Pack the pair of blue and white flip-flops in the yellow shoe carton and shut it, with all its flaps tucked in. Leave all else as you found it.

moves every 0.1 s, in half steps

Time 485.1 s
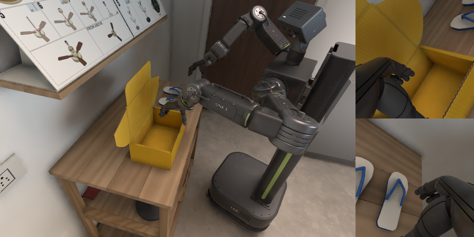C539 R531632504500600500421500561081t513490603i518589604m503590605r489590602l476588586e603561538 L501630409500600500579500439081t513510603i518411604m503410605r489410602l476412586e576585346

R502498501 L502498501
R504498501
R503498503 B499501501
R504500508 B499502502
R504498512 B498503502
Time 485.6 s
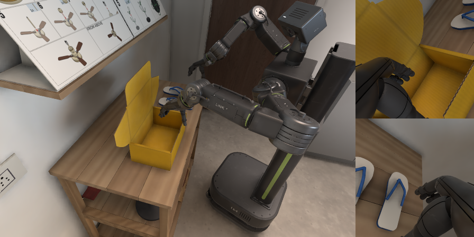C539 R531632503500600500420500561081t513490603i518589604m503590605r489590602l476588586e603561537 L501630408500600500580500439081t513510603i518411604m503410605r489410602l476412586e576585346

R507498517500502500500 B498504503
R508498521 B497505504
R509498524 B496505505
R509500529500502500500 B495506505
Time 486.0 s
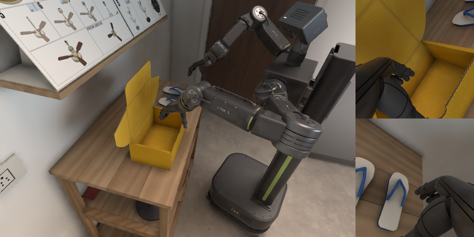C539 R531632503500600500420500560081t513490603i518589604m503590605r489590602l476588586e603561537 L501630404501600500580500440081t513510603i518411604m503410605r489410602l476412586e577585343

R510500533500504500500 B495507506
R511500536 B495508507
R509500539500504500500 B494509507
R512498545500504500500 B493510508
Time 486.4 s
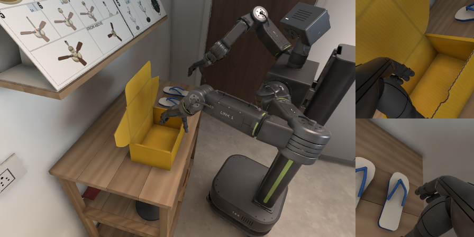C539 R531632503501600500420501560081t513490603i518589604m503590605r489590602l476588586e604561536 L502630398501600500581500442081t513510603i518411604m503410605r489410602l476412586e579585338

R515498548500504500500 B493510508
R515498550502506501500 L504498500 B493511509
R516498553 B492512510
R515498555500506500500 B491512510
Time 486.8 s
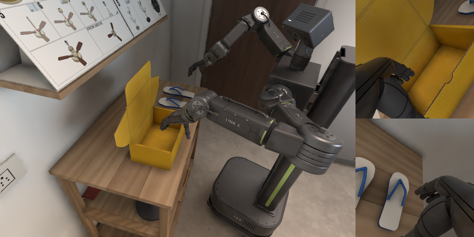C539 R531632502500600500420500560081t513490603i518589604m503590605r489590602l476588586e605561534 L503630388501600500583500444081t513510603i518411604m503410605r489410602l476412586e581585331

R516498558500506500500 B491512511
R517498561500506500500 B491513511
R517500563500506500500e532500528 B491514511
R517500563500506500500 B491514511
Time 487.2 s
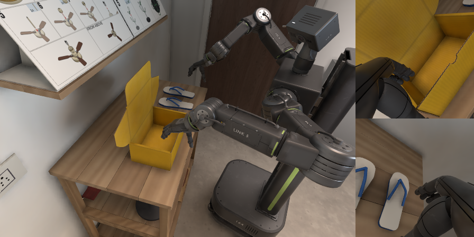C539 R531632502500600500420500561081t513490603i518589604m503590605r489590602l476588586e607562532 L505630378500600500585500447081t513510603i518411604m503410605r489410602l476412586e585585323

R517498566500506500500 B490514512
R518498569500506500500 B490515513
R519498570500506500500 B490515513
R519498568502506501500 B490515512
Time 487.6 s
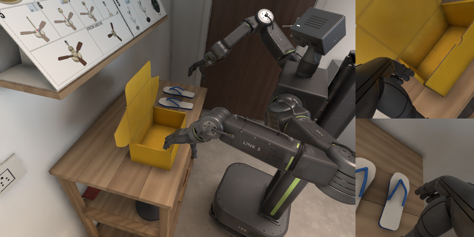C539 R531632502500600500420501560081t513490603i518589604m503590605r489590602l476588586e610563529 L507630365500600500587500450081t513510603i518411604m503410605r489410602l476412586e589585314

R518500570502506501500 B489515512
R519498571502508501500 B489515512
R519498570500508500500 B490515513
R519498568500508500500 B490515513
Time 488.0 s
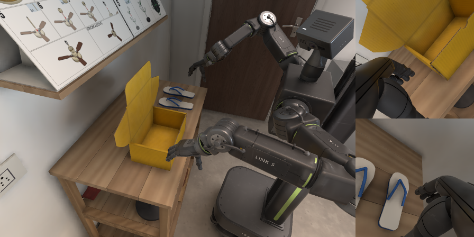C539 R532632502500600500420500561081t513490603i518589604m503590605r489590602l476588586e612565527 L510630353500600500588500453081t513510603i518411604m503410605r489410602l476412586e594585305

R516500569500506500500e535506525 B490515512
R518500568500506500500 B490514512
R519498567500506500500 B490514512
R518500567500506500500 B490514512
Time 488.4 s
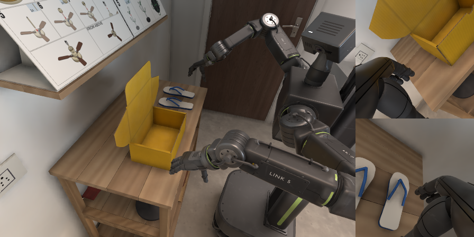C539 R532632502500600500420500561081t513490603i518589604m503590605r489590602l476588586e615566523 L513630342500600500590500456081t513510603i518411604m503410605r489410602l476412586e598585296

R517500564500506500500 B491514511
R515500562500506500500 B491513511
R516500560500506500500 B492513510
R516498559502506501500 B492512510
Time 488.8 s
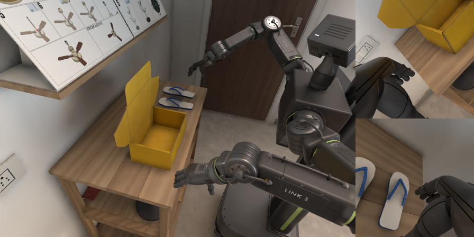C539 R532632503500600499421501561081t513490603i518589604m503590605r489590602l476588586e618568520 L516630332500600500591500459081t513510603i518411604m503410605r489410602l476412586e603585288

R516498554 B492511510
R513500552500504500500 B492511509
R514500549500504500500 B493510508
R512500545500506500500 B494510508
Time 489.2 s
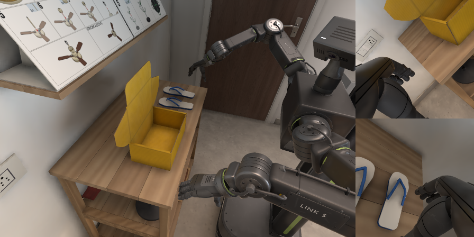C539 R532632503500600500420500561081t513490603i518589604m503590605r489590602l476588586e620570517 L519630323500600500592500461081t513510603i518411604m503410605r489410602l476412586e607585282

R511500543e518502509 B494509508
R511498538500504500500 B495508507
R511498534 B495507506
R511498531500504500500 B496506505
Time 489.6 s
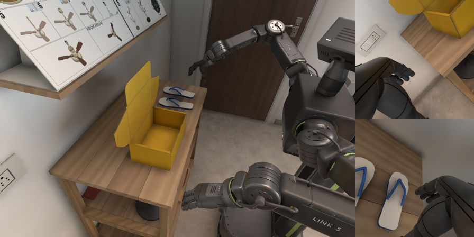C539 R532632503500600500420500561081t513490603i518589604m503590605r489590602l476588586e621571514 L521630317500600500593500463081t513510603i518411604m503410605r489410602l476412586e610585277

R507500529 B496505504
R506498523 B497504504
R507500519 B498504503
R505500513 B498503502
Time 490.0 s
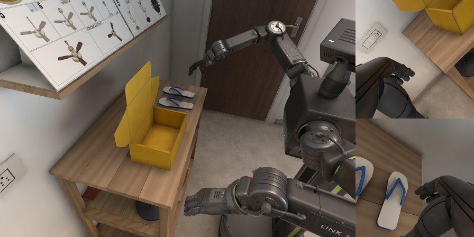C539 R532632504500600500421500561081t513490603i518589604m503590605r489590602l476588586e622572512 L522630314500600500593500464081t513510603i518411604m503410605r489410602l476412586e612585275

R503500509
hold
hold
hold
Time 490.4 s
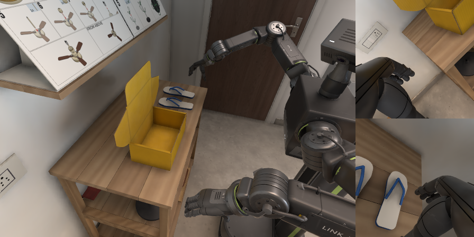C539 R532632504500600500421500561081t513490603i518589604m503590605r489590602l476588586e622572512 L523630314500600500593500464081t513510603i518411604m503410605r489410602l476412586e612585274

hold
R503498499
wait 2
E499500
E486497
E460491
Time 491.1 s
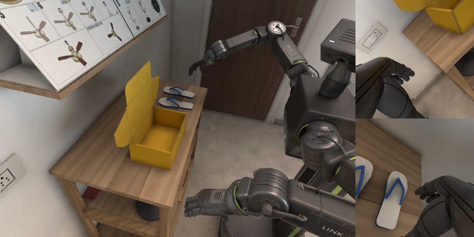C539 R532632504500600500421500561081t513490603i518589604m503590605r489590602l476588586e622572512 L523630314500600500593500464081t513510603i518411604m503410605r489410602l476412586e612585274

E426483
E393476
E368471
E355468
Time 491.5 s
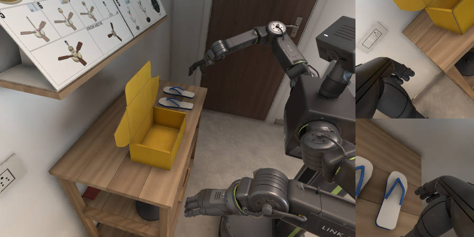C539 R532632504500600500421500561081t513490603i518589604m503590605r489590602l476588586e622572512 L523630314500600500593500464081t513510603i518411604m503410605r489410602l476412586e612585274

E355468
E369470
E395476
E431484
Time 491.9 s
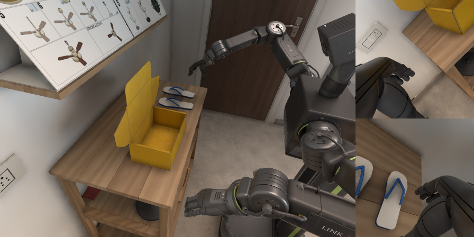C539 R532632504500600500421500561081t513490603i518589604m503590605r489590602l476588586e622572512 L523630314500600500593500464081t513510603i518411604m503410605r489410602l476412586e612585274

hold
hold
hold
hold
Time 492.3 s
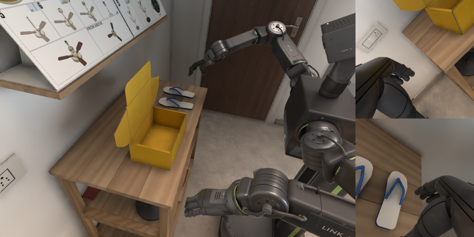C539 R532632504500600500421500561081t513490603i518589604m503590605r489590602l476588586e622572512 L523630314500600500593500464081t513510603i518411604m503410605r489410602l476412586e612585274

hold
hold
R493502495499510503500t500501500i500499500m500499500r500499500l500499500e486508498
R483506488499522507500t500506501i500494501m500493500r500493500l500495503e470512495
R472510481498534510500t500509501i500491501m500488500r500488500l500492504e455510487
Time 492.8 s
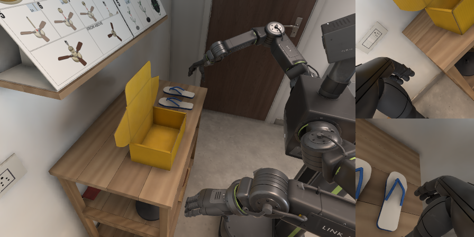C539 R530633503498600500425499566079t513493604i518585605m503585605r490585602l476585587e621573512 L523630314500600500593500464081t513510603i518411604m503410605r489410602l476412586e612585274

R465514475498542514500t500508501m500489500r500490500
R461514473498546514500t500506500i500495500m500495500r500495500l500498501
R460516471497548515500t500504500i500499500m500499500r500498500l500498501
R460514471497548515500t500514501i500493501m500497500e430490455
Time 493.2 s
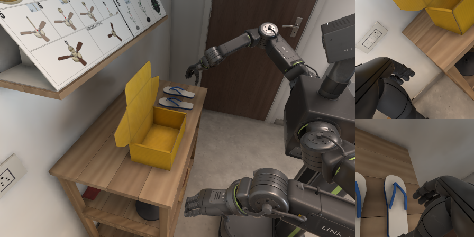C539 R524635499491600499444495583064t513502605i518578605m503578605r490578602l476580590e611573508 L523630314500600500593500464081t513510603i518411604m503410605r489410602l476412586e612585274

R460516471497548515500t500503500i500498500m500499500e431492452
R461516473499548516500t500498500
R460516471499548516500
R460514471498548514500e430504441
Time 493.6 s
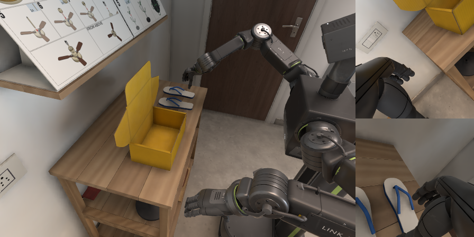C539 R517638494483598502469493595061t513503605i518576605m503576605r490577602l476579590e600573500 L523630314500600500593500464081t513510603i518411604m503410605r489410602l476412586e612585274

R460514471497548515500e432498432
R460514471497548515500e432496424
R461514473498550514500e435500421
R461514473498548514500e437506420
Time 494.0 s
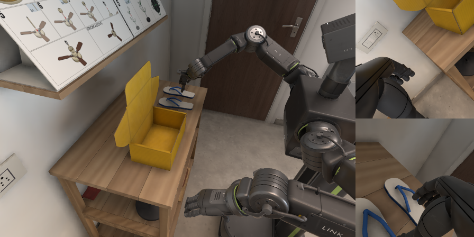C539 R510640490476597506497493600062t513502605i518576605m503576605r490577602l476579590e589573489 L523630314500600500593500464081t513510603i518411604m503410605r489410602l476412586e612585274

R464514473498546514500e442516426
R470512477500538513500
R478508482498528510500
R488504490499516507500
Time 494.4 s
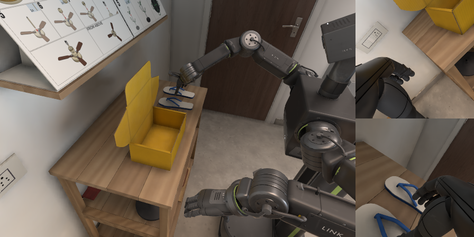C539 R504642486472595511518495598062t513502605i518576605m503576605r490577602l476579590e581575479 L523630314500600500593500464081t513510603i518411604m503410605r489410602l476412586e612585274

R495502496499508503500
hold
hold
hold
hold
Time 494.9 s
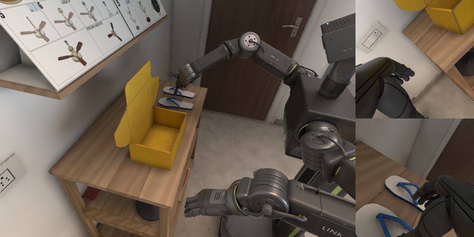C539 R504643486471595511520495598062t513502605i518576605m503576605r490577602l476579590e580576477 L523630314500600500593500464081t513510603i518411604m503410605r489410602l476412586e612585274

hold
hold
R505496502
hold
hold
R504498503
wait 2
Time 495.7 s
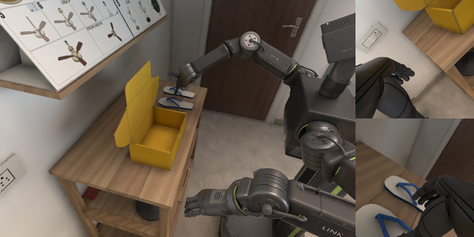C539 R504642486471595511520495598062t513502605i518576605m503576605r490577602l476579590e581576478 L523630314500600500593500464081t513510603i518411604m503410605r489410602l476412586e612585274

R501522502
R500544500
R500564500
R500570500
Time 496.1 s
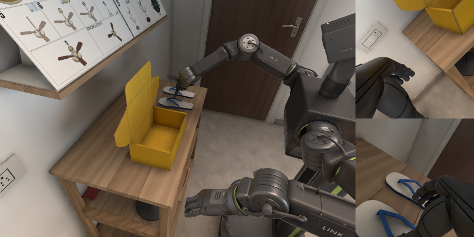C539 R504648486471595511520495598062t513502605i518576605m503576605r490577602l476579590e579579478 L523630314500600500593500464081t513510603i518411604m503410605r489410602l476412586e612585274

R501562502
R501552502
R503544501
R503538501
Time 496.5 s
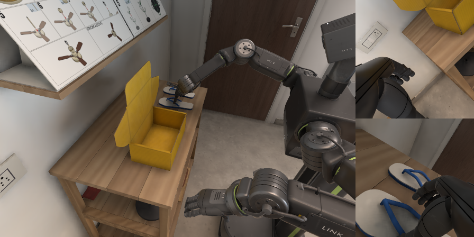C539 R504657486471595511520495598062t513502605i518576605m503576605r490577602l476579590e577584477 L523630314500600500593500464081t513510603i518411604m503410605r489410602l476412586e612585274

R503526501
R503514501
hold
Rt500501500i500498500m500497500r500497500l501498501
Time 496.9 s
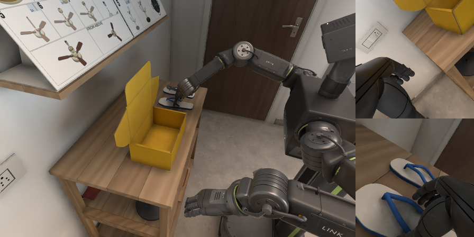C539 R504661486471595511520495598062t513502605i518576605m503576605r490577602l476579590e577586477 L523630314500600500593500464081t513510603i518411604m503410605r489410602l476412586e612585274

Rt500506500i500492500m500492500r500492500l501492501
Rt500510500i500488500m500488500r500488500l500488501
Rt500510500i500489500m500488500r500488500l500488500
Rt500509500i500490500m500490500r500489500l500491500
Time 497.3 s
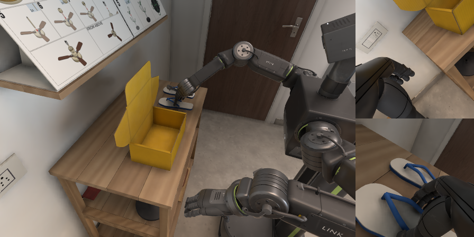C539 R504661486471595511520495598045t513508605i518566606m503566606r489567602l477566592e576586477 L523630314500600500593500464081t513510603i518411604m503410605r489410602l476412586e612585274

Rt500498500i500499500m500499500r500500499
Rt500504499i500499499m500500499r500499499l500498500
Rt500510499i500498499m500500499
R503496501r500499500
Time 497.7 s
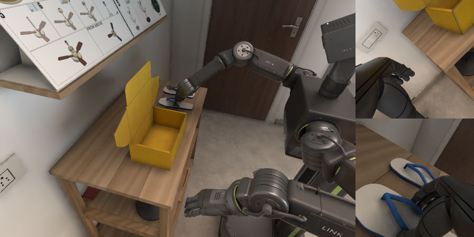C539 R504661486471595511520495598044t513508605i518564605m503566605r489566602l477561592e576586477 L523630314500600500593500464081t513510603i518411604m503410605r489410602l476412586e612585274

R503480501t500510499i500495499m500496499l500498500
R503460501m500495499
R503432501t499509499r500498500l500498500
R503414501i500495500
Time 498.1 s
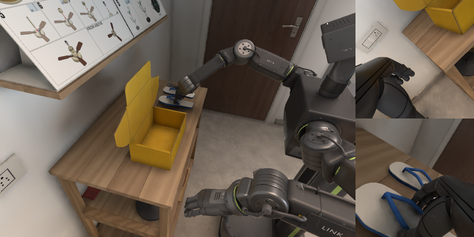C539 R504656486471595511520495598041t513510604i518563605m503565605r489566602l477560592e578584478 L523630314500600500593500464081t513510603i518411604m503410605r489410602l476412586e612585274

R503410501
R501420502
R503446501
hold
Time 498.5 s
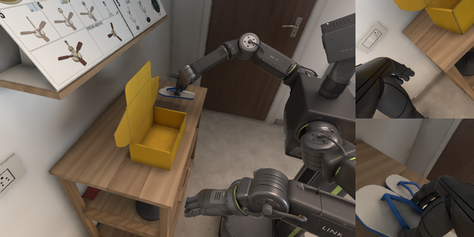C539 R504643486471595511520495598040t512511604i518562605m503564605r489565602l477559592e580577478 L523630314500600500593500464081t513510603i518411604m503410605r489410602l476412586e612585274

hold
Rr500498500
hold
hold
R509486491501488502500
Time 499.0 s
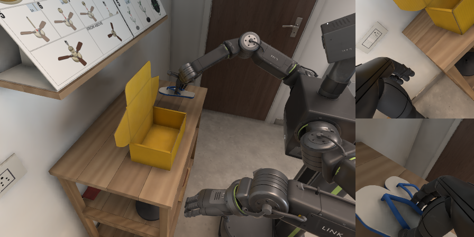C539 R504642486471595511520495598039t512511604i518562605m503564605r489565602l477559592e581577478 L523630314500600500593500464081t513510603i518411604m503410605r489410602l476412586e612585274

R514476479501476502500
R522462469501464502500t501507500r501497500
R527456461501458502500t501509499i500494499m500495499l500498500e541446519
R527452457501454502500
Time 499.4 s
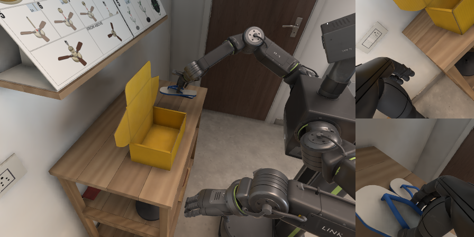C539 R506637482469595507504494600039t513511604i518561605m503563605r490564602l477559592e585570481 L523630314500600500593500464081t513510603i518411604m503410605r489410602l476412586e612585274

R525452452501452502500
R520456447503450501500
R512462440501450502500
R500470430501450502500
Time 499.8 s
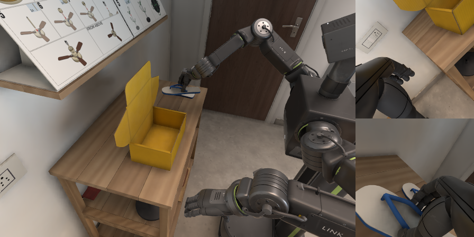C539 R509630473467594499477493597037t513511604i518561605m503562605r490563602l477557592e592563484 L523630314500600500593500464081t513510603i518411604m503410605r489410602l476412586e612585274

R489478420501452502500
R473486408501452502500m501497500r500497499
R464492399501452502500
R456498392501450502500e465530480
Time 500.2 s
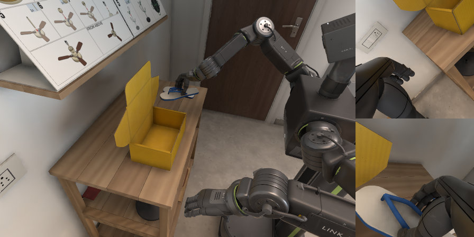C539 R506628458468594491452491587037t513512604i518561605m504562605r490562602l477557592e591562481 L523630314500600500593500464081t513510603i518411604m503410605r489410602l476412586e612585274

R455500390501450502500e458548488
R454500391502450504500e456552484
R454500391500450504500e459542472
R453500389500450504500
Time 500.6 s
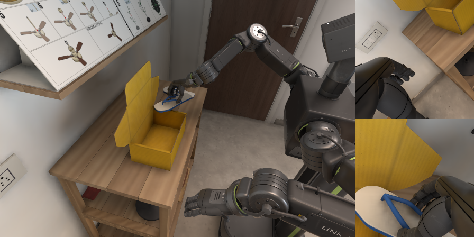C539 R498628440471594484430490570037t513512604i518561605m504562605r490562602l477557592e584569478 L523630314500600500593500464081t513510603i518411604m503410605r489410602l476412586e612585274

R453500389501450502500
R453500389501452502500
R454504391500452504500
R454522400501456506500
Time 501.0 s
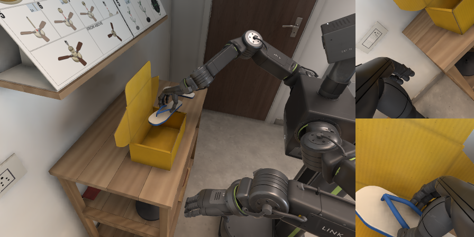C539 R490628422476594477413489548037t513512604i518561605m504562605r490562602l477557592e578574470 L523630314500600500593500464081t513510603i518411604m503410605r489410602l476412586e612585274

R456546413502460508500e458574456
R463576440502472508500e462600479
R472596467501484511500e467618497
R481602489501494511500e478612505
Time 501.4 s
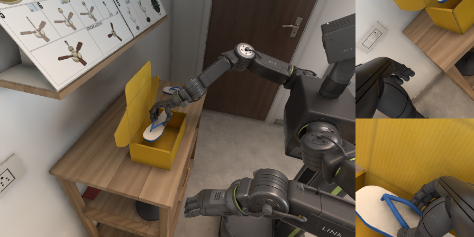C539 R484638410477594474406485531037t513512604i518560605m504562605r490562602l477557592e572587465 L523630314500600500593500464081t513510603i518411604m503410605r489410602l476412586e612585274

R487596500500498509500e485608505
R489582505501500506500e493592504
R489568505e495580498
R489556505e500570496
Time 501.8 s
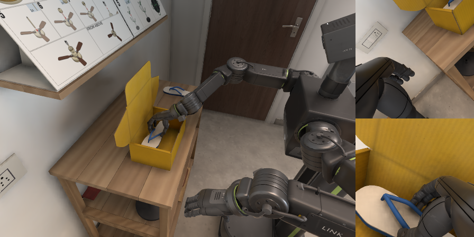C539 R481652410474593475406482530037t513512604i518560605m504562605r490562602l477557592e570603466 L523630314500600500593500464081t513510603i518411604m503410605r489410602l476412586e612585274

R491546505t499507500i500497500r500499500e502562495
R496532505t500502500i500499500m500499500e503544496
Rt500499500i500501500m500501500r500501500l500501500
Rt500499500i500501500m500502500r500501500l500502500
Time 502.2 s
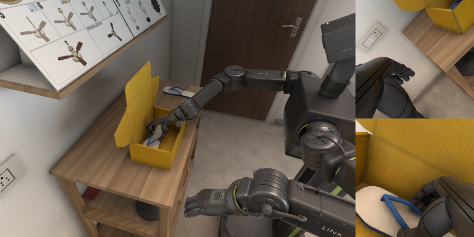C539 R480658411473593475407481530039t513510604i518561605m504562606r490563602l477557592e570611465 L523630314500600500593500464081t513510603i518411604m503410605r489410602l476412586e612585274

Rt500499500i500502500m500502500r500502500l500503500
Rt500498500i500503500m500503500r500503500l500503500
Rt500495500i500507500m500507500r500507500l500507500
Rt500493500i500510500m500509500r500509500l500515500
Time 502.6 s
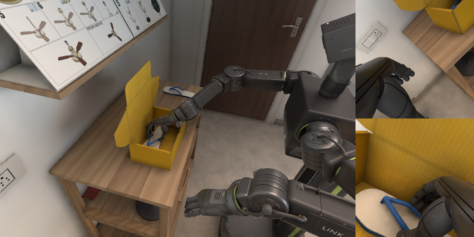C539 R480659411473593475407481530046t513507604i518565605m504567606r490567602l477562592e570611465 L523630314500600500593500464081t513510603i518411604m503410605r489410602l476412586e612585274

Rt500495500l500514500
Rt500499500r500504500
Rt500502500
hold
hold
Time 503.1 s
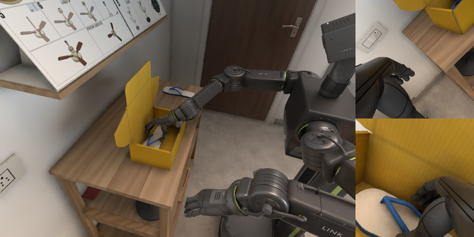C539 R480659411473593475407481530056t513505604i518573605m504573606r490574602l477575592e570611465 L523630314500600500593500464081t513510603i518411604m503410605r489410602l476412586e612585274

R504470500
R508440498
R516404496499500498500
R523384497497500495500t500498500i499503500m499503500r500503500l500503499
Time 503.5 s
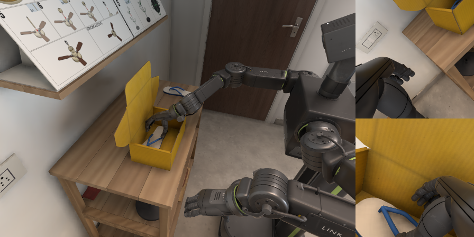C539 R481649410473593475407482531056t513505604i518573605m504574606r490574602l477575592e570607466 L523630314500600500593500464081t513510603i518411604m503410605r489410602l476412586e612585274

R533376512495506491500t500497500l500504499
R543380532495514489500
R552410568495526489500i500501500
R560444600495538491500
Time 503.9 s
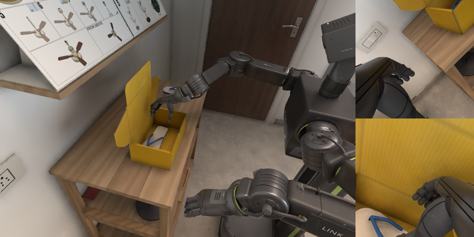C539 R487632416476594474409487539061t513502604i517576606m503576606r490577602l477577591e572596472 L523630314500600500593500464081t513510603i518411604m503410605r489410602l476412586e612585274

R563472623496546493500e544462583
R563486632495550496500e551446577
R562490635496550497500e557428568
R563492636496552497500e560418557
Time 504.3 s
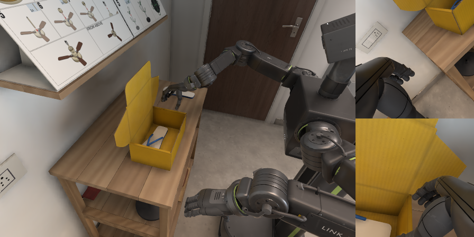C539 R497629437471593479422490562061t513502604i517576606m503576606r490577602l477577591e580588485 L523630314501600500593500464081t513510603i518411604m503410605r489410602l476412586e612585274

R563492636497552495500e564414546
R561494637497552495500e565412534
R555496636495552496500e558428526
R549502632495554496500e551444521
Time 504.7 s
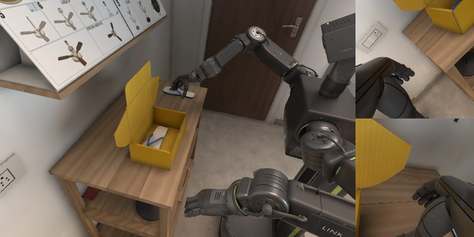C539 R506628458467593486443493582061t513502604i517576606m503576606r490577602l477577591e590575492 L523630314500600500593500464081t513510603i518411604m503410605r489410602l476412586e612585274

R538508629495554496500e537464515
R529514624497554495500e524482512
R519518621498552496500
R511524615498552496500
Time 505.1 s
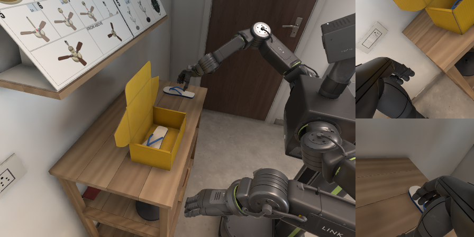C539 R510631478466594493469496595061t513502604i517576606m503576606r490577602l477577591e596570495 L523630314500600500593500464081t513510603i518411604m503410605r489410602l476412586e612585274

R505528612498552496500e492508497
R500530610496554497500e483508488
R496530607496554497500
R496530607497554499500
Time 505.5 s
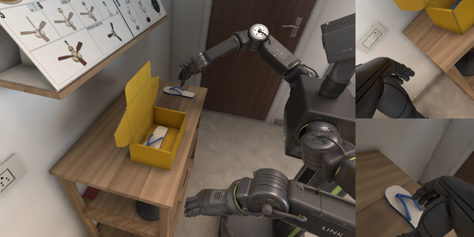C539 R509635496467595501498499600061t513502604i517576606m503576606r490577602l477577591e594572495 L523630314500600500593500464081t513510603i518411604m503410605r489410602l476412586e612585274

R496532607499552498500
R498532606499550498500
R498528593499544498500
R498524575499538498500
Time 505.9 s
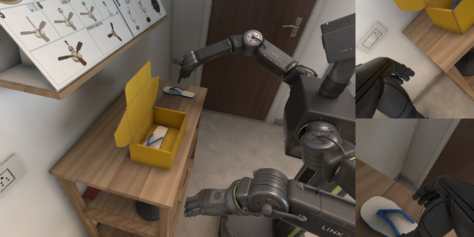C539 R509640512470595508524500597061t513502604i517576606m503576606r490577602l477577591e590579494 L523630314500600500593500464081t513510603i518411604m503410605r489410602l476412586e612585274

R499514547
R501508524500512500500
hold
hold
hold
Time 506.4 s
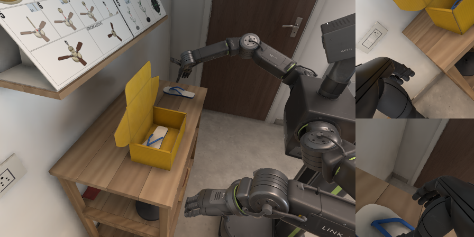C539 R508642517471595510532500595061t513502604i517576606m503576606r490577602l477577591e588582493 L523630314500600500593500464081t513510603i518411604m503410605r489410602l476412586e612585274

hold
hold
R503520501
R503542501
R504564503
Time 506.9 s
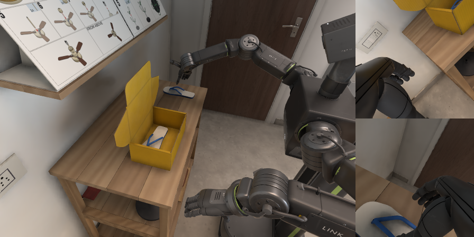C539 R508646517471595510532500595061t513502604i517576606m503576606r490577602l477577591e587584493 L523630314500600500593500464081t513510603i518411604m503410605r489410602l476412586e612585274

R502570504
R504566503
R503556501
R503546501
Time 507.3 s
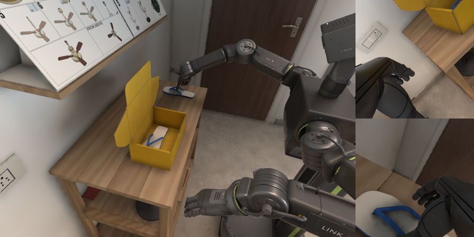C539 R508656517471595510532500595061t513502604i517576606m503576606r490577602l477577591e586589493 L523630314500600500593500464081t513510603i518411604m503410605r489410602l476412586e612585274

R503538501
R503526501
hold
hold
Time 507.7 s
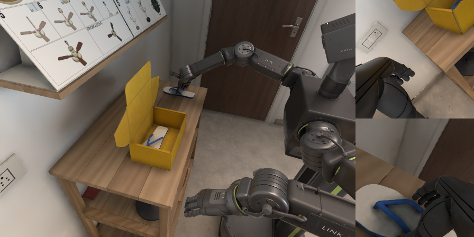C539 R508661517471595510532500595061t513502604i517576606m503576606r490577602l477577591e585592493 L523630314500600500593500464081t513510603i518411604m503410605r489410602l476412586e612585274

Rt500504500i500498500m500497500r500497500l500497501
Rt500509500i500493500m500492500r500491500l500492501
Rt499513500i500489500m500488500r500488500l500488500
Rt499512500i500489500m500488500r500488500
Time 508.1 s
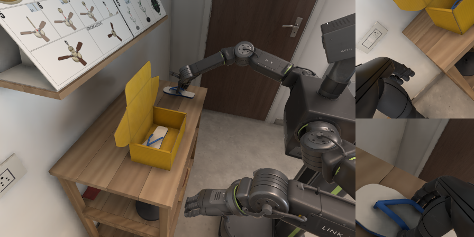C539 R508661517471595510532500595046t513509605i517568606m503568606r490570602l478565593e585592493 L523630314500600500593500464081t513510603i518411604m503410605r489410602l476412586e612585274

Rt500499500i500489500m500495500r500501500l499495498
Rt500504500i500502500m500500499r500499500l499501499
Rt500511499i500503500r500499500
Rt500512499
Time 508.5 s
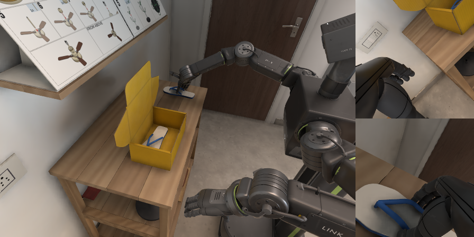C539 R508661517471595510532500595044t513511605i517567606m503568605r489570603l477565591e585592493 L523630314500600500593500464081t513510603i518411604m503410605r489410602l476412586e612585274

R503496501t500511499i500496499m501496499l500498500
R503482501m501494499
R503462501m501493499
R503432501
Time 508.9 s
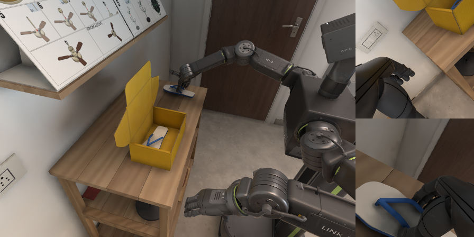C539 R508657517471595510532500595041t514512605i518565605m504567605r489569603l477563591e585591493 L523630314500600500593500464081t513510603i518411604m503410605r489410602l476412586e612585274

R503412501t499509499m500495499r500497499
R503408501
R503420501
R502448499
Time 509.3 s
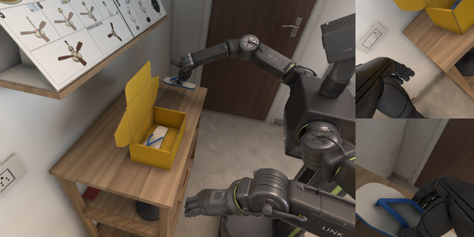C539 R509644517471595510532500595040t513512604i518564605m503566605r489568602l477563591e587584493 L523630314500600500593500464081t513510603i518411604m503410605r489410602l476412586e612585274

hold
hold
hold
hold
R506488472500488500500e506480499
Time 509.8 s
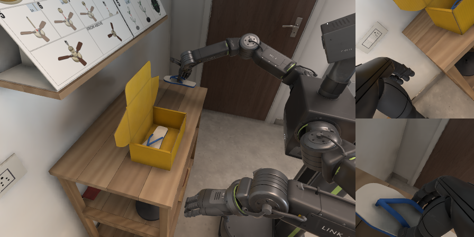C539 R508642517471595510532500595040t513513604i518564605m503566605r489568602l477563591e588583493 L523630314500600500593500464081t513510603i518411604m503410605r489410602l476412586e612585274

R507478443500476500500e515464499
R510468410498464501500
R512462391498456501500
R512460382497452499500
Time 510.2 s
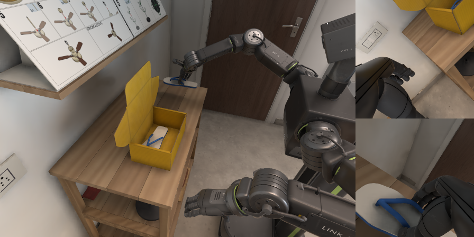C539 R509638505469595505516500599039t513513604i518564605m503566605r489568602l477563591e591576493 L523630314500600500593500464081t513510603i518411604m503410605r489410602l476412586e612585274

R511460380497450499500
R509460381499450498500
R507462382499450498500
R502468385497450499500
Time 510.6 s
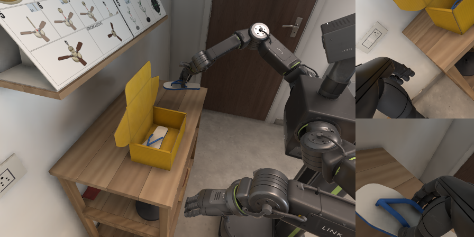C539 R510632486470595497489500599039t513513604i518564605m503566605r489568602l477563591e594570492 L523630314501600500593500464081t513510603i518411604m503410605r489410602l476412586e612585274

R497474387497450499500
R490480393497450499500
R485484395497450499500e487488475
R480488398497450499500
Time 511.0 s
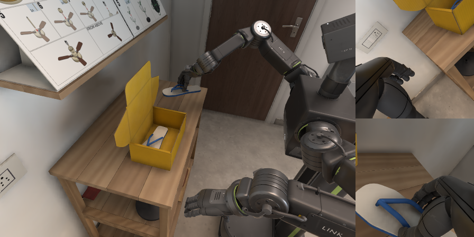C539 R509628467473595488462501592039t513513604i518564605m503566605r489568602l477563591e593567490 L523630314500600500593500464081t513510603i518411604m503410605r489410602l476412586e612585274

R476492400497450499500
R473496404498450501500
R470498405498450501500
R468498406498450501500
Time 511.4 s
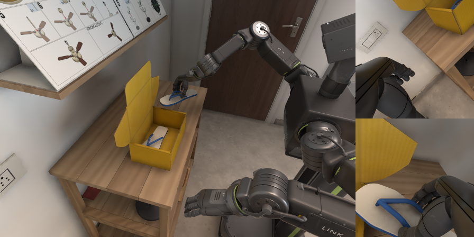C539 R505628451478595480438502578039t513514604i518564605m503566605r489568602l477563591e589568485 L523630314500600500593500464081t513510603i518411604m503410605r489410602l476412586e612585274

R468498406497450499500
R468498406498450501500t499509499i500497500m500495500r501498500l500498500
R468500406498452501500
R468500406498452501500
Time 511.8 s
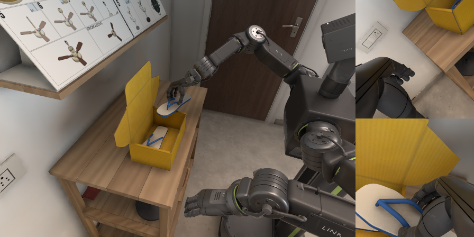C539 R500628435485596475419503558038t513514604i518564605m503565606r490568602l476561591e584571480 L523630314500600500593500464081t513510603i518411604m503410605r489410602l476412586e612585274

R470500405498450501500
R468500406498450501500
R468504406497450499500
R472520409496452500500
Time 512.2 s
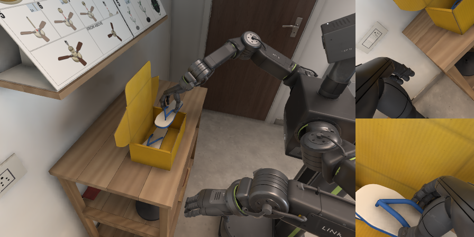C539 R495628420493595471406503534038t513514604i518564605m503565606r490567602l476561591e578576473 L523630314500600500593500464081t513510603i518411604m503410605r489410602l476412586e612585274

R475542416497456499500
R486570437497468499500
R495590460496480497500e476554474
R506600481
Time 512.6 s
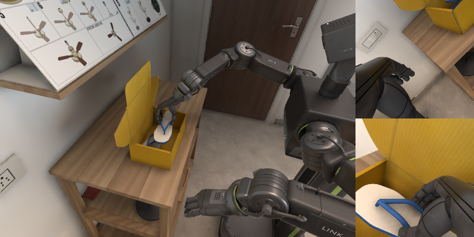C539 R492637408501595469401505514038t513514604i518564605m503565606r490567602l476561591e573585467 L523630314500600500593500464081t513510603i518411604m503410605r489410602l476412586e612585274

R510598493496496497500
R512584496
R511570499499500498500
R510556497
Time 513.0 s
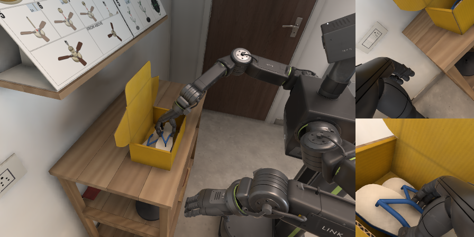C539 R493652407503595468401507512038t513514604i518564605m503565606r490567602l476561591e571592466 L523630314500600500593500464081t513510603i518411604m503410605r489410602l476412586e612585274

R509548500t500507499i500498500m500497499
R507532501t500502500i500499500m500499500r500499500
Rt500499500i500501500m500501500r500501500l500501500
Rt500499500i500502500m500502501r500502500l500502500
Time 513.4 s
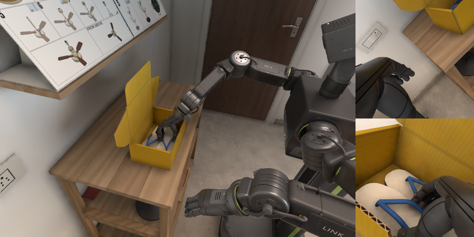C539 R494657406502595468401506512040t513511605i518564605m503564605r490567602l476561591e571594466 L523630314500600500593500464081t513510603i518411604m503410605r489410602l476412586e612585274

R503506501i500503500m500503501r500503500l500503500
Rt500499500i500503500m500504501r500503500l500503500
Rt500496500i500506500m500508501r500507500l500507500
Rt499494500i500507500m500511501r500509500l500512500
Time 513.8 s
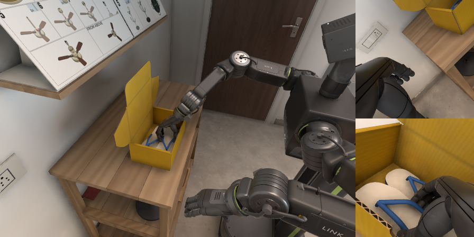C539 R494658406502595468401506512046t513509605i518568605m504566605r490570602l476566592e571594466 L523630314500600500593500464081t513510603i518411604m503410605r489410602l476412586e612585274

Rm499511501r499510500
Rt500498500m499511500r499509500l501505500
Rm499510500
Rm499509500r499504500
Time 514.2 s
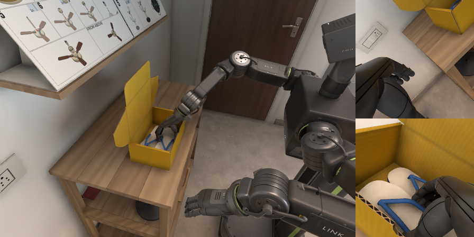C539 R494658406502595468401507512056t513505605i518573605m503574604r490579602l477576591e571594466 L523630314500600500593500464081t513510603i518411604m503410605r489410602l476412586e612585274

hold
Rr499501500
Rm500505501
Rr500499500
Rm500504502
R499488503r500498501
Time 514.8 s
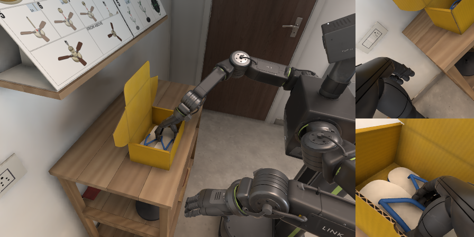C539 R494658406502595468401506512057t513505605i518573605m504576605r489580602l477575592e571594466 L523630314500600500593500464081t513510603i518411604m503410605r489410602l476412586e612585274

R499460503m499503502r500497500
R497426504r500497500
R496394505501500502500m500497500r500496500
R496372505502500508500t500493500i500508500m500503499r500505500l500507497
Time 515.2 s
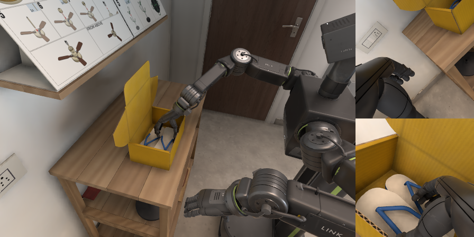C539 R493649407503595468401507512058t513505605i518573605m503578607r489576602l477575592e572590467 L522630314501600500593500464081t513510603i518411604m503410605r489410602l476412586e612585274

R493362508504496516500t500487499i500512500m500509499r500511500
R493364513506492526500t500486499i500514499m500512499r500513500l500510495
R492376520511488535500l499508496
R494392523512486541500l499507496
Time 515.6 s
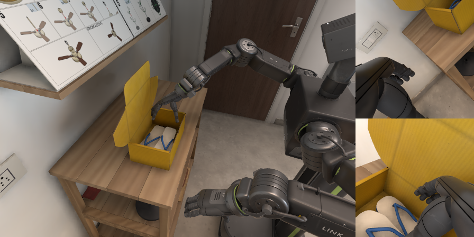C539 R491628408492595471401494509081t513490603i518588604m503588605r489589602l477583588e575580469 L523630314500600500593500464081t513510603i518411604m503410605r489410602l476412586e612585274

R495404525514484545500e531450527
R495412525514482545500e532456528
R495416525514482545500
R495418525512482546500
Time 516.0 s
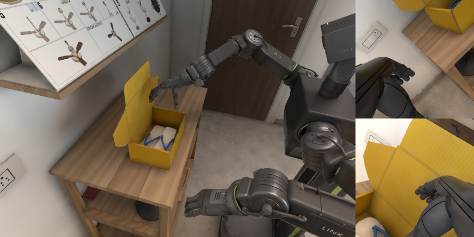C539 R489612413471593477405470498081t513489603i518589604m503589605r489590602l477585587e581572474 L523630314500600500593500464081t513510603i518411604m503410605r489410602l476412586e612585274

R494418528513484547500
R494418528513484547500
R494418528515484546500
R489422528512482546500
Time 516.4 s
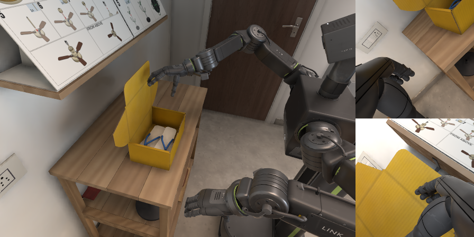C539 R487599417449584480417447487081t513489603i518589604m503589605r489590602l477585587e585570479 L523630314500600500593500464081t513510603i518411604m503410605r489410602l476412586e612585274

R483424529512480546500
R463436532507478546500
R433454536504476543500
R415474536498478537500
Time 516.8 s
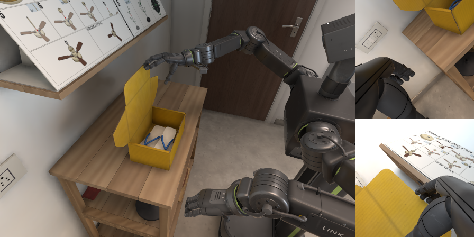C539 R481588421433570477434429474081t513489603i518589604m503589605r489590602l477585587e585574484 L523630314500600500593500464081t513510603i518411604m503410605r489410602l476412586e612585274

R412492534497480529500
R431500524494484519500
R461502515496492511500
hold
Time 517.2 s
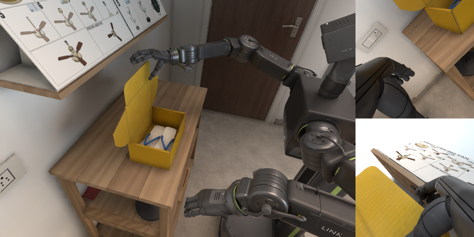C539 R468587425427561469447421470081t513489603i518589604m503589605r489590602l477585587e579581479 L522630314500600500593500464081t513510603i518411604m503410605r489410602l476412586e612585274

R497498504499500503500
R501498502
hold
hold
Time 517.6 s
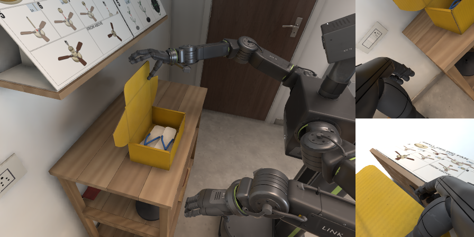C539 R468587426427560469447421470081t513489603i518589604m503589605r489590602l477585587e579582479 L523630314500600500593500464081t513510603i518411604m503410605r489410602l476412586e612585274

hold
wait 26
R504502500
R504516498497500504500
R504530495496498509500e488576517
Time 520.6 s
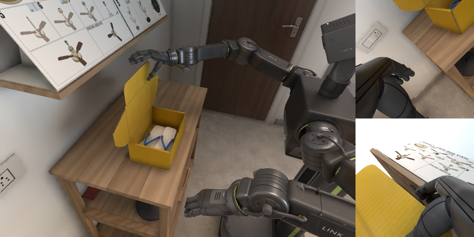C539 R468588425426560469448420470081t513489603i518589604m503589605r489590602l477585587e579583479 L523630314500600500593500464081t513510603i518411604m503410605r489410602l476412586e612585274

R510536493496498511500e489600522
R518532495495500512500
R529522494496500511500
R539514493496500509500e506590521 Le497502499
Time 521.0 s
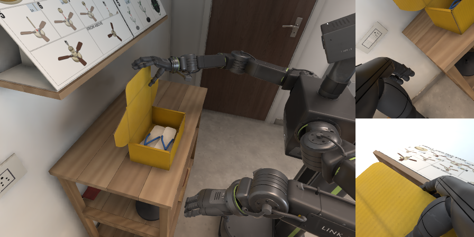C539 R470592424423555467453416472081t513489603i518592603m503589605r489590602l477585587e577599483 L523630314500600500593500464081t513510603i518411604m503410605r489410602l476412586e612585274

R544512489496500509500
R546514488496500509500i500496502
R549522486496500511500i500495502e514600506
R551534485495500512500i500493503e516614496
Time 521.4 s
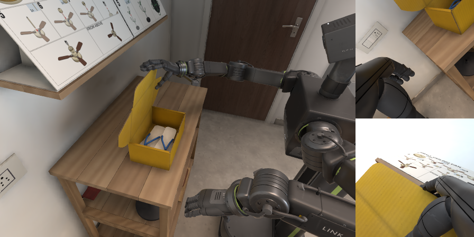C539 R478594421420549466458413474081t513489603i518594602m503589605r489590602l477585587e579612486 L523630314500600500593500464081t513510603i518411604m503410605r489410602l476412586e612585274

R549548486495500512500i500492503l500502499e520624487
R541560488495500512500i500490504l499502499e525630474
R529574492496500509500i499489504l499502499e527626464
R520580495i498488504l499501499e529616460
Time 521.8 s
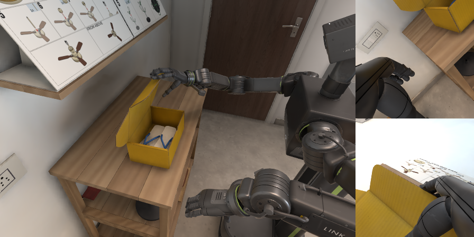C539 R485602419417544464463410476081t513489603i519591603m503589605r489590602l476588586e583631484 L523630313500600500593500464081t513510603i518411604m503410605r489410602l476412586e612585274

R514574497i498489504e528586470
R513566503500500496500
R509558504504500489500
R505554506506500481500l500502499
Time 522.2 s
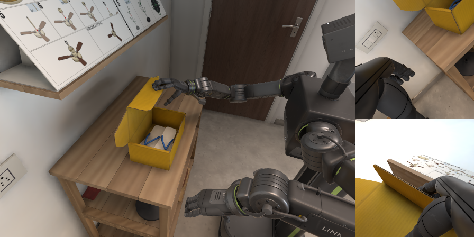C539 R487612419418546465461411475081t513489603i518588604m503590605r489590602l477586587e587642481 L523630314500600500593500464081t513510603i518411604m503410605r489410602l476412586e612585274

R499550507508500476500i499494502
R494542510510500475500
R495530507
R496518505505500488500i500497501m500497501
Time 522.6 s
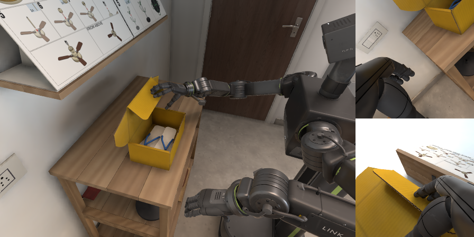C539 R486618421424555467452417471081t513489603i517584606m503593604r489595601l476588586e587639484 L523630314500600500593500464081t513510603i518411604m503410605r489410602l476412586e612585274

Ri501500500m500495501r500494502
Ri501504499
Ri500506498m500493501r501492503
Rr501491503
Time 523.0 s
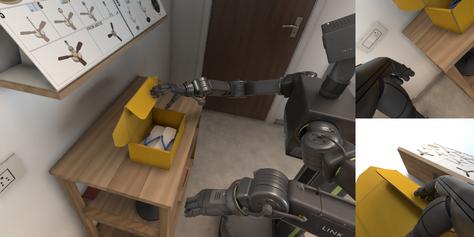C539 R486618421424557468451418471081t513489603i518587605m503591605r490593601l476588586e586638485 L523630314500600500593500464081t513510603i518411604m503410605r489410602l476412586e612585274

Ri500503499m500494501r500491502
hold
Rr500492502
Rr500493502
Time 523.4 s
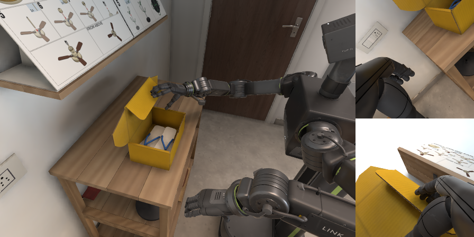C539 R486618421424557468451418471081t513489603i518589604m504588605r490590602l476588586e586638485 L523630314500600500593500464081t513510603i518411604m503410605r489410602l476412586e612585274

R503504501t500503501i500497501m500495501r500493501l500498501 L497496504501500502500t500498501i500502501m500503500r500503500l500502501
R515502503500500496500t500505501i500495501m500494500l500496502 L475488508504502507500t500496501i500505501m500505500r500505500l500503502
R530502505501498493500m500495500l500497502 L449478515509504513500t500496501m500505500r500505500
R542500508503498492500t500505501i500496500m500496500r499494500 L423468521512508519500t500494500i500505500m500505500r500505500
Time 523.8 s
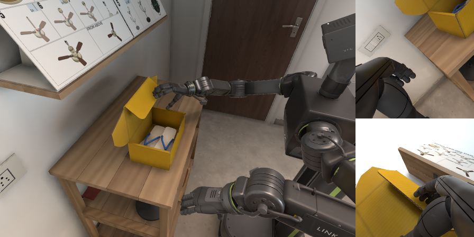C539 R489618421425558468450419470077t513494604i518583605m504585605r490586602l476585587e587638486 L518628315496600503593504463078t513506604i518416605m503415605r490415602l476415587e610586274

R549500509502496490500t500505501i500499500m500499500r499494500l500498501 L410462526514508524500t500496501i500501500m500501500r500504500l500504502
R553500511502496490500t500515502i500494501m500496500l500497502 L403460529515508526500t500485502i500507501m500503500
R556498512502496490500t501527500i500487501m500493500 L401460530516508528500t500496500i500502500m500501500
R555498515502498490500t501533497i500483501m500490500 L402460532518508527500t500487500i500507501m500504500
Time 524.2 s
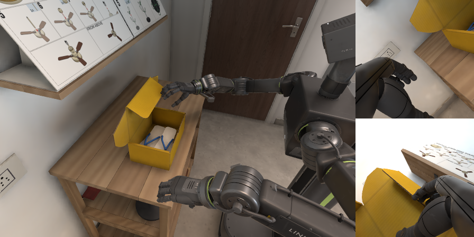C539 R497618423429562467447422468049t513515606i517573607m504580605r489583602l477581589e591637492 L501622320484598512589520459064t513496606i518421606m503418605r490418602l476418589e598591273

R548496520502500490500t501523496m500491500 L401462535516510528500t500506498i500498499m500501500
R531496543501506488500t499478499i500510499m500503500 L400468551517510529500t500507499
R511492566500512487500 L399476567517510529500
R493490587497518486500 L400484582520508530500
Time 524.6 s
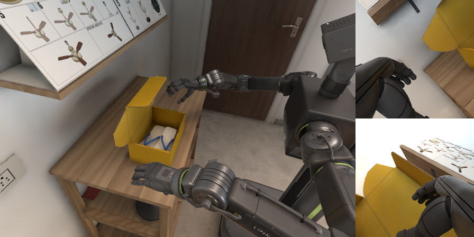C539 R501618430432567470440425470062t513504605i518578606m504579605r489581602l477581590e595635497 L484617328471593523583536457069t513501604i518420605m503419605r490419602l476419589e584598275

R483488599495520487500i500504499 L403488592520508530500
R477486606495524487500 L405490595520510530500
R474486608495524487500 L406492597518510531500
R469486608495526487500 L406492597518510531500
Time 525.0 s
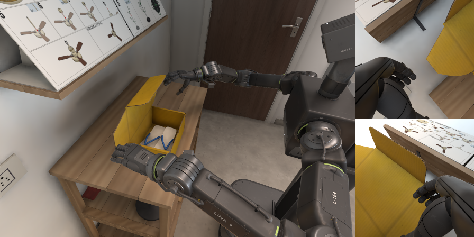C539 R497616447434571477432430480069t513499604i518580605m504580605r489581602l477581590e598631502 L468615343458584534573553458070t513502604i518419605m503419605r490419602l476419589e568606281

R463488604494524488500 L405494595517508529500
R441492595495524489500 L403496592514506524500
R418494582496524493500e460478473 L405498586512504519500e409538586
R394498565500522496500 L409500578
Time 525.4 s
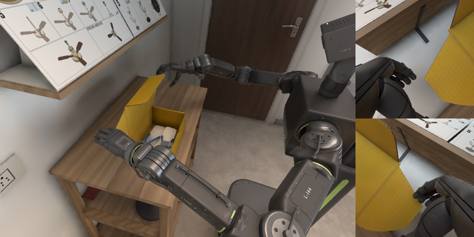C539 R487615462435575483426434491069t513499604i518580605m504580605r489581602l477581590e597626503 L452615358450576542564565459070t513502604i518419605m503419605r490419602l476419589e553614293

R385502547501520497500 L417500567
R394504534500516500500 L432500552
R415502523501512502500 L448500540
R448500513 L471500526
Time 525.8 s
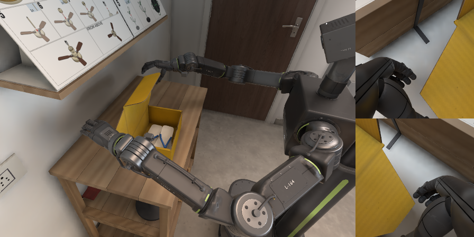C539 R470616468435575488424435498069t513498604i518581605m504580605r489581602l477581590e586621494 L441615366450575543563566460070t513502604i518419605m503419605r490419602l476419589e543616306

hold
L498496505499500503500
L503496501
hold
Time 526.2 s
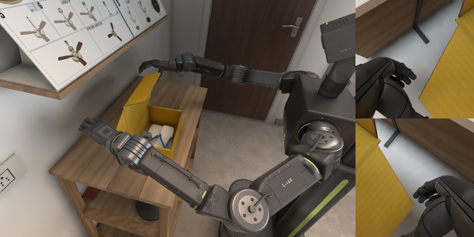C539 R468616469435575490425434498069t513498604i518581605m504580605r489581602l477581590e584620492 L439615367449574543563567460070t513502604i518419605m503419605r490419602l476419589e542616309

hold
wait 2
R502498499 L505496502
hold
hold
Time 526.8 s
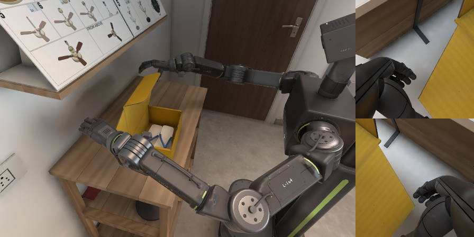C539 R468616468435575490425434498069t513498604i518581605m504580605r489581602l477581590e584620491 L440615367449574543563567460070t513502604i518419605m503419605r490419602l476419589e542616308

hold
hold
R489498505500494500500e491474496 L505496497500494500500
R476496510500490500500e484452490 L508496494500490500500
R467494510501488502500e478442482 L510498493500488500500
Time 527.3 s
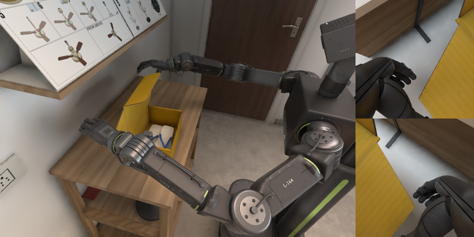C539 R465616469435575487425434495069t513498604i518581605m504580605r489581602l477581590e583617491 L440615366447574541564567462070t513502604i518419605m503419605r490419602l476419589e542616307

R470494493499486503500e478426480 L510498493500488500500
R474492497 L510498497501490502500
R484492504499496503500e488424486 Le502496495
hold
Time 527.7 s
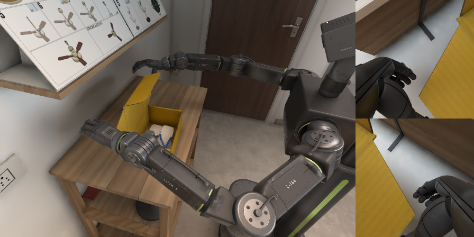C539 R460616468435574484426433491069t513498604i518581605m504580605r489581602l477581590e580606488 L441615365445574539566567466070t513502604i518419605m503419605r490419602l476419589e544615305

R503494510
R505496504500502500500
hold
hold
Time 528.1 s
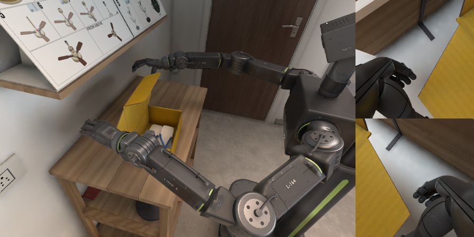C539 R460615469435574484426433492069t513498604i518581605m504580605r489581602l477581590e580601488 L441615366445574539566567466070t513502604i518419605m503419605r490419602l476419589e544615305

R506498499
hold
hold
R513498491 L511496508
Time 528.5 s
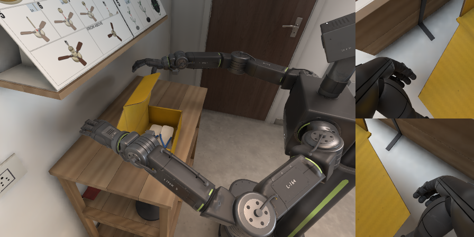C539 R460615469435574484426433492069t513498604i518581605m504580605r489581602l477581590e580601488 L441615366445574539566567466070t513502604i518419605m503419605r490419602l476419589e544615305

R520498483 L520496512
R531498477 L531496513500502500500
R537500476 L539496510
R543500478 L544498507
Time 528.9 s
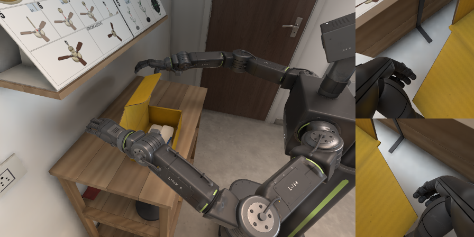C539 R464615466435574485426433492069t512498604i518581605m504580605r489581602l477581590e582601492 L445615367445574539565567465070t512502604i518419605m503419605r490419602l476419589e545615303

R547500478 L548498507
R551498476 L555498506
R553498471496500497500 L559498510501500497500
R553496459492498493500t505500501e520502521 L564496519504502489500t505499501e512502485
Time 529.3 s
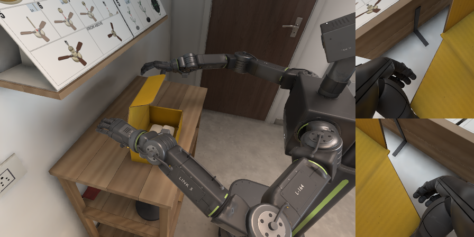C539 R472615463435575484426434493071t507497604i518581605m504580605r489581602l477581590e587605498 L453615368446574539566567465072t507503604i518419605m503419605r490419602l476419589e549615298

R548494449486494485500t507498501i500502500m499502500r500502500l500503499e514486513 L565494530507506478500t507501501i500498500m500498500r500498500l500498499e511490486
R539492440478490475500t509495500i500506500m499507500r500506500l500506497e500468500 L559492542511510468500t509505500i500494500m500494500r500494500l500495497e497486499
R526492440472488467500t509495500i500506500 L546492546513512460500t509505500m500494500e485488514
R505484448470488464500t508497500m500504500r500504500 L524484548513512455500
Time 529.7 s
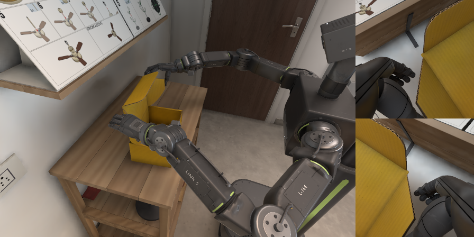C539 R478614453447580472418443496081t513490603i518587605m503587605r489586602l477586587e588602499 L462614374461580546574557465081t514510604i518413605m503414605r489413602l476414587e550614296

R489478456469488462500t506499500 L506476546515512454500t505501500l501501501
R477472460468488463500t504501500 L496472549515514454500
R474472457468486464500 L491474554516514456500t503499500l500501501
R475476450475488472500t502502500 L494476559511512465500t502498500l500499499
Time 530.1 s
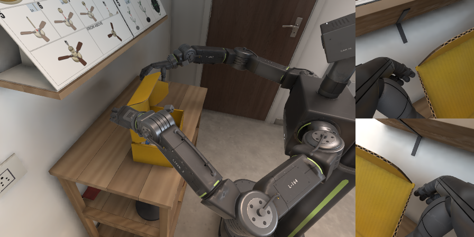C539 R474611446466583455408461498081t515489603i518586605m503587605r489587602l477586587e582597491 L462611382486582555584539463081t514511603i518413605m503413605r489413602l477415587e543612305

R478482448482492482500 L498480557508506476500t502497500
R487486462t503503501 L504484543
R495492478t502503501 L506490524502500495500t503496501
Rt502504501 Lt503497501
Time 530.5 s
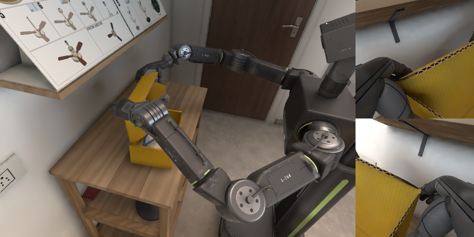C539 R472609440472582450406467497081t514491603i517586605m503587605r489587602l477586587e577597483 L462608388494582557586533462081t514509603i518413605m503413605r489413602l477416588e539611312

Rt503505501 Lt503496501
Rt502504501
hold
hold
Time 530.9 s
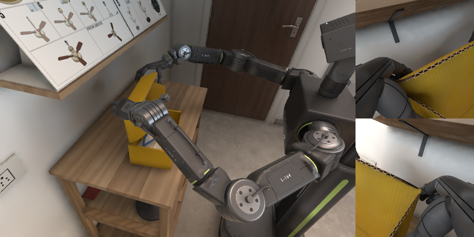C539 R472609440472582450406467497081t513493604i517586605m503587605r489587602l477586587e577597482 L462608389494582557586533462080t514506604i518413605m503413605r489413602l477416588e539611312

hold
Rt502502500i501501500 Lt502499500
Ri501502499
hold
Rt501502500
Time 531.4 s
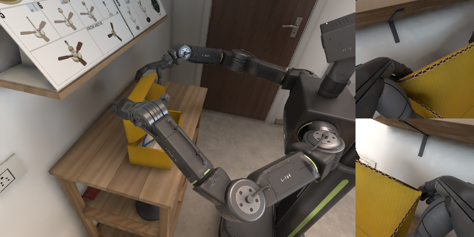C539 R472609440472582450406466497080t513495604i518588604m503587605r489587602l477586587e577597482 L462608388494582557586533462080t514505604i518413605m503413605r489413602l477416588e539611312

Ri499500500 Lt501499500
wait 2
Rt503501501
hold
Lt501499500
hold
Rt503501500
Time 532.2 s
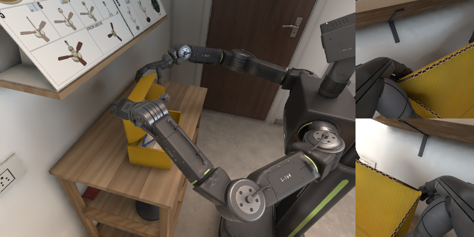C539 R472609440472582450406466497079t513495604i517587605m503587605r489587602l477586587e577597482 L462608388494582557586533462079t513505603i518413605m503413605r489413602l477415587e539611312

Rt503500500
hold
Rt502500500
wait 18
Lt502499500
Rt502500499
hold
hold
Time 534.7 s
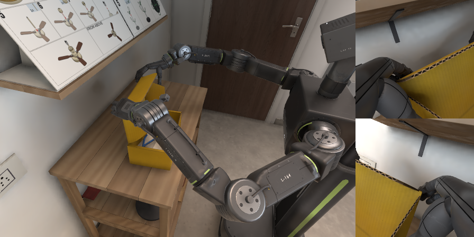C539 R472609440472582450406466497080t513495603i517587605m503587605r489587602l477586587e577597482 L462608388494582557586533462080t513505603i518413605m503413605r489413602l477415587e539611312

Rt504501501
hold
Rt503502501
hold
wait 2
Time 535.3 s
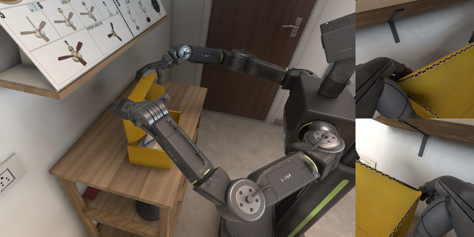C539 R472609440472582450406466497079t514495604i517587605m503587605r489587602l477586587e577597482 L462608388494582557586533462080t513505603i518413605m503413605r489413602l477415587e539611312

hold
Rt501501500
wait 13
Lt502499500
hold
hold
hold
Lt503500500
Rt501501500
hold
hold
hold
hold
hold
hold
hold
hold
hold
Lt502499500
hold
hold
hold
hold
hold
hold
Lt501500501
L503498501
R495500496 L496500497
R487504488500498500500 L491504491500498500500
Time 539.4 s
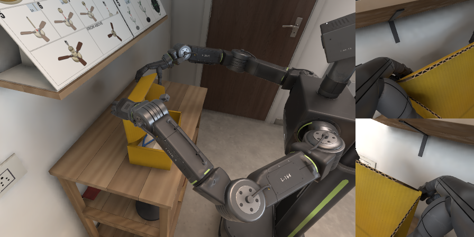C539 R472609440472582450406466497079t513495603i517587605m503587605r489587602l477586587e577597482 L462608388494582557586533462080t514506604i518413605m503413605r489413602l477415587e539611312

R489508483 L495510485501496502500
R502512481499498503500 L507514483500496504500t501499500
R521514485501498506500 L526516485501498506500
R541516488502500508500 L542514490502500508500
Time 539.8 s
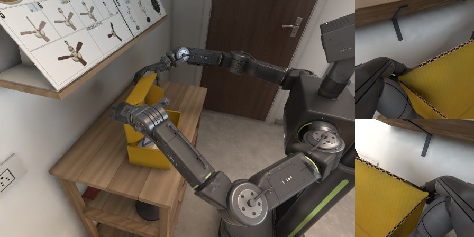C539 R471611437472582450406466496079t514495603i517587605m503587605r489587602l477586587e576598480 L462610386491582557586535463080t515506603i518413605m503413605r489413602l477415587e540612310

R552518492502500508500 L552516492502500508500t500499500
R555518490500500509500 L555518492502500508500
R554522491500500509500 L554522491500500509500
R553526489500498509500 L552524492502500508500
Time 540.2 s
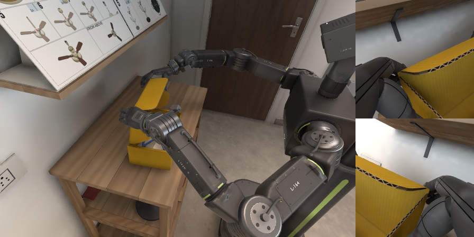C539 R478614436468581451408461496079t513496603i517587605m503587605r489587602l477586587e582598490 L470613384487581558585539464079t513505603i518413605m503413605r489413602l477415587e546614302

R551530490503498510500i501499501 L550528493502502508500
R549532491503498510500 L548532493503502510500
R546536493503500510500 L545536495503502510500
R543538492500500509500 L542540494501500511500
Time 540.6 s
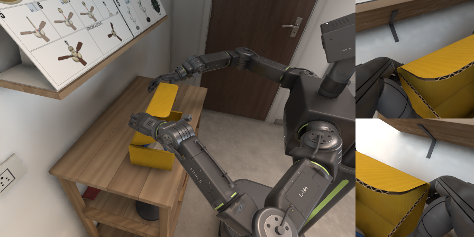C539 R486619434463580452410456495077t513496604i518585605m503587605r489587602l477586587e586600497 L477618383483579559582544464079t513505603i518413605m503413605r490413602l477415587e552615295

R539538493500500509500 L538540496502500508500
R535538494499500507500i500502499 L534540496502500508500
R525530496501498506500 L524530499
R514518497
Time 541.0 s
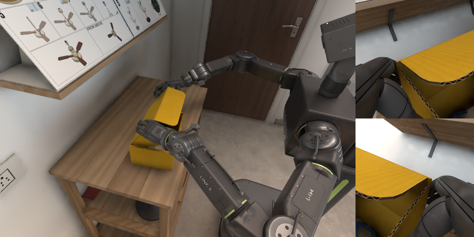C539 R491625433460578452413452495076t513497604i518584606m503587605r489587602l477586587e590606500 L482625382479578559580549465079t513505603i518413605m503413605r490413602l477415587e557615290

hold
Ri500504499
hold
Ri499504498
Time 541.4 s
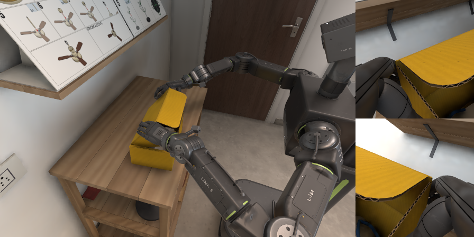C539 R492626433460578452413451494077t513497604i518587605m503587605r489587602l477586587e590606501 L482626382479577560580549465079t513505603i518413605m503413605r490413602l477415587e557615290

Ri500501500
Li500501500
Li500502500
Rt502500500
Li500502501
Li500502501
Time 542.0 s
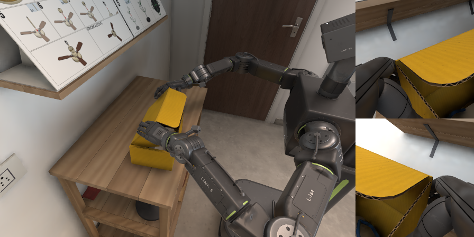C539 R492626433460578452413451494078t514497603i518587605m503587605r489587602l477586587e590606501 L482626382479577560580549465078t513505603i518415605m503413605r490413602l477415587e557615290

Li500504501
hold
Lt502500500
Li500501500
Li500502500
Li500502501
Li500503501
Li500502501
Li500501500
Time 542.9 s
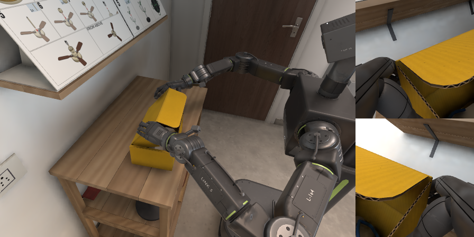C539 R491626433460578452413451494078t514496603i518587605m503587605r489587602l477586587e590606501 L482626382479578560580549465076t514505603i517420606m503413605r490413602l477415587e557615290

hold
Li500500499
Li500499500
Li499500500
Li499500500
Li500501500
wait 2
Li501501500
hold
Li500502501
Li500503501
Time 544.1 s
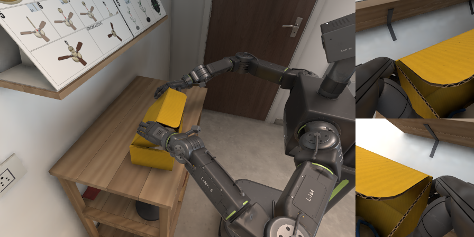C539 R491626433460578452413451494078t514496603i518587605m503587605r489587602l477586587e590606501 L482626382479578560580549465076t514505603i518420606m503413605r490413602l477415587e557615290

Li500502501
Li500501500
Li500500499
Li500499499
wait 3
Li500501501
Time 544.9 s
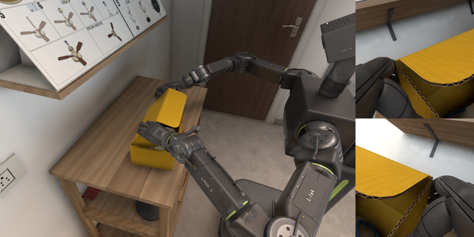C539 R492626433460578452413451494078t514496603i518587605m503587605r489587602l477586587e590606501 L482626382479578560580549465077t515505603i518419606m503413605r490413602l477415587e557615290

Li500502501
hold
Lt500499500
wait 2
Li500501500
hold
R507494510500502496500 L506498499i499500500
R515486526501506488500 L511498499498502501500
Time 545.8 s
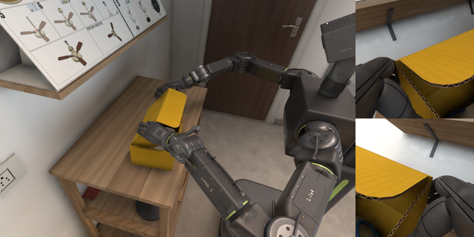C539 R492626433460578452413452494078t514496603i518587605m503587605r489587602l477586587e590606501 L483626382479578560580549465076t514505603i517420606m503413605r490413602l477415587e557615290

R521470537503510479500 L513498500
R523448536507512470500 L513500500
R520434521510516461500t501500501 Li501500500
R514424506511518456500t498497501
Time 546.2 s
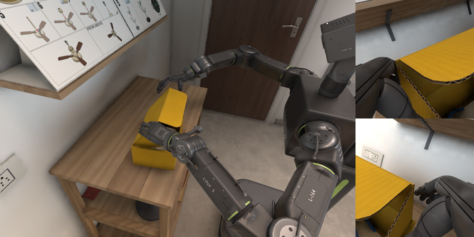C539 R495620439469584456406465499078t515496604i518587605m503587605r489587602l477586587e592597502 L484626382480578559579549464076t514504603i517419606m503413605r490413602l477415587e558615289

R511428486512518453500t498500501i500495501m500496500r500496500l500497502
R506436468512518453500t498501500 L503498501
R501448450513518455500
R495460437516520456500
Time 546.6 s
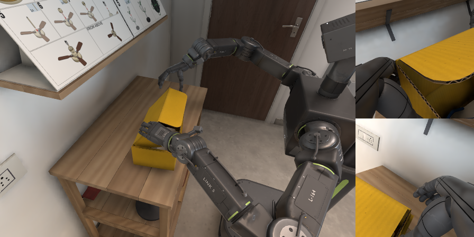C539 R496610435488593464401490507074t513496605i518583606m503583605r489584602l477584588e586585492 L484626382480578559580548463076t514504603i517418606m503413605r490413602l477415587e558615289

R491472424516518456500
R488484410515516459500e444458354
R487498403510514463500e453470351 Le497494499
R487514408505508475500e463486371
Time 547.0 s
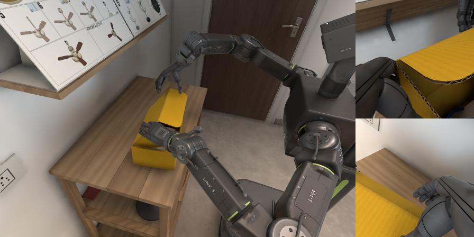C539 R494607422508596472402513517074t513496604i518582606m503583605r489584602l477583588e577577471 L484626382480578559579548463076t514504603i518419606m503413605r490413602l477415587e558615289

R487526426t500505500i500497499m500495500r500495500l500497501 L502498499
R492538453502502499500 L501496493502500499500
R495542478503502510500t500505500i500497500m500495500r500495500l500497501 L497492481501500497500
R501542493505500522500t500504500i500495500m500495500r500495500l500496502e501516533 L492486466500500496500
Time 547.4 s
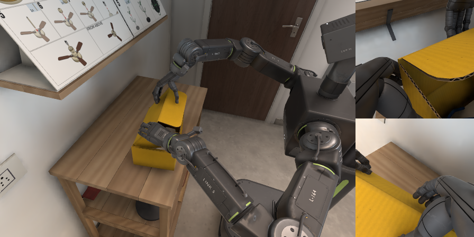C539 R492612412512596473403517519065t512501604i518579605m503578605r489579602l477580589e574578460 L484625380480578559580548464076t514504603i518419606m503413605r490413602l477415587e559613289

R504540498506500533500t500508501i500495501m500498500e505516549 L491482451500500496500i500498500
R506538499507500539500t501508501r500496500l500495502e510512555 L492478439499500494500i500495499
R508538498508500543500t500509500i500496500m500499500r500499500l500494501 L497476432t499503501i500495499
R510538497509500545500r500499500 L499472427497500495500t498504501
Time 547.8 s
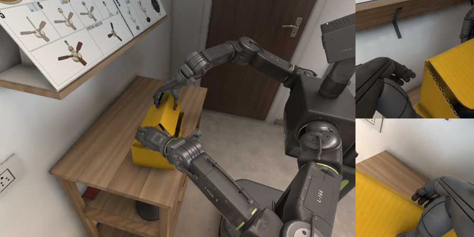C539 R492618412493597477402498520056t512506605i518574606m503576605r489574602l477574592e575579468 L482622371483579559581545464079t514505604i518415605m503413605r490413602l477415587e562610286

R511542499508500547500m500498500r500499500 L503472427t499504500i500498499m500499500r500499500
R511542499507498546500t500506500i500497500m500496500l500498500 L505472426497500495500t499503499i500497499m500497500r500497500l499497498
R513548500507498544500t500507500i500496500m500496500l500497500 L508474427499500494500
R517552498507498541500l500497500 L510476427
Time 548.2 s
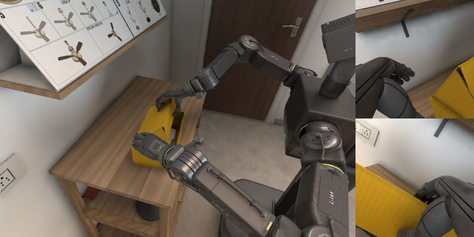C539 R493624412469593482406472519049t513510605i518570606m503573605r489574602l477570592e577579473 L483618359485580558582543463081t513510603i518411604m503411605r489410602l477414587e568607282

R521554496507500537500t500503500i500499500m500499500l500499500 L511476429499500494500t500501500
R522552495506500530500t500499500i500501500m500501500l500502500 L513478433
R522542495502500517500t500497500i500502500m500502500r500501500l500503500 L512482444
R521526496498500496500t500498500i500503500m500503500r500502500 L509488464
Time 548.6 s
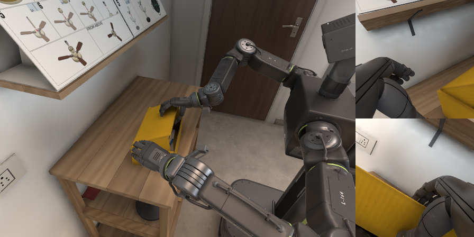C539 R496632411453587485412455517053t513507605i518571605m503574605r489574602l477571592e576584476 L485615348487580558584541463081t512511603i518411604m503410605r489410602l477414587e574603279

R519510497495500478500t500499500i500503500m500503500r500503500l500503500 L505494484499500498500
R520502499493500468500t501500500i500503500m500502500r500503500l500504500
R523502497493500463500t501494500i500508500m500506500r500507500l500508498
R525508496493500463500t501489499i500512499m500510500r500511500l500511496
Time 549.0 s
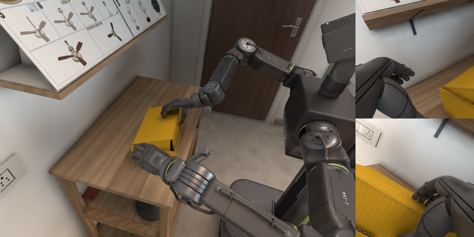C539 R499634411465592483407468518066t513501604i518578605m503582605r489582602l477577591e577583476 L485614346488581558584540463081t512511603i518411604m503410605r489410602l477414587e575602278

R527514495493500468500t500490499i500511499m500510500r500509500
R523522497494500476500t500495500i500504500m500507500r501506500
R517530498495500482500i500499500 L501498502
R511534499498500487500i500497501m500499501r501499501l499502499
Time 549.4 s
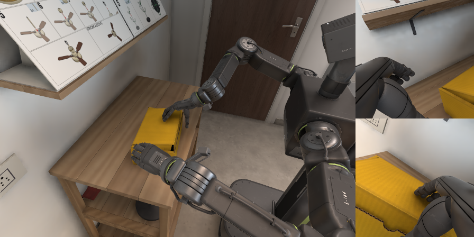C539 R503637410479596480403482519081t513492604i518587605m504593604r490593601l477584588e577582476 L485614346488581558584540463081t512511603i518411604m503410605r489410602l477414587e575602278

R509530500498500492500t500501500m500497501r500498501
R506520499m499495501
Rm499494501r500497500
Rm499492501
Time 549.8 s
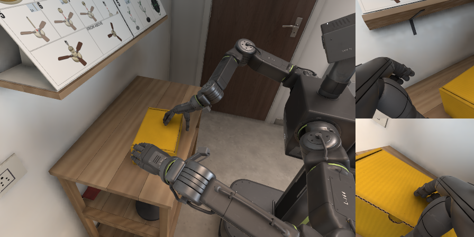C539 R504640410482596479403486519081t513493604i518586605m503593604r490591602l477584588e577584476 L485614346488581558584540463081t512511603i518411604m503410605r489410602l477414587e575602278

Rm500492501r500496500
Rm500492501r500496501
Rt500499500i500501500m500493502r500499500
R503488501t500496499i500504499m499495502r499502500l500504498
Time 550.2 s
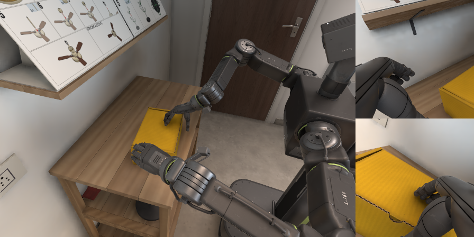C539 R504641410482596479403486519081t513493604i518586605m504589605r490588602l477584588e577584476 L485614346488581558584540463081t512511603i518411604m503410605r489410602l477414587e575602278

R503468501
R505450509m500497501r500502500
R510440520498498501500m500503500
R519440542496494505500m501504499
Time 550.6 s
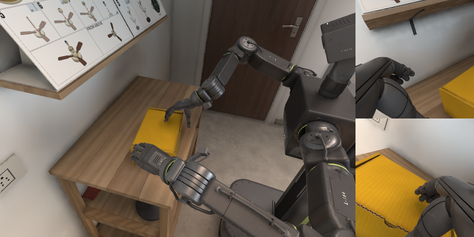C539 R504635410482596479403486519081t513489603i518589604m503586606r490590602l477588586e578581477 L485614346488581558584540463081t512511603i518411604m503410605r489410602l477414587e575602278

R531444565495492507500e549474569
R539448586491490509500m500502499e565480588
R544450595492490511500
R545450598490490512500
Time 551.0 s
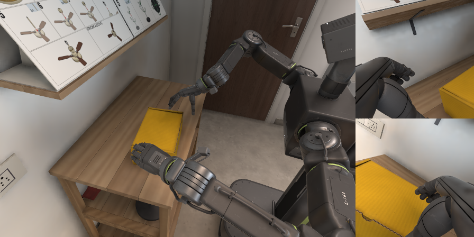C539 R509626422479594474403482515081t513489603i518589604m503590605r490590602l477588586e587577490 L485614346488581558584540463081t512511603i518411604m503410605r489410602l477414587e575602278

R545450598492490511500
R542456591491490509500
R536464576492492506500
R524476553496494505500
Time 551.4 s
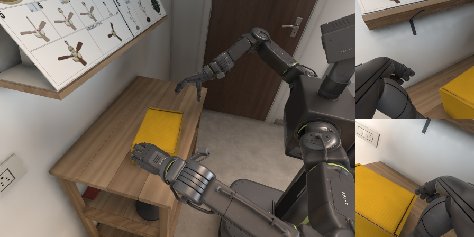C539 R515619436475591468403477511081t513489603i518589604m503590605r490590602l477588586e601578503 L485614346488581558584540463081t512511603i518411604m503410605r489410602l477414587e575603278

R515486530
R506494512
hold
hold
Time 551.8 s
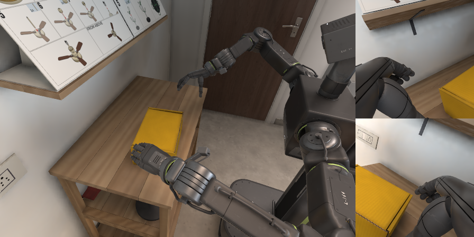C539 R517617440474591468403476510081t513489603i518589604m503590605r490590602l477588586e604578506 L485614346488581558584540463081t512511603i518411604m503410605r489410602l477414587e575603278

hold
hold
hold
hold
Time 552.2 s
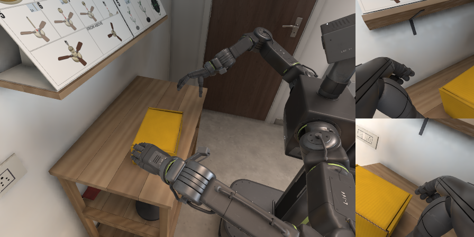C539 R517617440474591468403476510081t513489603i518589604m503590605r490590602l477588586e604578506 L485614346488581558584540463081t512511603i518411604m503410605r489410602l477414587e575603278

hold
hold
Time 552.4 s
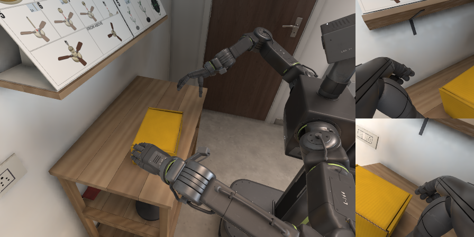C539 R517617440474591468403476510081t513489603i518589604m503590605r490590602l477588586e604578506 L485614346488581558584540463081t512511603i518411604m503410605r489410602l477414587e575603278

hold
hold
hold
hold
hold
hold
hold
hold
R503498501498500501500
done
